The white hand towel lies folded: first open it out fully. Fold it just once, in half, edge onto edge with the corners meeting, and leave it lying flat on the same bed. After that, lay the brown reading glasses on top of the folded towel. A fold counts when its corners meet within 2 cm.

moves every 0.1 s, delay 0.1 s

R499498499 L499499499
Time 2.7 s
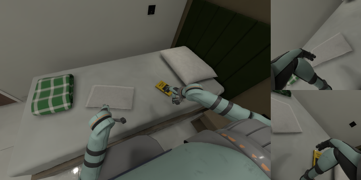C554 R563636337500600500464500593080t513490603i518589604m503590605e623581264 L468632300500600500536500407080t513510603i518411604m503411605e457622216 E479550

R497496500t500506501i500494501m500494500 L496498503t500494501i500506501m500506500e495500505
R494493501500499500500t500511501i500489501m500488500 L491496510500501500500t500489501i500511501m500512500e487501514
R489487503500497500500t500511501i500488501m500488500 L482492520500503500500t500489501i500512501m500512500e474500526
R483482506500495500500t500512500i500489500m500488500 L473489531500505500500t500488500i500511500m500512500e460497537
R479478508500494500500t500511500i500489500m500488500 L467488538500506500500t500489500i500511500m500511500e448491544
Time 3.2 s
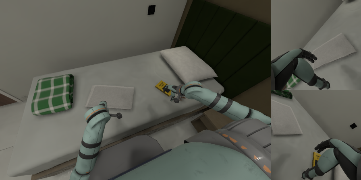C554 R559633338500600500461500592065t513500605i518577606m503578605e623581267 L462630307500600500533500406065t513500605i518423606m504422605e450623223 E479550

R477476508500494500500t500505500i500498500m500498500 L464487541501506500500t500495500i500502500m500502500e438482545
R477476508500494500500t501516499i500490499m500494499 L464485542501506499500t501484499i500510499m500506499e438474542
R478475507500494500500t500503500i500497500m500497500 L464485542501506499500t500497500i500503500m500503500e452472537
R478475507500494500500t500511499i500492499m500494499 L464485541501506500500t500489499i500508499m500505499e468473531
R478476507500494501500t500496500i500502500m500499500 L464485541501506500500t499504500i500498500m500501500e476473529
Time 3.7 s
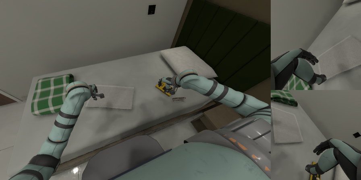C554 R548620343501600500450501587041t513514604i518566605m503569605e621577280 L443623331500600499522499402041t513486604i518434605m504431605e421612245 E479550

R478475507501494501500i500502500 L464486542501506500500i500498500
R477475507500494500500t500495500 L464486542501506500500
R477475508500494500500 L464486542501506500500
R478475508500494501500 L464487542501506500500
R478476507500494501500 L464487540501506500500
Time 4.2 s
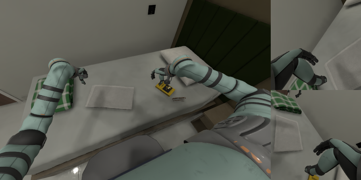C554 R535607348501600500441500580044t513511604i518568605m503568605e615573294 L423615355500600499511499401045t512489604i518432605m504432605e411595261 E479550

R479477507500495500500 L466487538501506500500
R483481505500496500500 L473489531501504501500
R489487503501497501500 L482493521501503501500
R494492501501498501500 L490497510
R497495499 L497499502
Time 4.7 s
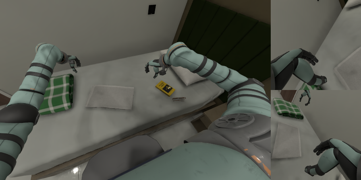C554 R527598351500600500434500576044t513511604i518568605m503568605e609570304 L409610372501600499502499400045t512489604i518432605m504432605e411576275 E479550

L500499498501500501500
hold
L499500498
hold
hold
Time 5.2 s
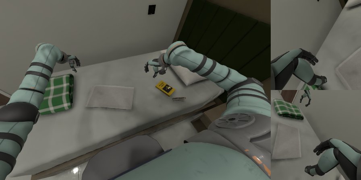C554 R526598351500600500434500575044t513511604i518568605m503568605e608570305 L408610372500600500502500400045t512489604i518432605m504432605e412575276 E479550

R500498498
hold
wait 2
R499499498 L500500498
R499503498e500501503 L500504499e501505502
R500509499e502501504 L500509499e500512503
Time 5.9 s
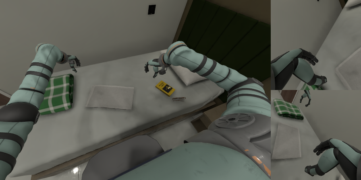C554 R526598351500600500434500575044t513511604i518568605m503568605e608570305 L408610372500600500502500400045t512489604i518432605m504432605e412575276 E479550

R500513500499500500500e502504505 L499514499e499519503
R499516500e502507505 L499517499e498524503
R499520499e502510505 L500521499e497528503
R500523498e502513504 L500524499500500500500e497529503
R500522499e502514504 L499522498e497529503
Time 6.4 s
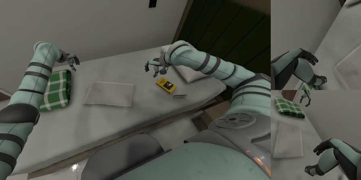C556 R528598347500600499434501575044t513511604i518568605m503568605e611563303 L410612369500600500502500400045t512489604i518432605m504432605e412578273 E479550

R500519499e501513505 L500519498500500499500e496528503
R500517499e501513506 L500518498e496527504
R500518499e500513506 L500518498e496527504
R499517498e500513506 L500517498e496526504
R500516498e500513506 L499516499500500500500e496525505
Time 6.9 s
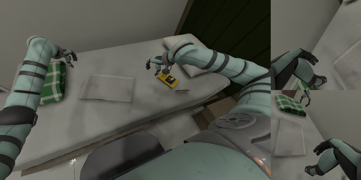C559 R530598341500600499435501576044t513511604i518568605m503568605e615557298 L413611363501600499502499400045t512489604i518432605m504432605e412581268 E479550

R500518499e500513506 L499518499e496527505
R500519499499500500500e500513506 L500518499e496528505
R500517499e500512506 L500517499e495528505
R500518499e500512506 L500519498e495529505
R500518499e500511505 L500519498e495529505
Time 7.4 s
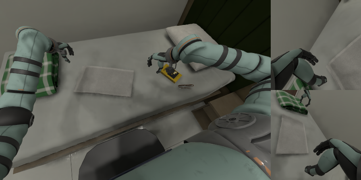C562 R534594334500600499435501576044t513511604i518568605m503568605e619549292 L416608356501600499501499400045t512489604i518432605m504432605e412583263 E479550

R500518499e500510505 L500519499e496528506
R501518499e499508505 L499518499e496527506
R500517498e499506504 L499517498499500500500e495527506
R499520499500500499500e497510506 L500517498e495528507
R499528500498500499500e496520509 L500518499e495530506
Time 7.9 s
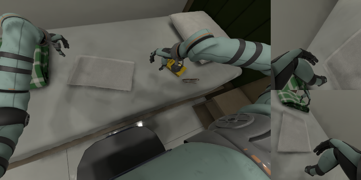C566 R537590325500600499436501577044t513511604i518568605m503568605e623537285 L420604349500600499500499400045t512489604i518432605m504432605e412585257 E479550

R499533502496500499500e496527511 L500517499e495530507
R499537502496500498500e495532513 L500518499e494530507
R499539502496500498500e495534513 L500518499e494530507
R499540501495500499500e496535513 L499518499e494530507
R500538501495500499500e496534512 L499516499501500500500e493529507
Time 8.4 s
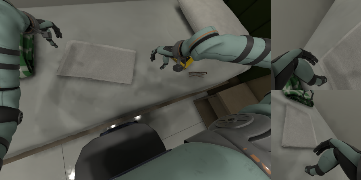C570 R541592317503600492437508577044t513511604i518568605m503568605e624533280 L424598340500600498499498400045t512489604i518432605m504432605e412584252 E479550

R500539501496500498500e496535512 L500515498e493528507
R500536500496500498500e496532512 L500514498e492526508
R500529500496500499500e496522511 L500510499e491524510
R501520499497500499500e496511508 L500505499e492519510
R501510499e497508505 L499500498501500500500e493508506
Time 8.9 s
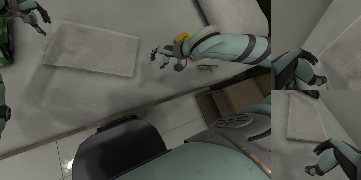C573 R545595307505598483438517577044t513511604i518568605m503568605e625529274 L429588332500600499498499400045t512489604i518432605m504432605e411581248 E479550

L500497498e496500501
hold
hold
hold
hold
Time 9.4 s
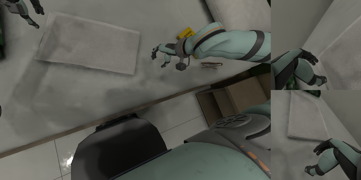C574 R545594305506598482439518577044t513511604i518568605m503568605e625525273 L430584330500600500497500400045t512489604i518432605m504432605e409579248 E479550

E503494
L500499498 E516474
E533446
E545426
E545426
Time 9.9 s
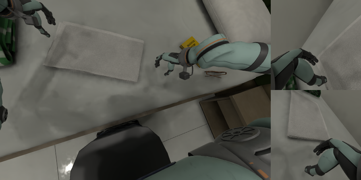C571 R549595301505598482443518580044t513511604i518568605m503568605e628526264 L435585332500600500492500400045t512489604i518432605m504432605e410580251 E482544

E531448
hold
hold
hold
hold
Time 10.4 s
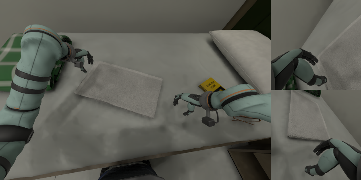C558 R559598288502598481454518587044t513511604i518568605m503568605e632529241 L450588334500600500479500402045t512489604i518432605m504432605e415583257 E491529

hold
hold
L501501505
L503504513500501500500
L504507522
L506510530
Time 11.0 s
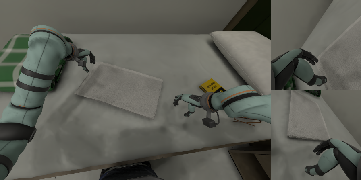C558 R559598288502598481454518587044t513511604i518568605m503568605e632529241 L451589339500600500478500403045t512489604i518432605m504432605e416582259 E491529

L508512535501501500500
L508513536
L507513533501501500500
L506513529
L504512523
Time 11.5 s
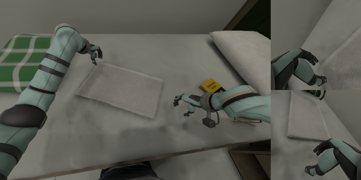C558 R559598288502598481454518587044t513511604i518568605m503568605e632529241 L456597358500600499476499403045t512490604i518432605m504432605e426574268 E491529

L503511516
L502508510
L501504505
L500502501
hold
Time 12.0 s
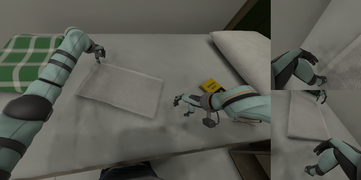C558 R559598288502598481454518587044t513511604i518568605m503568605e632529241 L457602365500600500476500403045t512490604i518432605m504432605e432568272 E491529

hold
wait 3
L499497497
L499496497
hold
hold
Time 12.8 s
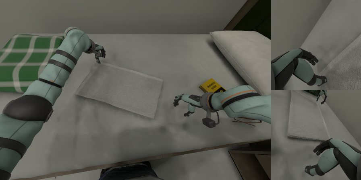C558 R559598288502598481454518587044t513511604i518568605m503568605e632529241 L457602365500600500476500403045t512490604i518432605m504432605e432569272 E491529

hold
L498500498
L497501499500501500500
L497503499
R501498498 L499504499
L500504498
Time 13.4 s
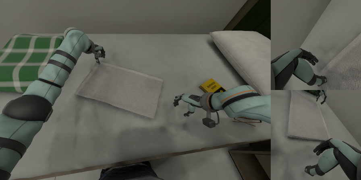C558 R559598288502598481454518587044t513511604i518568605m503568605e632529241 L456603365500600500475500403045t512490604i518432605m504432605e432569272 E491529

L499503498
L499503498
L500504498
L500504498
L499504498
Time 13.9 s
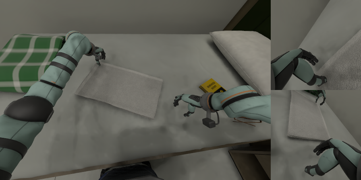C558 R559598288502598481454518587044t513511604i518568605m503568605e632529241 L456606365500600500475500403045t512490604i518432605m504432605e432569271 E491529

L499504498
L500503498
L500503498
L499504499
L499502499
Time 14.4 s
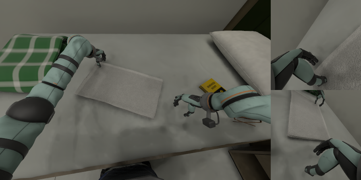C558 R559598288502598481454518587044t513511604i518568605m503568605e632529241 L456610365500600500475500403045t512490604i518432605m504432605e433570271 E491529

L500500498
Lt500499500
hold
hold
Lt501499500
L499500498
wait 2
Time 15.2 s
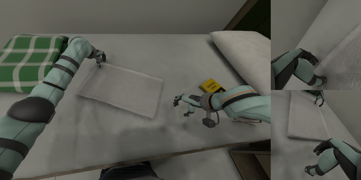C558 R559598288502598481454518587044t513511604i518568605m503568605e632529241 L456611365500600500475500403045t512490604i518432605m504432605e433570271 E491529

hold
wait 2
L500494498
L499489499500499500500t501499501
L496490504
L494494508
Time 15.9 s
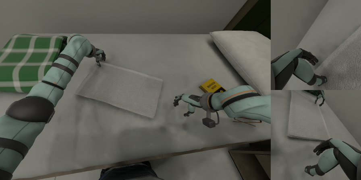C558 R559598288502598481454518587044t513511604i518568605m503568605e632529241 L456608366500600500476499403045t513489605i518432605m504432605e433570271 E491529

L496500505t499500500
L498504500
L499502498
hold
Lt499501499
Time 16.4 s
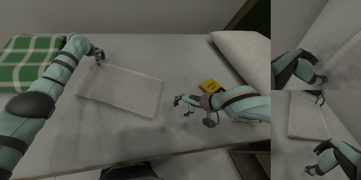C558 R559598288502598481454518587044t513511604i518568605m503568605e632529241 L454609368500600500476500403045t513489605i518432605m504432605e435566273 E491529

hold
Lt500498499i500503500m500502500
Lt500495500i500505500m500504500
Li500505500m500504500
Lt500495500i500505500m500504500
Lt500496500i500505500m500504500
Lt500496500i500505500m500504500
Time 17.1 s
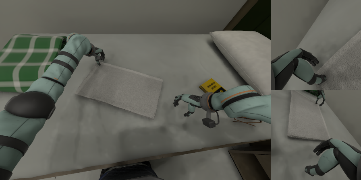C558 R559598288502598481454518587044t513511604i518568605m503568605e632529241 L454610368500600500476500403036t513486604i518438605m504436605e435566273 E491529

Lt500496500i500505500m500504500
Lt500496500i500505500m500504500
Lt500495500i500505500m500504500
Li500505500m500504500
Lt500495500i500505500m500504501
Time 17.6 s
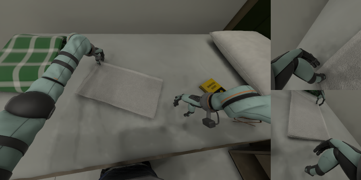C558 R559598288502598481454518587044t513511604i518568605m503568605e632529241 L454610368500600500476500403026t513482605i518445605m504442605e435566273 E491529

Lt499494500i500505500m500504501
Li500505500m500505500
Lt500494500i500505500m500506500
Lt500493500i500506500m500506500
Lt500493500i500506500m500505500
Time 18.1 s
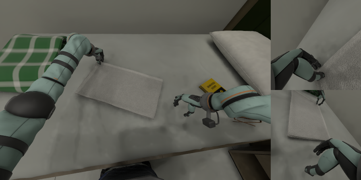C558 R559598288502598481454518587044t513511604i518568605m503568605e632529241 L454609368500600500476500403014t513477605i518452606m504449606e435566273 E491529

Lt500492499i500506499m500506499
Lt500492499i500507498m500506499
L500499497t500492499m500505500
Lm500504500
Lt500494500m500505500
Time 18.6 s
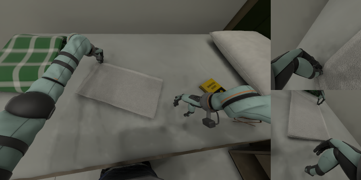C558 R559598288502598481454518587044t513511604i518568605m503568605e632529241 L454610368500600500476500403000t512469605i518459605m504457605e435566273 E491529

Lt500494500m500505500
Lt500493500
Lt501491499i500501500m500501499
Lt501487496i499504499m500504498
Lt502479492i498511495m501507496
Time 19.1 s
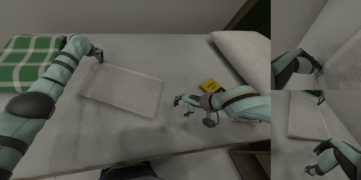C558 R559598288502598481454518587044t513511604i518568605m503568605e632529241 L454610368500600500476500403000t512466606i518458605m503460606e435566273 E491529

Lt503475489i497516492m501509495
hold
hold
hold
L499495498t504480491i497513494
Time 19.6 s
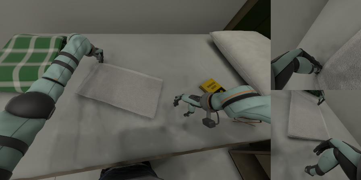C558 R559598288502598481454518587044t513511604i518568605m503568605e632529241 L454610368500600500476500403000t511460604i519460605m503463605e435566273 E491529

L499493498t503490496i498506497m501499499
L500491497t502511501i499490501m500484502
L500491496t502524501i500475501m499473502
L499494495t502526501i500478500m500472501
L500496495t500524500i499481499m501483499
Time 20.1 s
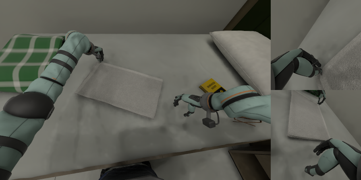C558 R559598288502598481454518587044t513511604i518568605m503568605e632529241 L454607368500600500476500403013t513471605i519446606m502445606e434566273 E491529

L499498495i499491499m501491499
L499498495
L499499495
L500498495
hold
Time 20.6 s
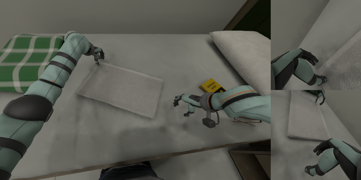C558 R559598288502598481454518587044t513511604i518568605m503568605e632529241 L454607366500600500476500403044t513489605i518432605m503432605e432568272 E491529

L499498497
hold
hold
hold
L500502500501500499500
L500506501
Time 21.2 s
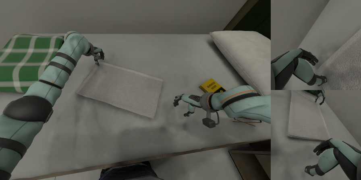C558 R559598288502598481454518587044t513511604i518568605m503568605e632529241 L454607365500600500476500403045t513489605i518432605m503432605e432569272 E491529

L500506500
L500504499
hold
hold
Lt500499500
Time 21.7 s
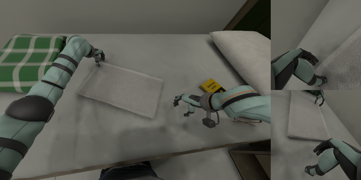C558 R559598288502598481454518587044t513511604i518568605m503568605e632529241 L454610366500600500476500403045t512490604i518432605m503432605e433569272 E491529

hold
Lt500495500i500503500m500503500
Lt500494500i500505500m500505500
hold
Lt500495500i500505500m500505500
Lt500495500i500505500m500505500
Li500505500m500505500
Lt500495500i500505500m500505500
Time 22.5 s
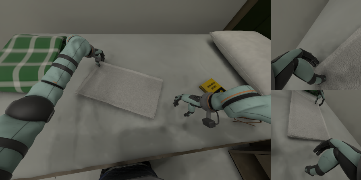C558 R559598288502598481454518587044t513511604i518568605m503568605e632529241 L454610366500600500476500403035t512486605i518439605m503438605e433569272 E491529

Lt500494500i500505500m500505500
Li500505500m500505500
Lt500493500i500505500m500505500
Lt500493500i500505500m500505500
Lt500493499i500505500m500505500
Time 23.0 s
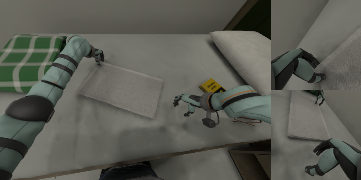C558 R559598288502598481454518587044t513511604i518568605m503568605e632529241 L454610366500600500476500403023t512482605i518446605m503446605e433569272 E491529

Lt500492499i500505500m500505500
Lt500492499i500505500m500506500
Li500506500m500506500
Lt500494500i500506500m500506500
Lt500494500i500506500m500506500
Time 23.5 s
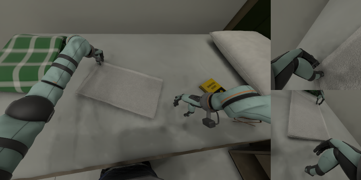C558 R559598288502598481454518587044t513511604i518568605m503568605e632529241 L454610366500600500476500403008t512474605i518453606m503454606e433569272 E491529

Lt500494500i500507499m500506500
Lt500492499m500505499
Lt500491499
Lt501488497i499506498m501505498
Lt502480493i498510496m501507497
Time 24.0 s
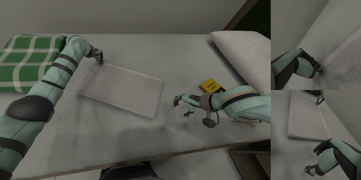C558 R559598288502598481454518587044t513511604i518568605m503568605e632529241 L454610366500600500476500403000t512472606i518459605m503460606e433569272 E491529

Lt503473489i498515493m502510495
hold
hold
hold
L500496497
L500491496
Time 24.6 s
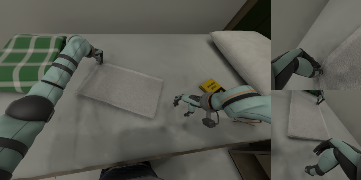C558 R559598288502598481454518587044t513511604i518568605m503568605e632529241 L454610366500600500476500403000t512469606i517460605m502462606e433569272 E491529

L500485494500500500500
L500480493
L500477492m502507496
L501477493
L500483494
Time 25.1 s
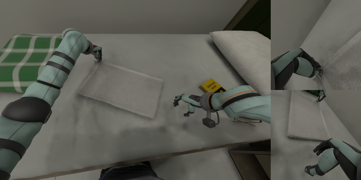C558 R559598288502598481454518587044t513511604i518568605m503568605e632529241 L455602364500600500476500403000t513469605i517460605m502462606e430570271 E491529

L500489496m501508495
L500493497
hold
hold
hold
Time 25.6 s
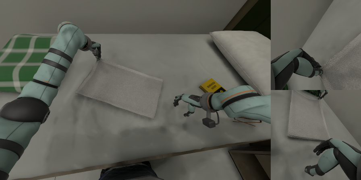C558 R559598288502598481454518587044t513511604i518568605m503568605e632529241 L455597363500600500476500403000t513469605i517460605m502462605e430570271 E491529

L501494492
L502489483500499500500
L504483472500498500500
L507477462500498500500
L509475456499497500500e490514488
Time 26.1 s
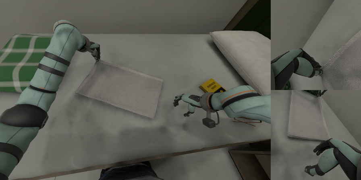C558 R559598288502598481454518587044t513511604i518568605m503568605e632529241 L457592354500600501478501403000t513469605i517460605m502462605e427574268 E491529

L510477454498496500500
L511485452497495500500
L512494451497493500500
L513501450496492500500
L514506449495491500500
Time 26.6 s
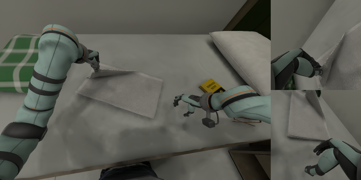C558 R559598288502598481454518587044t513511604i518568605m503568605e632530241 L463585328500600499488499401000t513469605i517460605m502462605e423584261 E491529

L515508449495491500500e499513489
L516509449495491500500e480497495
L514512450494491500500e465480502
L513516451494491500500e463468507
L512522454494490499500e471467508
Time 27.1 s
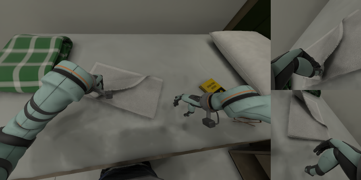C558 R559598288502598481454518587044t513511604i518568605m503568605e632530241 L471591300500600491505491400000t513468605i517460605m502462605e416585256 E491529

L510527457494490499500e481471508
L509527462494491499500e490479508
L507525467495493499500e497488506
L505521475497496499500e501500501
L504517482e503509496
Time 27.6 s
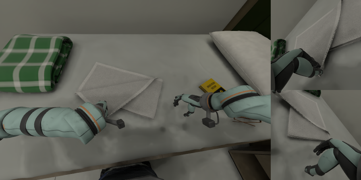C558 R559598288502598481454518587044t513511604i518568605m503568605e632530241 L476605280503599484520484403000t513468605i517460605m502462605e406571260 E491529

L503511487e503511495
L502506492e502508496
L501503496e501505497
Le501503498
hold
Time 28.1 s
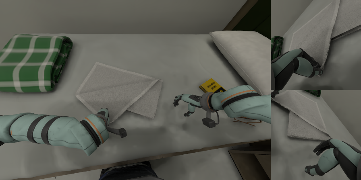C558 R559598288502598481454518587044t513511604i518568605m503568605e632529241 L478611275504599483521483404000t513468605i517460605m502462605e407575259 E491529

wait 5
Lt502480491i499510495m502504497
Lt501496497i501493501m500492500
Lt500514499i501477502m500476501
Lt499521499i500471501m500476500
Lt500523500i499477499m501476499
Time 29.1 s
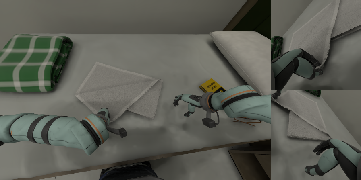C558 R559598288502598481454518587044t513511604i518568605m503568605e632529241 L478611275504599483521483404011t513472604i519448606m502449606e407575259 E491529

Lt500513500i499488498m501487499
Li499497499m500494500
hold
hold
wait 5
L500497499
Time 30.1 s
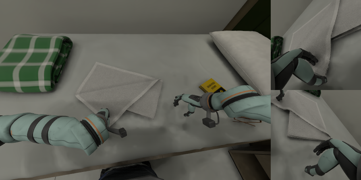C558 R559598288502598481454518587044t513511604i518568605m503568605e632529241 L478611275504599483521483404045t513490604i518432605m503432605e407575259 E491529

L500494499
L500489499
L500484499e499478512
L498479503e497473512
L496476510502502501500
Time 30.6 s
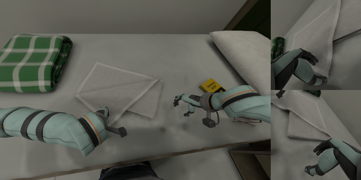C558 R559598288502598481454518587044t513511604i518568605m503568605e632529241 L478605276504599484521483404045t513490604i518432605m503432605e407569262 E491529

L493475522505505501500
L489476534507508501500
L485479543509509501500
L483483548509510501500
L482488551507510500500e495521486
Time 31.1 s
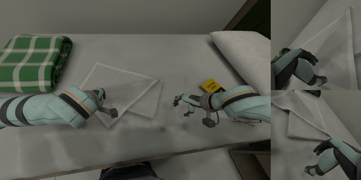C558 R559598288502598481454518587044t513511604i518568605m503568605e632530241 L472594294501600494508494401045t513490604i518432605m503432605e402564262 E491529

L481495552505509500500e499520489
L480501553503508500500
L481503554502509500500
L481504554501509500500
L480504554501508500500
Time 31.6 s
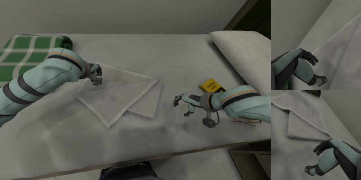C558 R559598288502598481454518587044t513511604i518568605m503568605e632529241 L462593324500600499490499400045t513490604i518432605m503432605e401569258 E491529

L481505553502508500500
L483506551502508500500
L486507547501506500500
L490509540501504500500
L494512532
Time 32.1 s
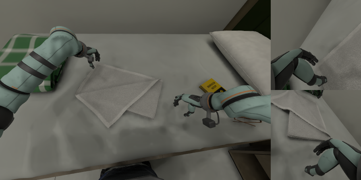C558 R559598288503598481454518587044t513511604i518568605m503568605e632529241 L453597352500600499477499403045t513490604i518432605m503432605e410566265 E491529

L497513527
L499511520
L501508513501500500500
L501504506
L500500501
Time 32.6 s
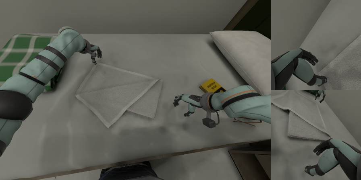C558 R559598288502598481454518587044t513511604i518568605m503568605e632529241 L452603364500600499476499403045t513490604i518432605m503432605e422563272 E491529

hold
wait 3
L499499498
hold
hold
hold
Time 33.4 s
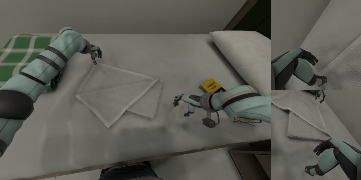C558 R559598288502598481454518587044t513511604i518568605m503568605e632529241 L452603365500600500476500403045t513490604i518432605m503432605e423563272 E491529

L500501499499501500500
L500504500498502500500
L500508502497503501500
L500511503497504501500
L500511501497503501500
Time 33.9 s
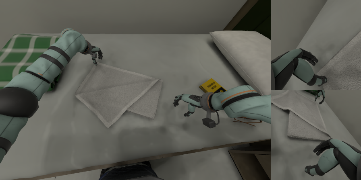C558 R559598288502598481454518587044t513511604i518568605m503568605e632529241 L452607366499600496472496404045t513490604i518432605m503432605e426561273 E491529

L500509499
L500506498500501500500
L500503498
L499500497500500500500
Lt500499500
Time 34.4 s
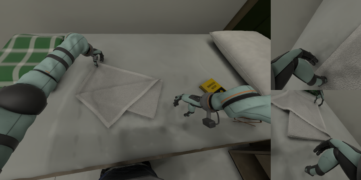C558 R559598288502598481454518587044t513511604i518568605m503568605e632529241 L452612367498600494470493405046t513491604i518432605m503432605e432560275 E491529

hold
Lt500499500
Lt500496500i500503500m500503500
Lt500495500i500505500m500505500
Lt500495500i500505500m500505500
Lt500495500i500505500m500505500
L500498498i500505500m500505500
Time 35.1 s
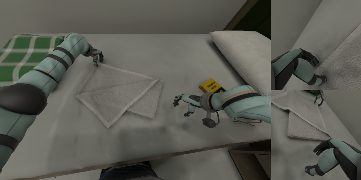C558 R559598288502598481454518587044t513511604i518568605m503568605e632529241 L452612367498600493470493405039t513488604i517436605m503436605e432560275 E491529

Lt500495500i500505500m500505500
Li500505500m500505500
Lt500495500i500505500m500505500
Lt500494500i500505500m500505500
Li500505500m500506500
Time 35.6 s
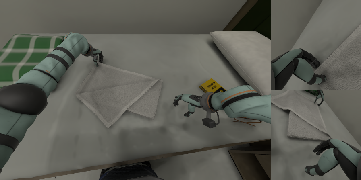C558 R559598288502598481454518587044t513511604i518568605m503568605e632529241 L452611367498600493470493405030t513486605i517444605m503444605e433559276 E491529

Lt500493500i500505500m500506500
Lt500493500i500505500m500506500
Lt500492500i500505500m500506500
Lt500491499i500505500m500506500
Lt500491499i500505500m500506500
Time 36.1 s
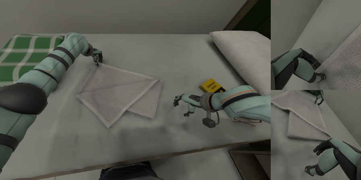C558 R559598288502598481454518587044t513511604i518568605m503568605e632529241 L452611367498600493470493405017t513482605i517451605m503452606e433559276 E491529

Lt500491499i500505500m500506499
Lt500492499i500506499m500506499
Lt500492499i500506499m500506499
Lt500498500i500506499
Lt500498499
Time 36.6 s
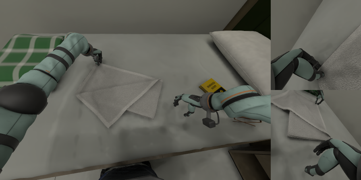C558 R559598288502598481454518587044t513511604i518568605m503568605e632529241 L452611367498600493470493405005t513476605i518457605m503460606e433559276 E491529

Lt500492498i500502499m501502499
Lt501484496i499506498m501505498
Lt502476492i499510495m501507496
Lt502474491i499511495m501508496
hold
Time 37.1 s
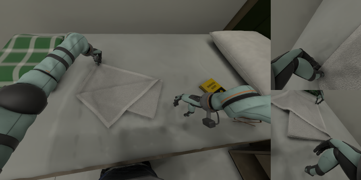C558 R559598288502598481454518587044t513511604i518568605m503568605e632529241 L452611367498600493470493405002t512476605i516460605m502462605e433559276 E491529

Lt503475491
Lt503474491i501512494
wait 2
L500496495
L500491493
L501485490
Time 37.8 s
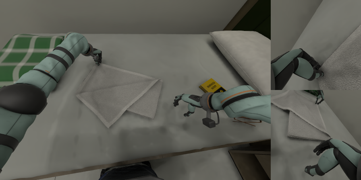C558 R559598288502598481454518587044t513511604i518568605m503568605e632529241 L452611366498600493470493405001t512474605i517459605m503461606e432560275 E491529

L503479486
L503476485
L503478486
L502484489
L501489493
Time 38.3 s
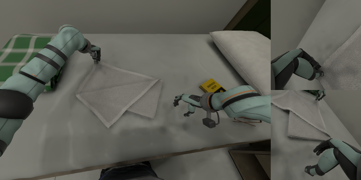C558 R559598288502598481454518587044t513511604i518568605m503568605e632529241 L453601360498600494470494405001t512474605i517459605m503461606e422562272 E491529

L500493496
hold
hold
hold
L503497493
L507495485
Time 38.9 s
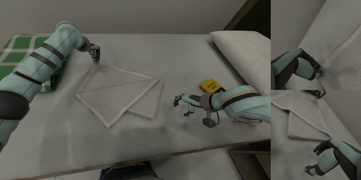C558 R559598288502598481454518587044t513511604i518568605m503568605e632529241 L454598359498600493470493405001t512474605i517459605m503461606e420562271 E491529

L511493476e488505493
L515492468
L516495465499499500500
L516501466498498500500
L515508470497497500500
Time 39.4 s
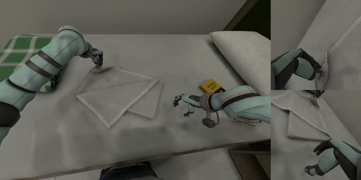C558 R559598288502598481454518587044t513511604i518568605m503568605e632530241 L461596346498600494470493405001t512474605i517459605m503461606e413566267 E491529

L513513472496496501500
L512515474496496501500
L511514477497497500500
L508510483497498500500
L505507488498498501500
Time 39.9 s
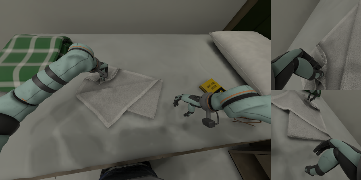C558 R559598288502598481454518587044t513511604i518568605m503568605e632530241 L468603331497599489477488403001t512474605i517459605m503461606e411572263 E491529

hold
L500499498
hold
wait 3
L500498500
hold
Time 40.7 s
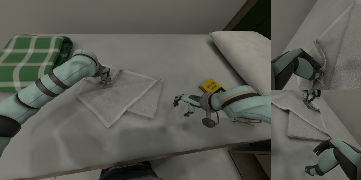C558 R559598288502598481454518587044t513511604i518568605m503568605e632530241 L469606328496599487479486403001t512474605i517459605m503461606e411573262 E491529

hold
hold
R499497500501499500500 Lt503478492i500510495m501505496
R497496502503498500500 Lt501493497i501495500m500491500
R494495505505497501500 Lt500509500i501481502m500476501
R491494508506496502500 Lt500516500i500476501m500476501
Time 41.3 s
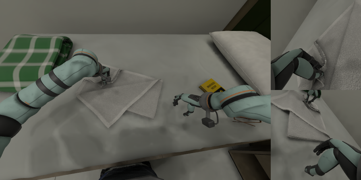C558 R559598289503599483453516587044t513511604i518568605m503568605e632531241 L470605328496599487479486403002t513474605i518458605m503459606e411573263 E491529

R490493509507495501500 Lt500519500i499479499m500482499
R489493510508494501500 Lt500511500i499486499m500489499
R487494509507494502500 L499497499i500494499m500494499
R483494507506493502500 L499494499
R476494505504492501500 L500488499
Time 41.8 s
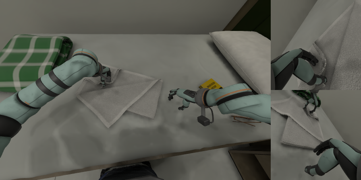C558 R552595295501600496444504583044t513511604i518568605m503568605e632542244 L469605328496599487479486403044t513490605i517432605m503433606e411573263 E491529

R468495502502491500500 L500484499
R462496499501491500500 L498482501
R459497496501492500500 L497482505500500499500
R457499491500493500500 L493486513502501499500
R456501486500495501500 L489492521503502499500
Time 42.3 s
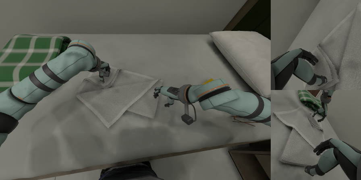C558 R534594296501600500431500573044t513511604i518568605m503568605e621558259 L469598329497599487479486403045t513490605i518432605m503432605e411569265 E491529

R455503482500497501500 L486496528504502499500
R455504480500498500500 L484499533505502499500
R455504479e452525523 L483501535506503499500
R456504479500499501500e451523519 L483501535506503498500
R458505480500499501500e454519514 L485502533505502499500
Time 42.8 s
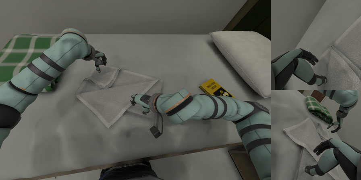C558 R510597287501600500427500569044t513511604i518568605m503568605e598572275 L462597346499600494474494404045t513490605i518432605m503432605e414567267 E491529

R462507482500499500500e457517509 L487505529504501499500
R467508483 L489507524503501499500
R472509485 L491512520
R475509487 L492512517
R478509488 L494512515
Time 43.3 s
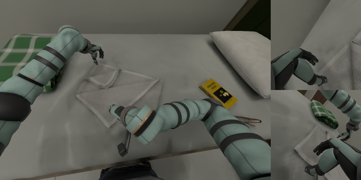C558 R490601277501600500426500568044t513511604i518568605m503568605e575580280 L455601362501600499471499404045t513490605i518432605m503432605e422563271 E491529

R484506491 L496509510
R490503493 L498505505
R495501496 L499501502
hold
hold
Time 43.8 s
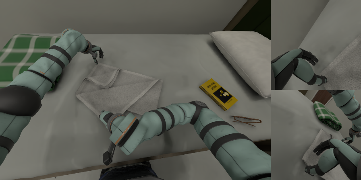C558 R481605273500600500426500568044t513511604i518568605m503568605e566584279 L452606368501600499471499404045t513490605i518432605m503432605e429560274 E491529

hold
L500498497
hold
R501498499
hold
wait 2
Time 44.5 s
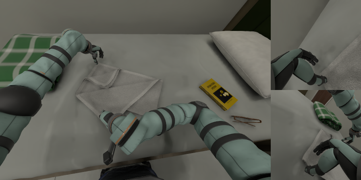C558 R482605273500600500426500568044t513511604i518568605m503568605e566584279 L452606368500600499471499404045t513490605i518432605m503432605e429560274 E491529

R500500500 L500500498
R500503500 L500502498501501500500
R500507500 L500505498501502500500
R500510501 L499508498500502500500
R500511501 L499509498500502500500
R500510501 L500509498501502501500
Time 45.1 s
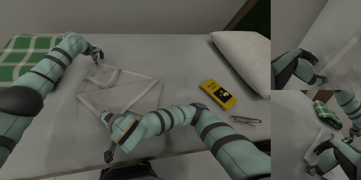C558 R482609274500600500426500568044t513511604i518568605m503568605e567586277 L452609368501600500469500405045t513490605i518432605m503432605e430561274 E491529

R500508501 L500507498
R500505500 L500503497500501500500
L500500497
Lt500499499
Rm500500501
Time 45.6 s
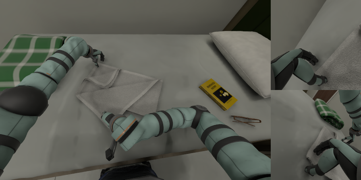C558 R481613275500600500426500568045t513511604i518568605m503568605e569587276 L452613369500600500467500406046t513490605i518432605m503432605e433561275 E491529

hold
Rt500503500i500497500m500498500 Lt499496500i500503500m500503500
Rt500505500i500495500m500495500 Lt500494500i500505500m500505500
Lm500505500
Rt500504500i500495500 Li500505500m500505500
Rt500504500i500495500m500495500 L500500497i500504500m500505500
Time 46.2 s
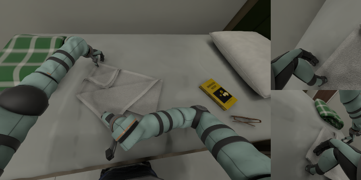C558 R481613275500600501426500568039t513514604i518566605m503566605e569587276 L452613369500600500467500406041t513490604i518436605m503436605e433561275 E491529

Ri500495500m500495500 Li500504500m500505500
Rt500503500i500495500m500495500 Lt499499500i500504500m500505500
Rt500503500i500495500m500495500 Li500504500m500505500
Rt500503500i500494500m500495500 Li500504500m500505500
Rt499503500i500494500m500495500 Li500504500m500505500
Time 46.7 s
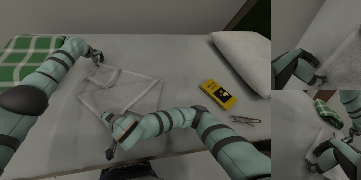C558 R481613275500600501426500568030t513519604i518561606m503561605e569587276 L452613369500600500467500406035t513490604i518442605m503443605e433561275 E491529

Rt499503500i500493500m500495500 Li500504500m500505500
Rt500504500i500493499m500495500 Li500504500m500505500
Rt500504500i500492499m500494500 Li500504500m500506500
Rt500504500i500492499m500494499 Li500504500m500506500
Rt500504500m500494500 Li500504500m500506500
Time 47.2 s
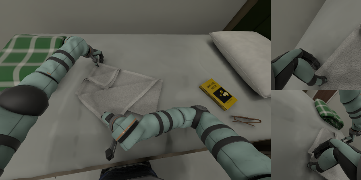C558 R481613275500600501426500568020t513523604i518555606m503555606e569587276 L452613369500600500467500406028t513490604i518448605m503450606e433561275 E491529

Rt500505500i500494500m500494500 Li500505500m500506499
Rt500505500i500494500m500495500 Li500505500m500506499
Rt500506500i500494500m500494500 Li500505500m500506500
Rt500506500i500493500m500494500 Li500505500m500505500
Rt500508499i500498499m500494499 Li500505499
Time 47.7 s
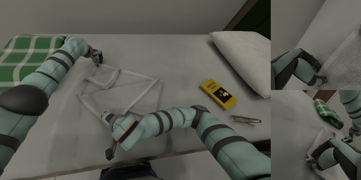C558 R481613275500600501426500568010t512525605i518548606m503549606e569587276 L452613369500600500467500406021t513490604i518454605m503459605e433561275 E491529

Rt501504499m500493499 Li500505499
Rm500494499 Li500505499
Rm500494500
Rt502513497i499493498m500498498 Lt500490500i499501500m500501500
Rt502520494i499489496m501496497 Lt500481498i499506497m501504498
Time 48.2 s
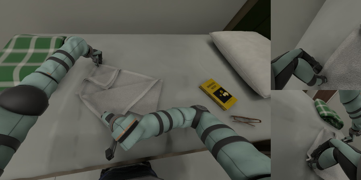C558 R481613275500600501426500568007t512526605i518547606m503543606e569587276 L452613369500600500467500406016t513490604i518460605m503462605e433561275 E491529

Rt503526490i499485494m501494495 Lt501474495i498510495m501506496
Lt501474494i498511495
hold
Lt501480494i498509495m500504498
Ri496489495
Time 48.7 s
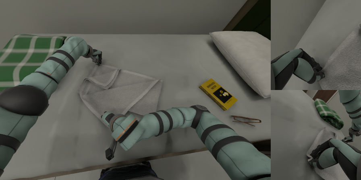C558 R481613275500600501426500568001t512531604i521543605m504544605e569587276 L452613369500600500467500406001t513479604i517466603m504465604e433561275 E491529

Lt501479494
R501500499 L500498497
R503493503 L500494496501499500500
R506484507500501501500 L499487494502499499500
R511470513501502502500 L497476492503498499500
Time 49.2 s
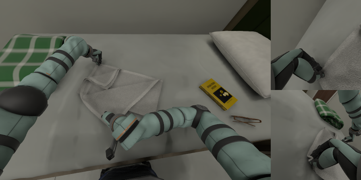C558 R482612276500600500426500568000t511531604i519544605m504544605e569586276 L452612369500600500467500406001t513478604i517465603m505464604e432562275 E491529

R516459518502502502500 L497468489504496499500
R518453521503503502500 L496463488504496498500
R518451523502503501500 L496462488504496498500
R519450523502503501500 L496463489505496498500
R521451523503504502500 L495462489505496498500e483492495
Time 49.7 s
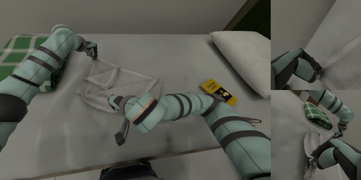C558 R490590286496600503430495571000t511531604i519544605m503544605e576573284 L450596364502600508473508404001t513477604i517464603m505464604e418564270 E491529

R526456522503505503500 L494463489505496499500e484491496
R532461521504506503500 L492464490505496499500
R538465522505507503500 L491466490505497499500
R542468522506508502500 L490466490506497499500
R544470520507508502500 L489467490506497499500
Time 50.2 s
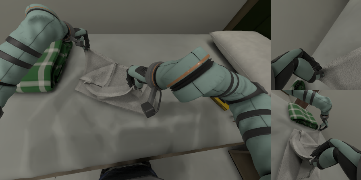C558 R506567300491599511438486577000t511531604i519544605m503545605e592556285 L446576359503598519481519404001t513477604i517464603m505464605e407560266 E491529

R544470520507508503500e537491478 L489466490506497499500
R544471521506508503500e533494476 L489467490506496499500
R545471521506509503500e529493476 L489467490506496499500
R544470521507509503500e526494476 L489467490505497499500
R544471521507508503500e521496477 L489467490505497499500
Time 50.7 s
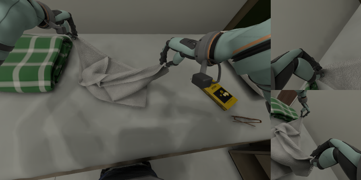C558 R531551312488596524452473583000t510532604i519544605m503545606e613549272 L440558354503595531488531406001t513477604i517464603m505463605e400555262 E491529

R544470521506509502500e518497480 L489467490506497500500
R544470521506509502500e512500485 L490467490506497500500
R544471521507509503500e509503487 L489467490506497499500
R544471521507509503500e506505491 L489468490506497499500
R544470521507509503500e502504496 L489467490506496499500
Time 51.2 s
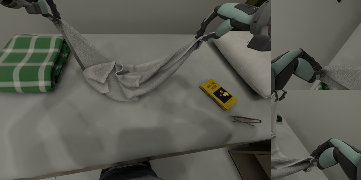C558 R556535325487592538467460586000t510532604i519544605m503545606e623547261 L434541350502591541494541409001t513477604i518464603m505463605e394550259 E491529

R543470522507509503500e499503501 L489466490507496499500
R539469524508509502500e496501506 L487464493508497500500
R535467526510510501500e493499510 L484462497510497500500
R530464528512511501500e490497515 L482460500512496500500
R527463531514511501500 L480459502513495501500t502481494
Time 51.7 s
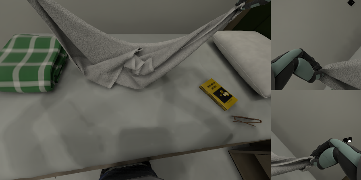C558 R579518339490585552483447583000t510532604i519544605m503545606e623546260 L427522347500584554500554416001t513477604i518464603m505463605e391543257 E491529

R525463533514511500500 L479458504513495501500
R524462533515512500500 L480456504514496501500
R524462532515512500500 L480456503514496501500
R523462533515511500500 L480457505514496501500
R521462535515511500500 L483459511514496501500
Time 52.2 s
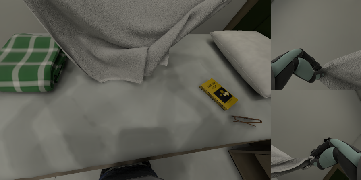C558 R594496357502569573500427569000t509533604i519544605m503546606e616541270 L416498350493568573505573432001t513476604i518463604m505463605e391537258 E491529

R518463536515511499500 L487460517514497501500
R513464536514510498500 L491462524514498501500
R509466534513509497500 L495467528513499502500
R505474526511507497500 L497475522510500502500
R501482516507505498500 L499483514507500501500
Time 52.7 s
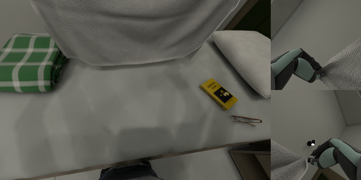C558 R606477378518549585510413548000t509534603i519544605m504541604e602531281 L409476362489548587506588452001t513476604i518463604m505462605e399529264 E491529

R499489507504502499500 L500491506
hold
L499498498501500500500
hold
hold
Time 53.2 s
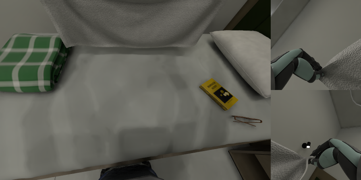C558 R607472383522543588510410541000t509534603i519544605m504540603e598528284 L409472366488542590505591458001t513476604i518463604m505462605e403527266 E491529

hold
hold
R499497497 L500499497
hold
hold
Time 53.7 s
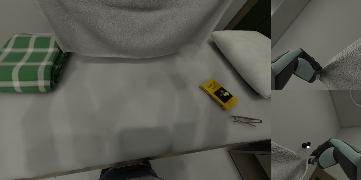C558 R606472382522543588510410541000t509534603i519544605m504540603e598528284 L409472366488542590505591458001t513476604i518463604m505462605e403527266 E491529

hold
hold
hold
hold
hold
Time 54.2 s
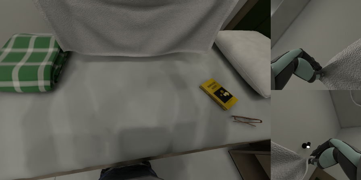C558 R606472382522543588510410541000t509534603i519544605m504540603e598528284 L409472366488542590505591458001t513476604i518463604m505462605e403527266 E491529

hold
hold
hold
hold
hold
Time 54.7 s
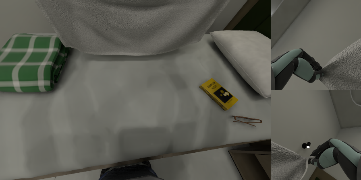C558 R606472382522543588510410541000t509534603i519544605m504540603e598528284 L409472366488542590505591458001t513476604i518463604m505462605e403527266 E491529

hold
hold
hold
hold
hold
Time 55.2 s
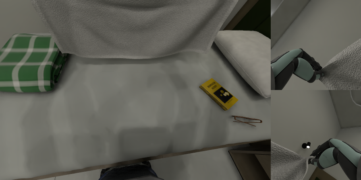C558 R606472382522543588510410541000t509534603i519544605m504540603e598528284 L409472366488542590505591458001t513476604i518463604m505462605e403527266 E491529

hold
hold
hold
hold
hold
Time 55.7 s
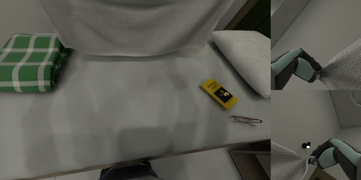C558 R606472382522543588510410541000t509534603i519544605m504540603e598528284 L409472366488542590505591458001t513476604i518463604m505462605e403527266 E491529

hold
hold
hold
hold
hold
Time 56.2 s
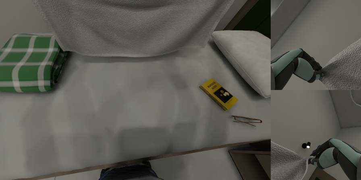C558 R606472382522543588510410541000t509534603i519544605m504540603e598528284 L409472366488542590505591458001t513476604i518463604m505462605e403527266 E491529

hold
hold
hold
hold
hold
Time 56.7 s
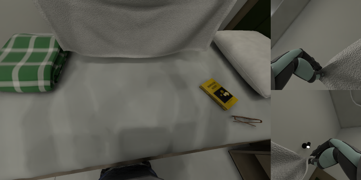C558 R606472382522543588510410541000t509534603i519544605m504540603e598528284 L409472366488542590505591458001t513476604i518463604m505462605e403527266 E491529

hold
hold
hold
hold
hold
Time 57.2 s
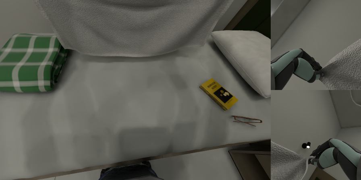C558 R606472382522543588510410541000t509534603i519544605m504540603e598528284 L409472366488542590505591458001t513476604i518463604m505462605e403527266 E491529

hold
hold
hold
hold
hold
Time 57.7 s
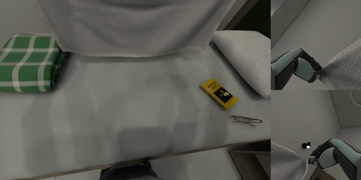C558 R606472382522543588510410541000t509534603i519544605m504540603e598528284 L409472366488542590505591458001t513476604i518463604m505462605e403527266 E491529

hold
hold
hold
hold
hold
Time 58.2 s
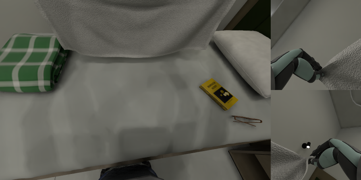C558 R606472382522543588510410541000t509534603i519544605m504540603e598528284 L409472366488542590505591458001t513476604i518463604m505462605e403527266 E491529

hold
hold
hold
hold
hold
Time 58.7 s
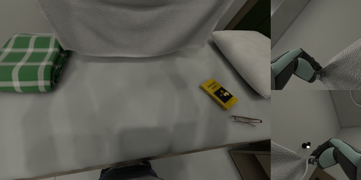C558 R606472382522543588510410541000t509534603i519544605m504540603e598528284 L409472366488542590505591458001t513476604i518463604m505462605e403527266 E491529

hold
hold
hold
hold
hold
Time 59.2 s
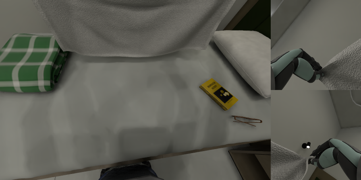C558 R606472382522543588510410541000t509534603i519544605m504540603e598528284 L409472366488542590505591458001t513476604i518463604m505462605e403527266 E491529

hold
hold
hold
hold
hold
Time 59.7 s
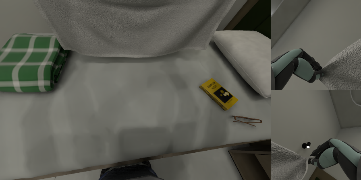C558 R606472382522543588510410541000t509534603i519544605m504540603e598528284 L409472366488542590505591458001t513476604i518463604m505462605e403527266 E491529

hold
hold
hold
hold
hold
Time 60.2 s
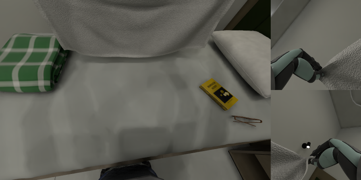C558 R606472382522543588510410541000t509534603i519544605m504540603e598528284 L409472366488542590505591458001t513476604i518463604m505462605e403527266 E491529

hold
hold
hold
hold
hold
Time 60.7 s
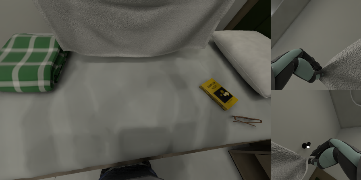C558 R606472382522543588510410541000t509534603i519544605m504540603e598528284 L409472366488542590505591458001t513476604i518463604m505462605e403527266 E491529

hold
hold
hold
hold
hold
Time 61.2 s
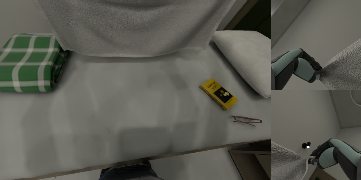C558 R606472382522543588510410541000t509534603i519544605m504540603e598528284 L409472366488542590505591458001t513476604i518463604m505462605e403527266 E491529

hold
hold
hold
hold
hold
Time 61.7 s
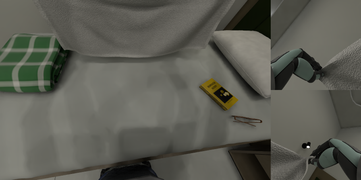C558 R606472382522543588510410541000t509534603i519544605m504540603e598528284 L409472366488542590505591458001t513476604i518463604m505462605e403527266 E491529

hold
hold
hold
R501504496499498500500 L500504496499500500500
R502513495496496501500 L500513495497500499500
R503523493493492501500 L500523494495500499500
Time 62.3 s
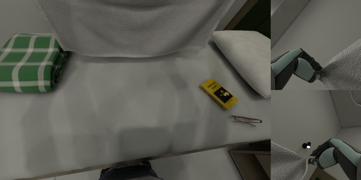C558 R606473382521543588510410542000t509534603i519544605m504540603e599529283 L409473366488543590505590458001t513476604i518463604m505462605e402528266 E491529

R504532490491489501500 L500532491494500499500e488518492
R505536485490487501500 L500536486492501499500
R505536480489486500500m500497499 L500536481490502499500
R504535474488487498500 L501536475489503500500
R504533469489487497500 L501534470489504500500
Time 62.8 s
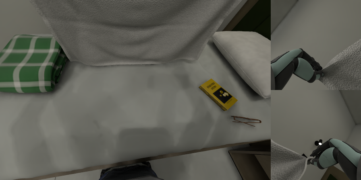C558 R608493376503558582501418558000t509534603i519544605m504540603e611537275 L409492360490555583506584446001t513476604i518463604m505463605e394538261 E491529

R503532466489486497500 L500532466488504500500
R502531465489486496500i498487494 L500532465487504500500
R502532465489486496500m500497498e516513477 L501532466488505500500
R503533466489486496500 L501532466488505500500e480502471
R502533466489486497500i494489495 L501532467487505499500
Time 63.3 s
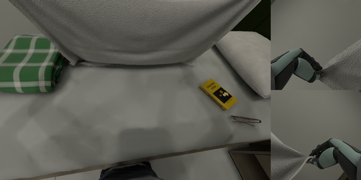C558 R609512359489573567479432570000t511535603i523543605m503540604e624544258 L410512342496571571501571429001t513476604i518463604m505463605e382544246 E491529

R502531465489486497500t504517493i493490495m501496498 L500531466487505499500
R503532465489486496500 L500532465487505500500
R502532466489486496500i496488494 L501532466487504500500
R502533467489487496500 L501532467488504500500
R502533466489487496500i498486494 L501532466488505500500
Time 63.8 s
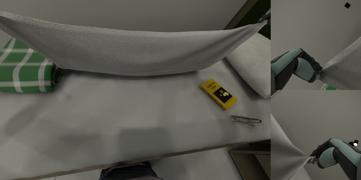C558 R610531340479586547456448574000t508536603i518545605m504542605e629552247 L411531324501585553495553415001t513477604i518464603m505463605e372542227 E491529

R502532466489486496500 L501532466487505500500e493502473
R501532466489486495500 L500532466487505500500e496507478
R501532465491485494500 L500532465487505501500e497510479
R502531464493485494500 L501531464487506502500
R502531464495485494500 L502531464487506503500
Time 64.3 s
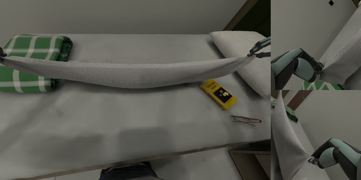C558 R611550321478594525434467567000t507536603i515546606m503542605e632559237 L412550305504595532486532406001t513477604i518464603m505463605e369544212 E491529

R502531463495485494500 L501530464487506503500
R501531463495485493500e500512481 L501530464486507503500
R501530464496484493500e499512481 L502530464486507504500
R501530464496484494500e500509479 L502530465487506504500
R501531463495485494500m501494497e500507478 L502531465487506503500
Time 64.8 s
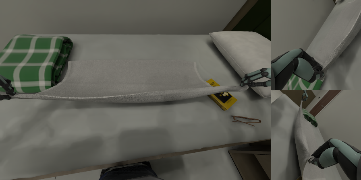C558 R612569301485598513414480547000t507536603i515546606m503542605e632567225 L413569285500600508473508404000t513477604i517464603m505464604e368551201 E491529

R501531463495485493500e499507478 L502531464487507503500
R501531463496484493500 L502530464487507503500
R502531464497484494500 L502530465489508503500e504511482
R502532464497484495500 L502531466491509503500e506517480
R501532465498483496500 L502532466493509503500
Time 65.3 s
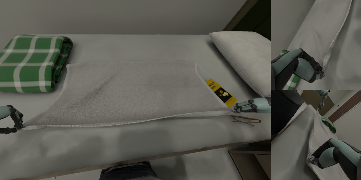C558 R613587281494600503402494521000t508536603i515546606m504542605e631571211 L414587265493599486461485409000t514477604i517464603m505464604e370558189 E491529

R501531467499483497500e496504478 L501531468495510503500
R500528472500486498500i501484493e496503481 L501528472496510502500t501480493
R499525478500488498500e496502486 L501525478497508501500e504496482
R499522485499490498500e498500492 L501522485498507501500e500490488
R498518490499492499500e498503497 L501517490499506500500
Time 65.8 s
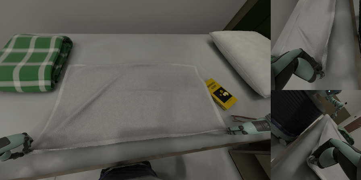C558 R613604265499600501400499493000t509536603i517546606m504542605e628574199 L415604249486597479447475419000t514477604i517464603m505464604e375564175 E491529

R498512494500495500500e497505499 L500512494500504500500
R499506496500497500500 L500507496500502500500
R499502497 L500502497500501500500
hold
hold
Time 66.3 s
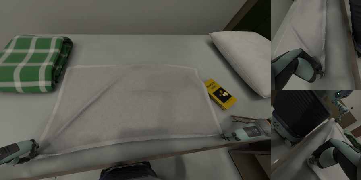C558 R613611262500600500401500484000t509535603i517546606m504541605e627576197 L415611246484597480441474423000t514477604i517464603m505464604e377567171 E491529

hold
hold
hold
R501499500 L499499500
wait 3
R501499497
R503499495
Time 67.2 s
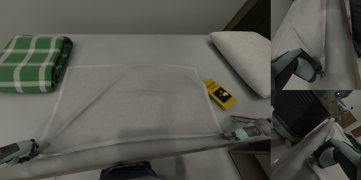C558 R613611262500600500401500484000t509535603i517546606m504541605e627576198 L415611246484597480441474423000t514477604i517464603m505464604e377567172 E491529

R505499492
R507500490
R508500489e502493491 L500499499
R508500489e502491491
R507499492e501495494
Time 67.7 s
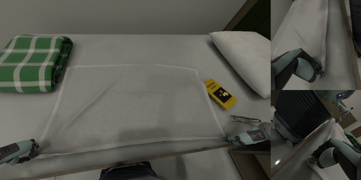C558 R616611258500600500401500484000t509536603i517546606m504541605e627574193 L415610246485597480441474423000t514477604i517464603m505464604e377566172 E491529

R505499494e500498497
hold
hold
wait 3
Rt506516493i500486494m500495497 Lt500482494i498509495m499503497
Rt505503498i501498498m499506500 Lt500492498i500496501m499493501
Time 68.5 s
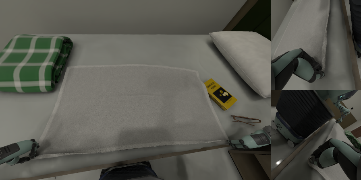C558 R618612255500600500401500484000t509536603i517546606m504541605e627573192 L415611246485597480441474423000t514477604i517464603m505464604e377567172 E491529

Rt504484501i500514500m499518501 Lt499505500i501478503m499478503
Rt503476502i499520500m500524502 Lt498513500i500469502m500470502
Rt503472502i499521499m500520501 Lt498516501i500473500
Rt501484501i499515498m500519499 Lt499511500i499484499m500487499
Rt500493500i498509498m500514498 Lt500504500m500493499
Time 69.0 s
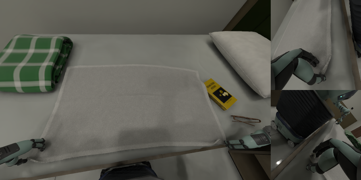C558 R618612255500600500401500484039t513513605i518567606m503563606e627573192 L415611246484597480441474423039t512488605i518435606m503436606e377567172 E491529

Rm501511498 Li500499500
Rt500501500 Lm500498500
Ri499497500
Ri499495500m501502500
Ri500493500m501501501
Ri500492501m501500502
Ri500491501m501500502
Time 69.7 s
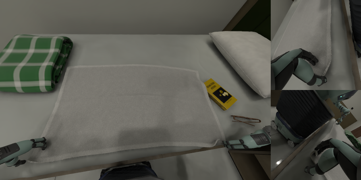C558 R618612255500600500401500484050t513511605i518575604m503572604e627573192 L415611246484597480441474423045t512490604i518432605m503432605e377567172 E491529

R500497499i499492501m500500502 L500497499
R500494499i499494500m500499501 L500494499
R500490499i500499500m500497500 L499490499e493484505
R500483500i500502500m500496499 L497483499e482448507
R500478503500502500500i501503500 L499479501501500500500e481429515
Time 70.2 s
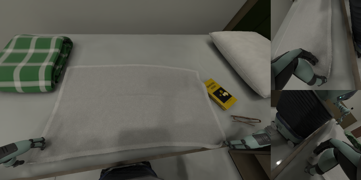C558 R618610255500600500401500484045t513511605i517565605m504571606e628571191 L415608246484597480441474423045t512489604i518432605m503432605e376563172 E491529

R500478508500505500500 L503480507503500498500e489456512
R499480516501509500500 L503483512506500495500e498490504
R499481525501514500500 L501488517508499494500e500506501
R499483530500517501500 L501491521510499493500e501513503
R500485532500518501500 L501492523511499492500
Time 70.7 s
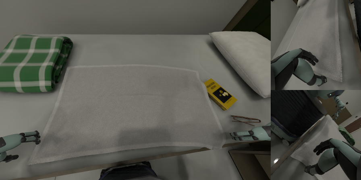C558 R618599263500600500400500498044t513511605i518568605m504568605e631566196 L416600252490599487441484421045t512489604i518432605m503432605e371545176 E491529

R500485532500518500500 L501492523511498492500
R499485532500518500500 L502492522511498492500
R499485533501519500500 L502493523511499492500
R499485533501519500500 L501493523511499493500
R499486533501519500500e501501522 L501493524510498493500
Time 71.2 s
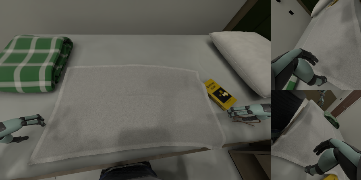C558 R617591281500600499405500532044t513511605i518568605m504568605e634564207 L417596266505600507442509419045t512489604i518432605m503432605e372554177 E491529

R500489533501519499500 L501495527508495494500
R500493534501519499500 L500496532504492496500
R500498535501518500500 L499497536500489499500e493499537
R500502536501518500500 L498499540498487500500e494497544
R500503537501519500500 L498500542497486501500e497497547
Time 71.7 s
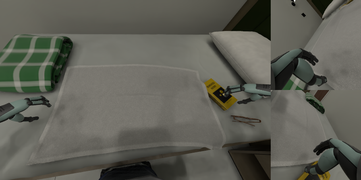C558 R617587301500600500423500563044t513511605i518568605m504568605e634563218 L418594283512598518453522414045t512489604i518432605m503432605e370558189 E491529

R500503536501519500500 L497499542496485501500e501501548
R499503535501519500500 L497498542496484501500e506509548
R499503536501519500500 L497499542496485501500e510515548
R500503536501519499500 L498499542496485501500e514517548
R500504536501519499500 L498500543496484501500e518517548
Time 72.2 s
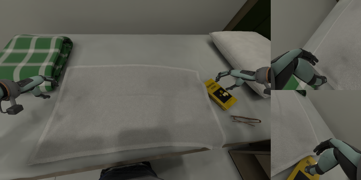C558 R617589321499600500450500587044t513511605i518568605m504568605e633561231 L416595307506599513478514403045t512489604i518432605m503432605e372560215 E491529

R500503536501518500500 L498499543496485502500e522514547
R499502536501518500500 L497499542496485502500
R499503536501519499500e485504533 L498500542496485501500
R499505535501519499500 L497501542496485501500
R499506534501517500500 L496502540496486501500
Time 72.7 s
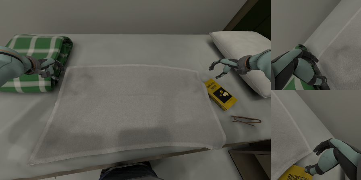C558 R617592342500600500484500599044t513511605i518568605m504568605e628559247 L415596331502600505506505400045t512489604i518432605m503432605e383566240 E491529

R500508531501516500500 L495504537498489502500
R500513527500514499500 L494508532499494502500
R500516523500511499500 L493512528500497501500
R500517520501509500500 L492514524500498500500
R500516516501508499500 L492512520
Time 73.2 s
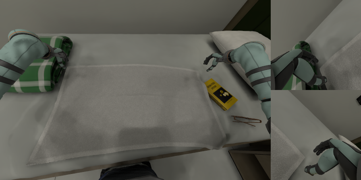C558 R618598358499600499512501599044t513511605i518568605m504568605e618562262 L412600351500600500522500402045t512489604i518432605m503432605e398566257 E491529

R499512511500506499500 L494508514
R499507506500503499500 L496505507
hold
hold
hold
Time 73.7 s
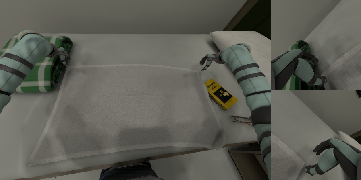C558 R618604364500600500521500598044t513511605i518568605m504568605e612564267 L410604358500600499523499403045t512489604i518432605m503432605e404565262 E491529

hold
R497501498 L500501499500500501500
R493504498 L500504500500500502500
R490507498500499500500 L501507500500500503500
R489510498500498500500 L501510499499500504500
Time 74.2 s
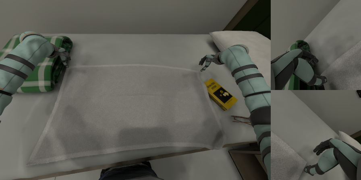C558 R617606364500600500521500598044t513511605i518568605m504568605e612565267 L410606358498600500523500403045t512489604i518432605m503432605e404565262 E491529

R491512497500498500500 L501513499499500504500
R494512498 L501512499
R497508499 L500508498
R499504498 L500505498
R499501498
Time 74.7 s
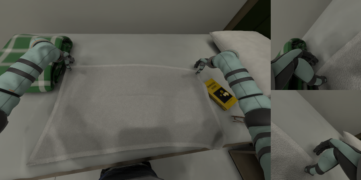C558 R613613364500600500519500598044t513511605i518568605m504568605e610569267 L410612359493600498523500403045t513489604i518432605m503432605e407567262 E491529

hold
Rt500499499 L500501499
Rt500498499
Rt500502499i500497500m500498500 Lt500497500i500503500m500503500
Rt500504500i500495500m500495500 Lt500495500i500505500m500505500
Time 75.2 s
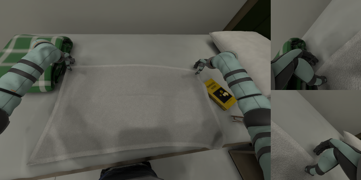C558 R613613364500600500519500598044t513511604i518568605m504568605e610569267 L410613359494600498523500403044t512489604i518432605m503432605e407568263 E491529

Lm500505500
Ri500495500m499495500 Li500505500m500505500
Rt500505500i500496500m499496500 Lt500495500i500505500m500505500
Ri500495500m500496500 Li500505500m500505500
Rt500505500i500496500m500496500 Lt501500500i500505500m500505500
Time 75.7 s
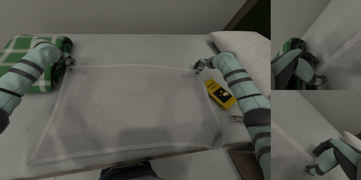C558 R613613364500600500519500598037t513512604i518562605m503562605e610569267 L410613359494600498523500403037t512488604i518439605m503439605e407568263 E491529

Rt500505500i500496500m500496500 Li500505500m500505500
Rt500505500i500496500m500496500 Li500505500m500505500
Rt500501500i500496500m500496500 Lt500499500i500505500m500505500
Ri500496500m500496500 Li500505500m500505500
Ri500496500m500496500 Li500505500m500505500
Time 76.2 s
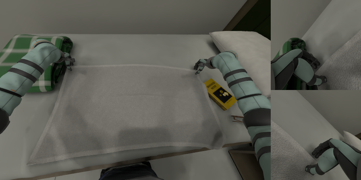C558 R613613364500600499519500598030t513513604i518556605m503556605e610569267 L410613359494600498523500403030t512489604i518446605m503446605e407568263 E491529

Ri500496500m500496500 Li500505500m500505500
Ri500496500m500495500 Li500506500m500505500
Ri500495500m500495500 Li500506500m500505500
Ri500495500m500495500 Li500506500m500505500
Ri500495500m500495500 Li500506499m500506500
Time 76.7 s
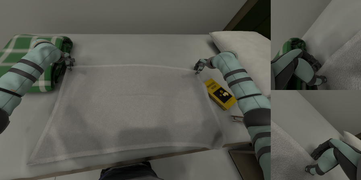C558 R613613364500600500519500598025t513512604i518550605m503550605e610569267 L410613359494600498523500403023t512489604i518454606m504453606e407568263 E491529

Ri500495500m500495500 Li500506498m500506499
Ri500495500m500495500 Li500505498m500506499
Ri500495499m500495500 Lt501488499i499504498m500502498
Ri500494499m500495500 Lt501480497i499507497m500503498
Rt500505500i500498499m500498500 Lt502473494i498511495m501504497
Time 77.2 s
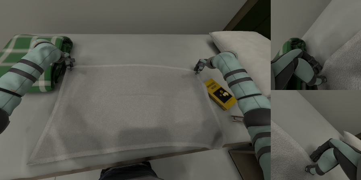C558 R613613364500600500519500598018t513512604i518543606m503543605e610569267 L410613359494600498523500403014t512488604i518462604m503461605e407568263 E491529

Rt501513499i499495499m500498499 Lm501505498
Rt501521496i498491496m501496497 Lt502481495i498509495m500505498
Rt502526494i498488494m501494496 Lt502480495i498510495m500506499
Rt502521494i499489495m501494497 Lt502480494m500505498
Rm500494498 Lt502479494
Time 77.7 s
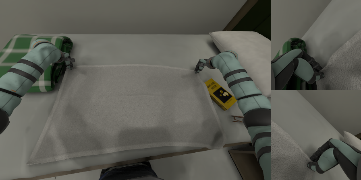C558 R613613364500600500519500598003t513522604i516536603m504538604e610569267 L410613359493600498523500403001t512478604i517464603m503464604e407568263 E491529

Lt502478493
Rt502520494i499489494m499493497
R499499500t502521494 L500500499
R499497503502499500500 L500498499
R499494508503499500500 L500496499501500501500
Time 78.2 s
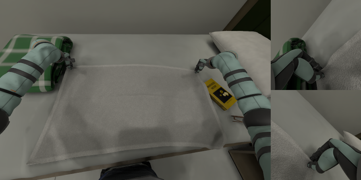C558 R613613364500600500519500598002t513522604i517536603m504537605e610569267 L410613359493600498523500403001t512478604i517465603m503465604e407568263 E491529

R498490516504499500500t502521493 L500493499502500501500
R498485522506499499500 L500489498503500500500
R498481523507498498500 L499486497503500500500
R497479520507498498500 L499484496503500500500
R498475510506498499500 L500478492504501500500
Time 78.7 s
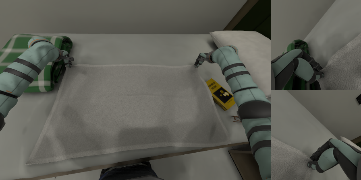C558 R612607374501600508516492598001t513523604i517537604m504538605e604566273 L410609359492600502523504403001t512478604i518464603m503465604e405567261 E491529

R499471500505498499500 L499471487505501500500
R499465491504498499500 L499464482505502499500
R499462484503498500500 L499461479505502498500e479491486
R499462481503498500500 L499459478505502498500
R499462481503498500500 L498459478505502499500
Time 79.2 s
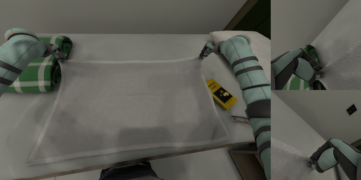C558 R612591374502599517512483598001t513523604i517537604m504538605e609562271 L410593352493599512521513403001t512477604i518464603m503464604e394565254 E491529

R499462480502497500500 L497461478505502499500
R497463479502497500500 L496461477505502499500
R493464476503498500500 L493463474505502499500
R490465472503498501500 L489465472504502500500
R488467470504498501500 L487466471504502500500
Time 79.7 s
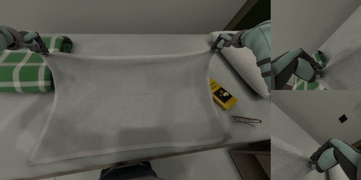C558 R610571364502597523507477597001t513523604i517537604m504538605e620556261 L408572340495597522517523404001t513477604i518464603m503464604e383558243 E491529

R487468469504498500500 L486467470504502500500
R487468469504497500500 L485468469504501500500
R486468469504497500500 L484468469504501500500
R485468469503498500500 L484468470503502500500
R485468471503498500500 L482468472503502501500
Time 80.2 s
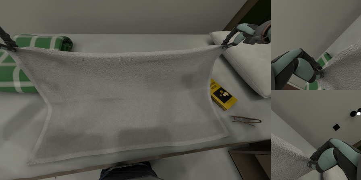C558 R603554348501595531503469595001t513524604i517537604m504538605e629548249 L401554324496595531514531406000t513477604i518464603m503464604e372546227 E491529

R482469475 L480469476
R480472480501499501500 L480471481501500500500
R484479486 L482478487501500500500
R489485492 L487486492
R494492496 L493492495
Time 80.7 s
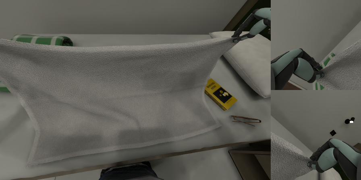C558 R593539337500594535501465594001t513524604i517537604m504538605e631539245 L391539313495594534512535407000t513477604i518463604m503464604e369537214 E491529

hold
R501498498
hold
hold
hold
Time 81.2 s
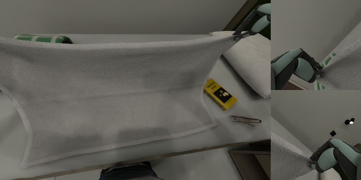C558 R591537336500594535501465594001t513524604i517537604m504538605e631537245 L389537312495594534512535407000t513477604i518463604m503464604e369536213 E491529

hold
hold
R501498498
hold
hold
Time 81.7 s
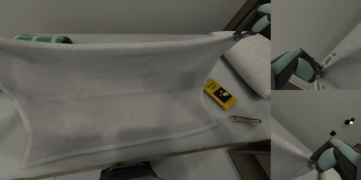C558 R592537336500594535501465594001t513524604i517537604m504538605e631537245 L389538312495594534512535407000t513477604i518463604m503464604e369536213 E491529

R500499498
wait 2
E501502
E508518
E519542
E527563
E528564
E519545
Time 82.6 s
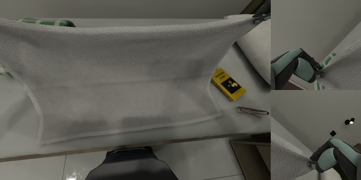C567 R598535333502594535506465594001t513524604i517537604m504538605e632535240 L394536321497594534507535406000t513477604i518463604m503464604e368534223 E495537

hold
hold
hold
hold
hold
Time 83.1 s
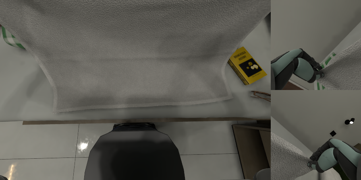C576 R604534331504594534512465593001t513524604i517537604m504538605e633534236 L400534330499594535501535406000t513477604i518463604m503464604e368532234 E499546

hold
R501499500 L500498502
R501500503 L500498507
R502502507499500500500e498496506 L500500512
R502506510 L501504515499500500500
R503514512497499500500 L502513513497501500500
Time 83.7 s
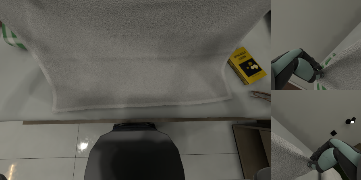C576 R604535334504594533512466593001t513524604i517537604m504538605e632533237 L401535335499594534501534406000t513477604i518463604m503464604e369531237 E499546

R504522513495499500500 L503522508496502500500
R505528513495499500500 L503529503494502500500
R505531513494499501500 L504533500493502500500
R505532512494499501500 L504533499494502500500
R505529511494498501500 L504531498494502500500
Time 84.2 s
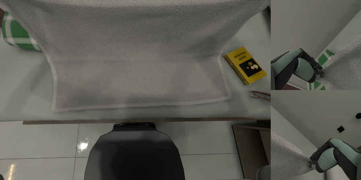C576 R607550342503597523510476597001t513524604i517537604m504538605e631535242 L403550338500597524498524403000t513477604i518464603m503464604e371535241 E499546

R503521508495499500500 L503523498495502500500
R502513505497500500500 L501514498497501500500
R501506502 L500506498
hold
hold
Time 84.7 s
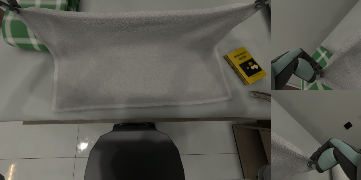C576 R608560345502599517509483598001t513523604i517537604m504538605e629541247 L404560338500598518496518402000t513477604i518464603m503464604e371539242 E499546

hold
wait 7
R501499495499499500500 L501499493499501500500
R503500491498498500500 L502500486498501500500e498500495
R505501485497498500500 L503501476496501500500
R505503480495497501500e504499490 L505503468495502500500
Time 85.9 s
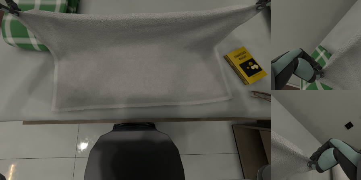C576 R609560343501599515507485599001t514523604i517537604m504538605e630540245 L405560334501599515495515401000t513477604i518464603m503464604e370538240 E499546

R505506476494496501500e505497486 L505506464494503500500
R505510473495496500500e506495482 L505510463492504500500
R505513469495495500500e507499477 L504514464491504501500
R504517466494495500500e506507477 L502517464491505501500
R503519466495495500500 L502519465492505501500t502479493
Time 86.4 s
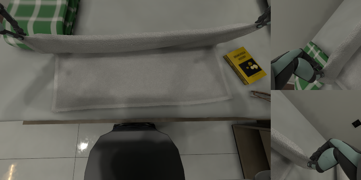C576 R611567328500600506499494600001t514523604i517537604m504537605e633538235 L407567315500600503489503401000t513477604i518464603m503464604e367533228 E499546

R502520466495495500500 L502520466492506501500
R502522467496496500500 L502521466493507501500
R503523468497497500500 L502523468494507501500
R503524468497497500500 L502524469495507501500e501523481
R502524469497497499500 L502524469495508501500e502523480
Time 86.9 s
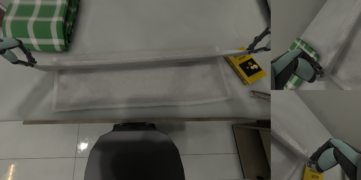C576 R612579310500600499492501600001t514523604i517537604m504537605e635549220 L409580297498600491477490403000t513477604i518464603m503465604e366545217 E499546

R502524470498497499500 L502524469495508501500
R502524469498497500500 L502523470495508501500
R502523470498497500500 L502522471496507502500
R502521472499497500500e490519476 L502520473496507502500
R501516479499498500500e491516483 L501515479496505501500
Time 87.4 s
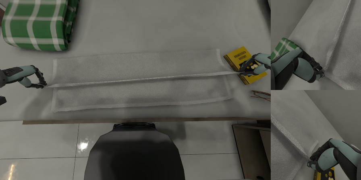C576 R613593294501600496486504599001t514523604i517537604m504537605e632560203 L410593280493598484464482408000t513477604i518464603m503465603e368556204 E499546

R501510487499499500500 L501509487498503500500
R500504493 L500504493499502500500
hold
L500499499
hold
hold
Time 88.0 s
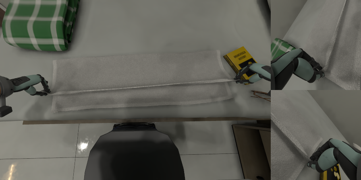C576 R614597289501600495485505599001t514523604i517537604m504537605e629565197 L410597275492598481460479411000t513477604i518464603m503465603e369558199 E499546

hold
R500500497 L500500496
R500502494 L501502492
R500505489 L502505487
R499507485 L502507484
R498508484 L503508482e508510484
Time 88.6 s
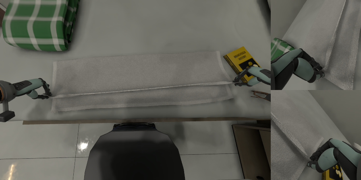C576 R613599285501600495485505599001t514523604i517537604m504537605e628566194 L411600271492598481460480411000t513477604i518464603m503465603e370560195 E499546

R499509485 L503508482e508510483
R499508487 L503508484e508507487
R500506488 L502507488e504500489
R500505490 L501505490499499501500e491473495
R500505491 L501505491499500500500e482447504
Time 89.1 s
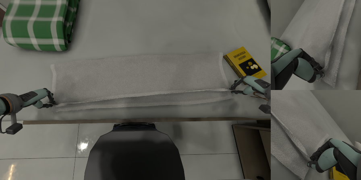C576 R613605279501600495485505599001t514523604i517537604m504537605e623570186 L412605263492598481460479411000t513477604i518464603m503465603e374563186 E499546

R500504493499499500500 L502504493500501500500e485449509
R500502496 L502503496e490465510
R500500498 L501500497e495480506
hold
hold
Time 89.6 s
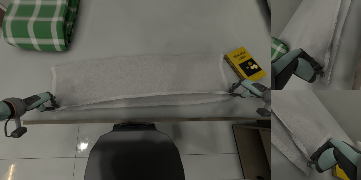C576 R613607276501600494484506599001t514523604i517537604m504537605e622571183 L413607261491598481460479411000t513477604i518464603m503465603e368542188 E499546

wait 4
R500499500
hold
hold
hold
Rt500518495i499492496m500497498 Lt501482494i499507496m501501499
Rt499506499i501507502m499511501 Lt500494498i500491502m499489502
Rt499492500i501525502m499523501 Lt499507500i501475503m499473503
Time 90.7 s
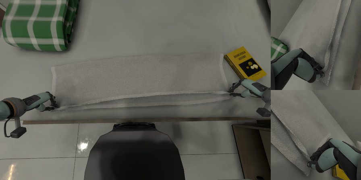C576 R613607276501600494484506599001t514523604i517537604m504537605e622571184 L413606261491598481460479411000t513477604i517463603m503465603e368542188 E499546

Rt498487500i500527501m499526500 Lt500513500i502469502m500467503
Rt499484501i499525500 Lt499516501i501476500m501476500
Rt499491500m500513499 Lt500509501
Rm500506500
Li500497499m500498499
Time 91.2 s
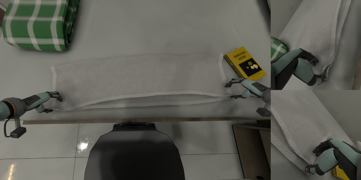C576 R613607276501600494484506599042t513511605i518566605m503565605e622571184 L413606261491598481460479411043t513489604i518433605m503433605e368542188 E499546

Li500498500
hold
Li500500501
Lm500500501
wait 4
R500497499 L499497499e498490505
R500494499 L499495499i500501499e495472510
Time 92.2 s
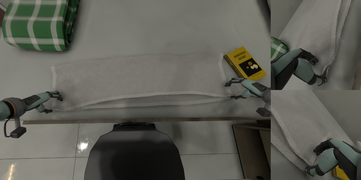C576 R613607276501600494484506599045t512510604i518568605m503568605e622571184 L413606261491598481460479411045t513490605i518432606m504432605e368542188 E499546

R500489499 L498490499500499500500e496449520
R500485500 L498484500e500433527
R501481500 L502480501500501499500e505440526
R502477502 L504477504i500499501e505467513
R503474505 L501475507e502491501
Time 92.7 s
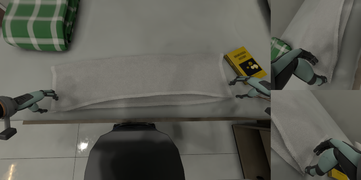C576 R613600276501600494484506599045t512510604i518568605m503568605e624567184 L413600261492598481460479411045t513490605i518433605m504431605e368515198 E499546

R503475508 L499477512e499505499
R504478509 L498479514e497510502
R504484508 L499484511e498509504
R503488505 L500489507e498504505
hold
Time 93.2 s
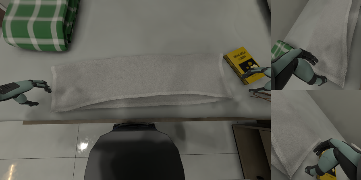C576 R615589281501600494484506599045t512510604i518568605m503568605e629559190 L413589267492598481460479411045t513490605i518432606m504431605e368516197 E499546

hold
hold
hold
R500497499 L499497499
R500491499501500500500e504483498 L499491499501500501500e498500499
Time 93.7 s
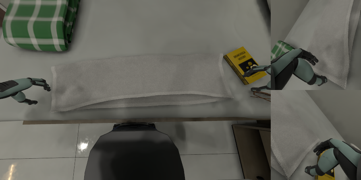C576 R615588281501600494484506599045t512510604i518568605m503568605e630558190 L413588268492598481460479411045t513490605i518432606m504431605e368516198 E499546

R500482499e506465496 L500483499e497495499
R500475498501500500500e507456497 L500476498501500500500e497486500
R500472498e507455499 L500472498e497483500
R500474499e506460500 L500474499e497482502
R499479500e504466501 L500479500500500500500e498478504
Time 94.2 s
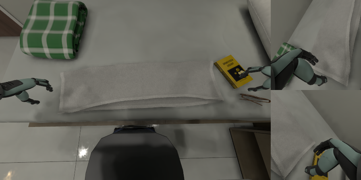C572 R615589288501600496484504599045t512510604i518568605m503568605e633554196 L413590275491598482460480410045t513490605i518432606m504431605e367526203 E499546

R499481500e504468501 L500481500e499475505
R500481499e503469501 L500481500e499475505
R500480499e503467501 L500479500e500473505
R500481499e503469502 L500480499e500473505
R500481499e503468503 L500482499e501472506
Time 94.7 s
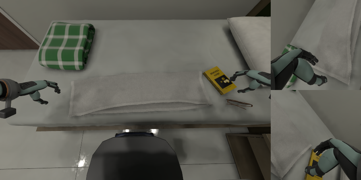C567 R615596298501600496484504599045t512510604i518568605m503568605e634553205 L412596285491598482460480410045t513490605i518432606m504431605e366530213 E499546

R500483500e503466504 L500483500e501471507
R500489500499500500500e502469505 L499489499499500500500e503466512
R500496499e502479505 L499495499e503476511
R500500499 Le501494504
L500500500
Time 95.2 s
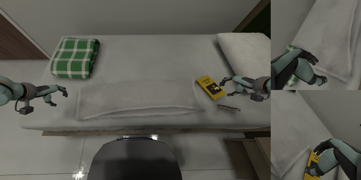C563 R615606306501600495484505598045t512510604i518568605m503568605e636551215 L412605293491598481460479411045t513490605i518432606m504431605e367528225 E499546

hold
L500498499500500500500
hold
Le499505500
Le498512498
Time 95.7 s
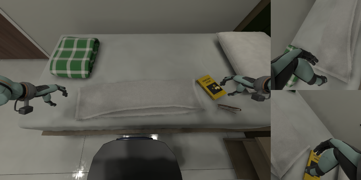C563 R615605306501600495484505599045t512510604i518568605m503568605e636550214 L412605292491598481460479411045t513490605i518432606m504431605e367529224 E499546

Le497516496
Le497520495
R497500499 L505500499e498512501
R492504498500501500500 L513503499501498499500
R485509497501502500500 L523508500502496499500e501495521
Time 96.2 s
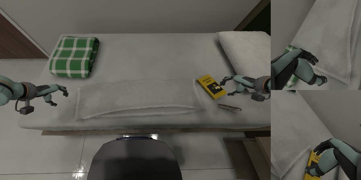C563 R614605306501600495484505599045t512510604i518568605m503568605e636550214 L414605292492598481461479410045t513490605i518432606m504431605e365537222 E499546

R479514497e500502501 L531514500503495499500e500526520
R474517497501501500500e499509507 L538517500504494499500e500561517
R471518496501502500500 L544519501505494498500
R470519495501502500500 L548519501505494498500
R470521495501502501500 L549520500505493499500
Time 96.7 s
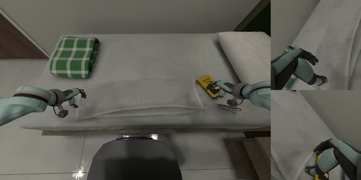C563 R600615304501600496487504599045t512510604i518568605m503568605e635555217 L434615293495599487470486405045t513490605i518432606m504431605e367557233 E499546

R470521496502502501500 L548520501505493499500
R469520496502502500500 L548520501505494498500
R469520496501502500500 L547521500505493498500
R470520496501502501500 L546521500505493498500
R472520496501502501500 L544520500504493499500
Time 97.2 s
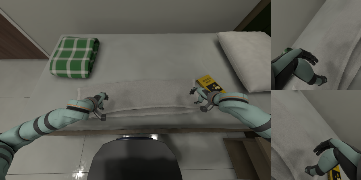C563 R583628302501600499492501600045t512510604i518568605m503568605e631573220 L461628294499600496483496401045t513490605i518432606m504431605e387592244 E499546

R474519496501502500500 L541519500503493499500
R477519496501502500500 L536519499502493499500
R479518497 L532519498501492499500
R480518497500501500500 L529518498500492500500e535515500
R482517497500501500500 L528517499500492500500e532511502
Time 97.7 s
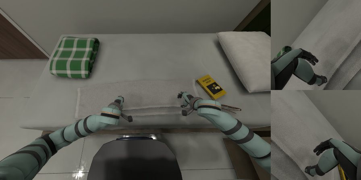C563 R570639301500600500495500600045t512510604i518568605m503568605e621590221 L482639294500600500498500400045t513490605i518432606m504431605e412610244 E499546

R485514497500501500500 L523514500501494500500
R489509498 L516509499501496499500
R494504499 L509504499500497499500
hold
hold
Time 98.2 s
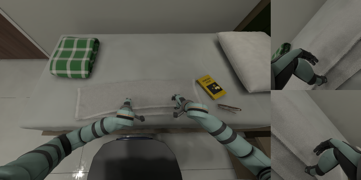C563 R564646300500600500496500600045t512510604i518568605m503568605e614598221 L492645294500600500507500400045t513490605i518432606m504431605e425615244 E499546

hold
hold
R499501500501501500500 L499501500
R499503501 L499504502501500500500
R499506501501500501500 L499507503502500500500
R499509502502500500500 L499509504502501500500
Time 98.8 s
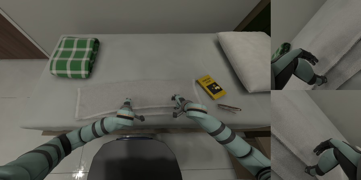C563 R564647301500600501497499600045t512510604i518568605m503568605e613598221 L492647295500600500508500400045t513490605i518432606m504431605e424615244 E499546

R500510502502500500500 L499510503
R500508501 L499509501501500500500
R500505499 L499506500
R499503499 L500503499
hold
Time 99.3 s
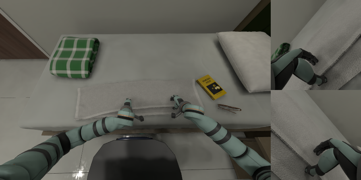C563 R564652302500600503497497600045t512510604i518568605m503568605e612600220 L491652296500600503507503400045t513490605i518432606m504431605e423614245 E499546

hold
Lm500501500
Ri500499500 Li500500499
Rt500503500i500497500m500497500 Lt500498500i500503500m500503500
Rt500506500i500495500m500495500 Lt500495500i500505500m500505500
R500499500i500495500m500495500 Lm500505500
Rt500505500i500495500m500495500 Lt500495500i500505500m500505500
R500499499t500504500i500495500m500495500 Lt500495500i500506500m500506500
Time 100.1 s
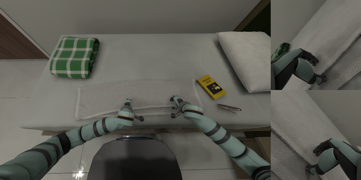C563 R564653302500600503497497600038t512514604i518565605m503565605e611600220 L491652296500600503507503400039t513486605i518435606m503435606e423614245 E499546

Rt500504500i500495500m500494500 Lt500495500i500506500
Ri500494500m500494500 Lt500495500i500507500m500506500
Rt500504500i500494500m500494500 Lt500495499i500507499m500506499
Ri500494500m500494499 Lt500494499i500508499m500506499
Rt500504500i500493499m500493499 Li500507499m500506499
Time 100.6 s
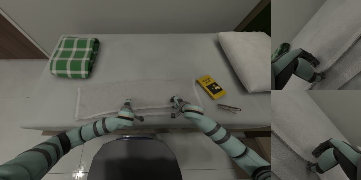C563 R564653302500600503497497600027t513519604i518559606m503560606e612600220 L492652296500600503507503400026t513480605i518442606m503440606e423614245 E499546

Rt500504500i500493499m500493499 Lt500496500m500505500
Rt500504500i500493500 Li500505500m500505500
Rt500504500i500495500m500494500 Lt500497500m500505500
R499499499t500504500i500494500m500495500 Lt500496500i500505500m500506500
Rt500504500i500492499m500494500 Li500505500m500506500
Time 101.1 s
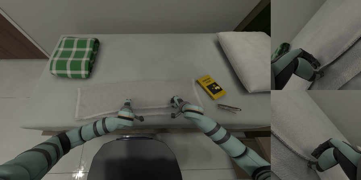C563 R564653302500600503497497600015t513524604i518552606m503553605e612600220 L491652296500600503507503400014t513475604i518449605m503447606e423614245 E499546

Rt500505500m500494499 Lt499496500i500506500m500506499
Rt500505500i500492499m500493499 Lt499495500i500506500m500507499
Rt500506500i500493499m500493499 Lt500495500i500507499m500507499
Rt500507499i500493498m500498499 Lt500494500i500508498m500507499
Ri500492498 Lt500492499i500508498m500507499
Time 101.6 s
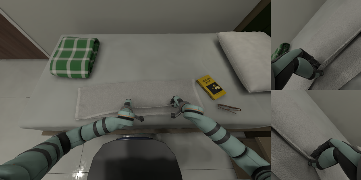C563 R564652302500600503497497600007t513527605i518546606m503548607e611600220 L492652297500600503507503400006t513472605i518454607m503452606e423614245 E499546

Rt500508498i499494498m500495498 Lt500496499i500503499
Rt501516495i498489496m501492497 Lt501487496i499508497m501505497
Rt502523491i497485493m501489496 Lt502479493i498513495m501508496
Rt502526490i498484493 Lt503473489i498516493m501510495
Rm500490496
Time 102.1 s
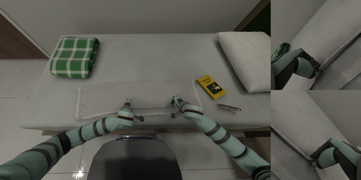C563 R564653302500600503497497600004t514528606i519542605m504546606e611600220 L492652297500600503507503400002t513472606i518458605m504456606e423614245 E499546

Ri495486494
Ri497485493m500490496
hold
Ri497484493
Rt502526490
R501499499 L499499499
R501497497 L499498498
R501496495499500500500 L498496496
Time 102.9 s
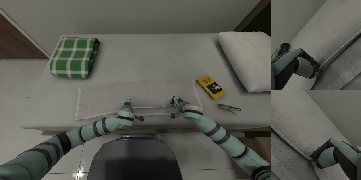C563 R564652302500600503497497600002t513528606i519543606m502544606e612600220 L492652296500600503507503400000t512471606i517458605m504458606e423614245 E499546

R501495492 L498495494499500500500
R501495490499500499500 L498496494m500507496e499500500
R501496490 L499497493499500500500e498500500
R501497491499500500500 L499497493
R501498491 L499498493
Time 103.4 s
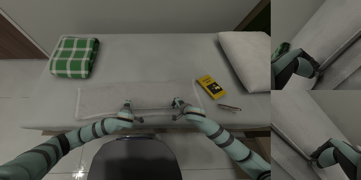C563 R564651298500600501497499600002t514528606i519543606m502544606e613599217 L491651294500600501507501400000t512471606i517458605m503458605e422614244 E499546

R500499492 L499499494499500500500
R500499494 L499499495
hold
hold
R500498499
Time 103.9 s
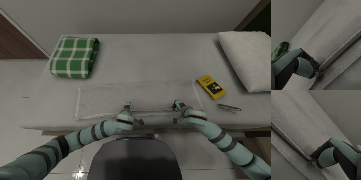C563 R564651294500600500497500600002t514528606i519543606m502544606e613598214 L491651291500600500507500400000t512471606i517458605m503458605e422615242 E499546

Rt501522492i498488495m502495497 Lt503479492i499511495m501503498
Rt500505497i499504499m501507499 Lt501495497i501495500m501490500
Rt499487499i499520500m500520500 Lt501513499i502479500m500477501
Rt499482499i499521500m501524500 Lt502519500i502476500m501475501
Rt499479499i498521498m501520499 Lt501522500i502478499m501481500
Rt499488499i499512499m501509499 Lt500512500i500489499m501492499
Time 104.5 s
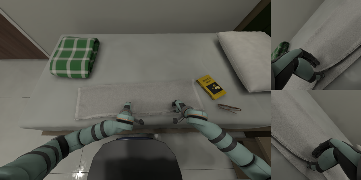C563 R564651294500600500497500600032t513517605i518561606m503563606e613598214 L491651291500600500507500400032t513482605i517438606m503436606e422615242 E499546

Rt500496499i500505499 Lt500504499m500498499
hold
Rt500501500
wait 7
R500498499 L499498499
R500497499 L499497499
R500492500 L499492499
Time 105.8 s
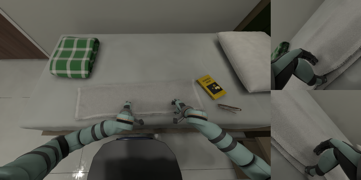C563 R564650294500600501497499600045t513511604i518568605m503569605e613598214 L491650291500600500507500400045t513489604i518432605m504432605e422615242 E499546

R500487500 L500487499
R500482500 L499482500
R501477500 L497478500e503500500
R504476502 L494477501500501500500
R508478504499501500500 L491478502500503500500
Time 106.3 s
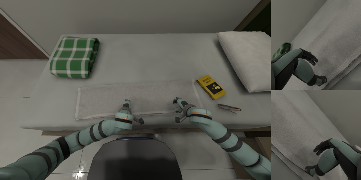C563 R565643295500600501497499600045t513511604i518568605m503569605e615596215 L490643291500600500507500400045t513489604i518432605m504432605e424615241 E499546

R509482504 L490482502500503500500
R507486503 L492487502501502500500
R505492502 L494493501
L498497500500501500500
hold
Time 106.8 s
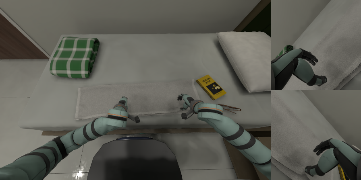C563 R569635297500600500498500600045t513511604i518568605m503569605e619592217 L486635293500600501503500400045t513489604i518432605m504432605e421615241 E499546

hold
R501498499t500499500 L498498499
R507496499500501499500t500494500i500506500m500506500 L494496500
R516495499500502499500t500488500i500511500m500511500 L488494502500501500500
R530493500500503500500i500511500m500511500 L479490504500503500500e479492505
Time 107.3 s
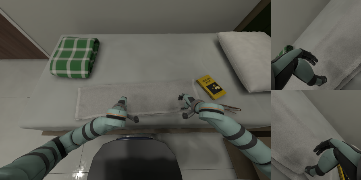C563 R571635297500600500498500600047t513510604i518569605m503569605e620591217 L485635293500600500502500400045t513489604i518432605m504432605e420614241 E499546

R542490500500504500500t500492500 L472487505500504500500e470488505
R548488500501504500500 L468486506500504500500e467485503
R550488500501504500500 L466485506500504501500e465482502
R552488500500504499500 L465484506500504501500e465479501
R552488500500504499500 L465484506500504500500e464476499
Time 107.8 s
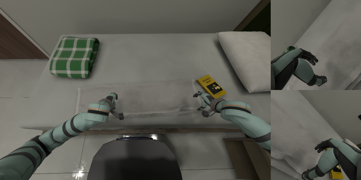C563 R593630297499600500505500600069t513498604i518580605m503580605e629573210 L470628296500600500495500400045t513489604i518432605m504432605e404607242 E499546

R551489500500505499500 L464485506500504500500e463472496
R550491499500505499500 L462486505500503500500e463469493
R548496497500504499500 L457488503499502500500
R547500495501504499500 L452490501498502501500
R546502494501504499500 L449490499498501501500
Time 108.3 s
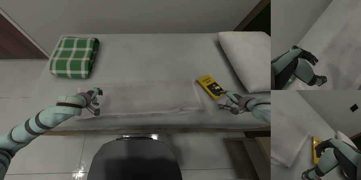C563 R622626297500600499513501599070t513498604i518580605m503580605e633557205 L449621299500600499488499401045t513489604i518432605m504432605e383590238 E499546

R544504494500504499500 L448491498497501500500
R544505493500504499500 L447491499497501500500
R544505493500504499500 L447491499498501501500
R543505494500504499500 L450491498498501501500e489458477
R539504494500503500500 L454492499498500501500
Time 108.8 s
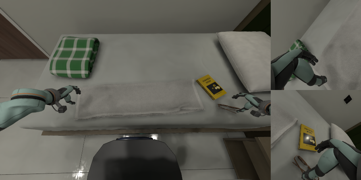C563 R647629294500600500520500598070t513498604i518580605m503580605e635550207 L420616299499600494485494401045t513489604i518432605m504432605e367562223 E499546

R529502496500502500500 L465494499499500501500
R519501497500502499500 L477495499499500500500
R509500498 L489497499499500500500
hold
L499499499
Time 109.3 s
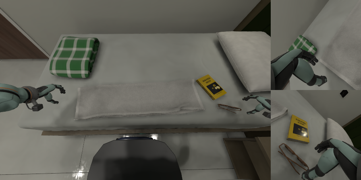C563 R661631292500600500524500597070t513498604i518580605m503580605e635552209 L404613298499600491485491402045t513489604i518432605m504432605e365551216 E499546

hold
R499499499
R496503499
R491509500500499500500
R486517501500498500500
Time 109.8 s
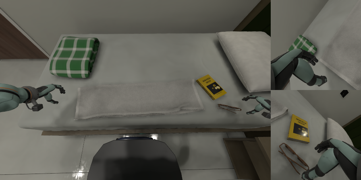C563 R661632292500600500524500597070t513498604i518580605m503580605e635552209 L404614298499600491485491402045t513489604i518432605m504432605e365551216 E499546

R484522500500498500500
R488522500
R493520500
R497517499
R499515499
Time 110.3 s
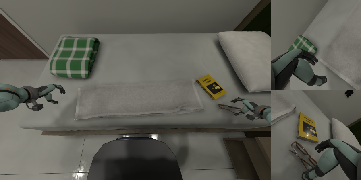C563 R655644292500600500522500598070t513498604i518580605m503580605e634560210 L404614298499600491485491402045t513489604i518432605m504432605e365551216 E499546

R499511499
R500506499
hold
hold
hold
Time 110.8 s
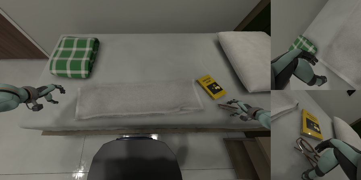C563 R654649292500600500522500598070t513498604i518580605m503580605e632565211 L404614298499600491485491402045t513489604i518432605m504432605e365551216 E499546

Rt500507500i500493500m500495500
hold
Rt500507500m500495500
Rt500506500i500494500m500495500
Rt500506500i500494500m500495500
Rt500506500i500494500m500495500
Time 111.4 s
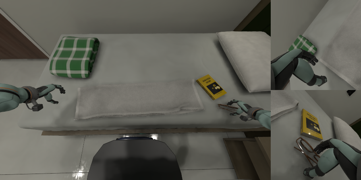C563 R654649292500600500522500598054t513506604i518571605m503574605e632565211 L404614298499600491485491402045t513489604i518432605m504432605e365551216 E499546

Rt500505500i500494500m500495500
Rt500505500i500495500m500495500
Rt500504500i500495500m500495500
Rt500504500i500495500m500495500
Rt500499500i500501500m500495500
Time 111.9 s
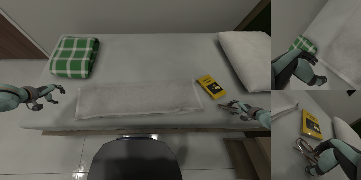C563 R654649292500600500522500598041t513512604i518564605m504566605e632565211 L404614298499600491485491402045t513489604i518432605m504432605e365551216 E499546

Rm500495500
Rt500501500i500499500m500501500
Rt500508500i499495500m500500499
Rt501513499i499492499m500498499
Rt501515498i499491499m500495499
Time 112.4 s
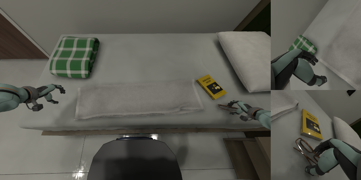C563 R654649292500600500522500598039t513512604i518564605m503564605e632565211 L404614298499600491485491402045t513489604i518432605m504432605e365551216 E499546

hold
Rt501514497i500490498m500495499
Rt501514498
Rm500495499
hold
R500495500
R500487499
R496478499500499500500m500496500
R490469502t501512498i500491499m500495500
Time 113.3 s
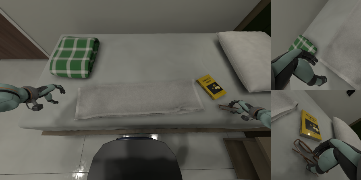C563 R654647292500600500522500598031t513517604i518560605m503561605e633563211 L404614298499600491485491402045t513489604i518432605m504432605e365551216 E499546

R478470504500498500500t501513497m500495499e503482495
R464479506500497501500t501513497m500495498e499498492
R454488507500497501500t501514497i499491498m500494499e497510494
R448493508500497500500e496516496
R446495510500496500500e495522500
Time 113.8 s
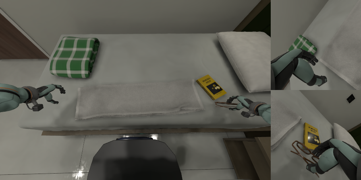C563 R639635295500600500518500598029t512517604i518558605m503560605e634558207 L404614298499600491485491402045t513489604i518432605m504432605e365551217 E499546

R446495510500496501500
R446495509500496501500
R446495509500496501500
R446495509500496501500
R447495509500496501500
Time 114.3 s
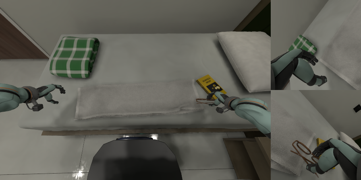C563 R609633301501600500511500599029t512517605i517558605m503559605e630571210 L404614298499600491485491402045t513489604i518432605m504432605e365551216 E499546

R447496509500495501500
R446496509500495500500
R446498508500496500500
R447500507500497501500
R447502506500497501500
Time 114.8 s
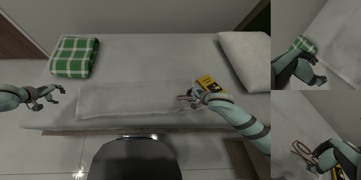C563 R579632306501600500503500600029t512517605i517558605m503559605e623587223 L404614298499600491485491402045t513489604i518432605m504432605e365551216 E499546

R446503505500497501500
R446504505500497501500
R446505505500496500500
R446505505500496500500
R447504505501497501500
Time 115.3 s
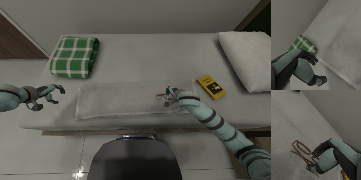C563 R549635310501600499497501600029t512517605i517558605m503559605e604604238 L404614298499600491485491402045t513489604i518432605m504432605e365551216 E499546

R452505504501498501500t502515497i500492498m500495498
R461507503500498501500
R473510502500498501500
R487513500
R496514500e502498503
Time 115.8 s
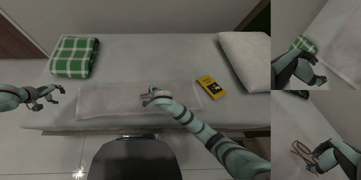C563 R525639312500600500493500600029t513517605i518558605m503559605e586612246 L404614298499600491485491402045t513489604i518432605m504432605e366550216 E499546

R500514499
R501511499
R501507499
R501505499
hold
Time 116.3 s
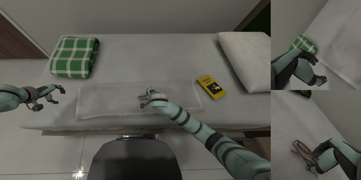C563 R524646313500600500493500600029t512516605i518557605m503558605e586612246 L404614298499600491485491402045t513489604i518432605m504432605e366551216 E499546

hold
hold
R500499500
hold
hold
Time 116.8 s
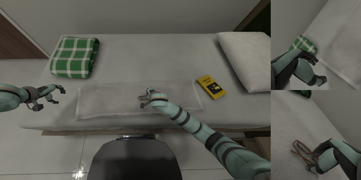C563 R524646313500600500493500600029t512516605i518557605m503558604e586612246 L404614299499600491485491402045t513489604i518432605m504432605e366551217 E499546

R501500499
hold
R500499500
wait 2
R501500499
Rt503513497i500495499m500498499
Rt501505500i500498500m500499500
Rt500499500i500501500m500501500
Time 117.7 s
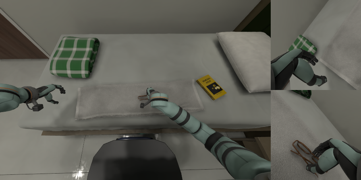C563 R524646313500600500493500600029t512516605i518557605m503558604e586612246 L404614298499600491485491402045t513489604i518432605m504432605e366551216 E499546

Rt500499500
Rt500498500i500502500m500502500
Rt500498500i500503500m500503500
Rt500495499i500506500m500506500
Rt501490499i500511500m500511500
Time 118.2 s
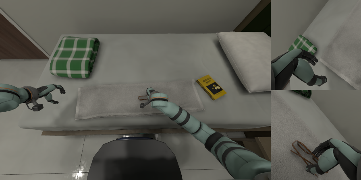C563 R524646313500600500493500600033t512514605i518559605m503560604e586612246 L404614298499600491485491402045t513489604i518432605m504432605e366551216 E499546

Rt501484499i500516501m500515501
Rt501480499i500517501m500518501
Rt500488500i500514500
Rt500496500
hold
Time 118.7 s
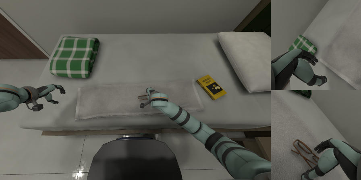C563 R524646312500600500493500600074t513493604i518579606m503580606e586612246 L404614298499600491485491402045t513489604i518432605m504432605e366551216 E499546

hold
Rt500501500
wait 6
R501497499
R501495499
R501488499
R501480499
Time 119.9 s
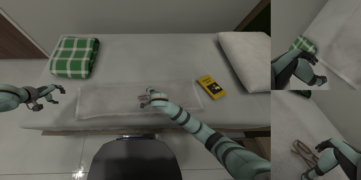C563 R524645312500600500493500600075t512495604i518583605m503583606e586612246 L404614298499600491485491402045t513489604i518432605m504432605e366551216 E499546

R504475499
R508474499
R519475498e510496501
R531477497e522492497
R541479497e530488493
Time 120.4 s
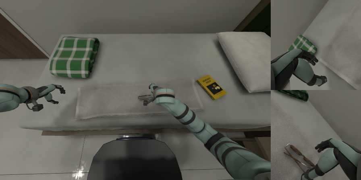C563 R528633312500600500493500600075t512495604i518583605m503583606e587611246 L404614298499600491485491402045t513489604i518432605m504432605e366551216 E499546

R547480497
R550481496
R550482496499499499500
R550484495498498499500
R551485495498498500500
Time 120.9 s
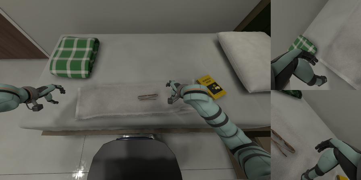C563 R554623310500600500492500600075t512495604i518583605m503583606e607602239 L404614298499600491485491402045t513489604i518432605m504432605e365551216 E499546

R552486495498498500500
R552486495497498499500
R551486495497498499500e522472478
R550486494498498499500e516476478
R549487494498498499500e513478480
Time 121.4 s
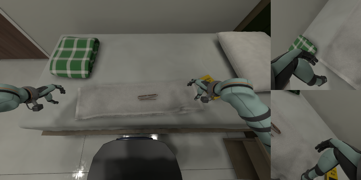C563 R582615308500600495487505599075t512495604i518583605m503583606e624585226 L404614298499600491485491402045t513489604i518432605m504432605e365551216 E499546

R546488495498498499500e510482485
R535490496498499499500e506487491
R523494497
R511496498499499500500
R503498499
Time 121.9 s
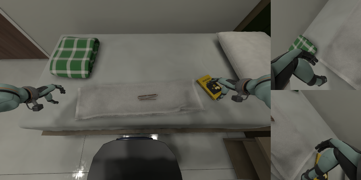C563 R603610305501600491484509598075t512495604i518583605m503583606e629576217 L404614298499600491485491402045t513489604i518432605m504432605e365551216 E499546

R500499499500500499500
R500499499
hold
hold
hold
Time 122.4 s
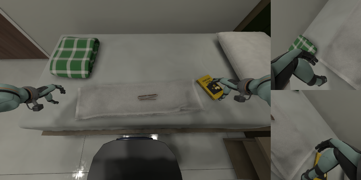C563 R604610305502600491484509598075t512495604i518583605m503583606e629576217 L404614298499600491485491402045t513489604i518432605m504432605e365551216 E499546

hold
hold
hold
hold
hold
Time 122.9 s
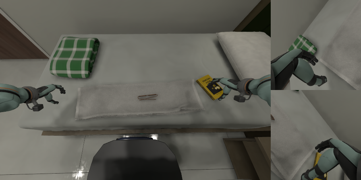C563 R604610305502600491484509598075t512495604i518583605m503583606e629576217 L404614298499600491485491402045t513489604i518432605m504432605e365551216 E499546

done
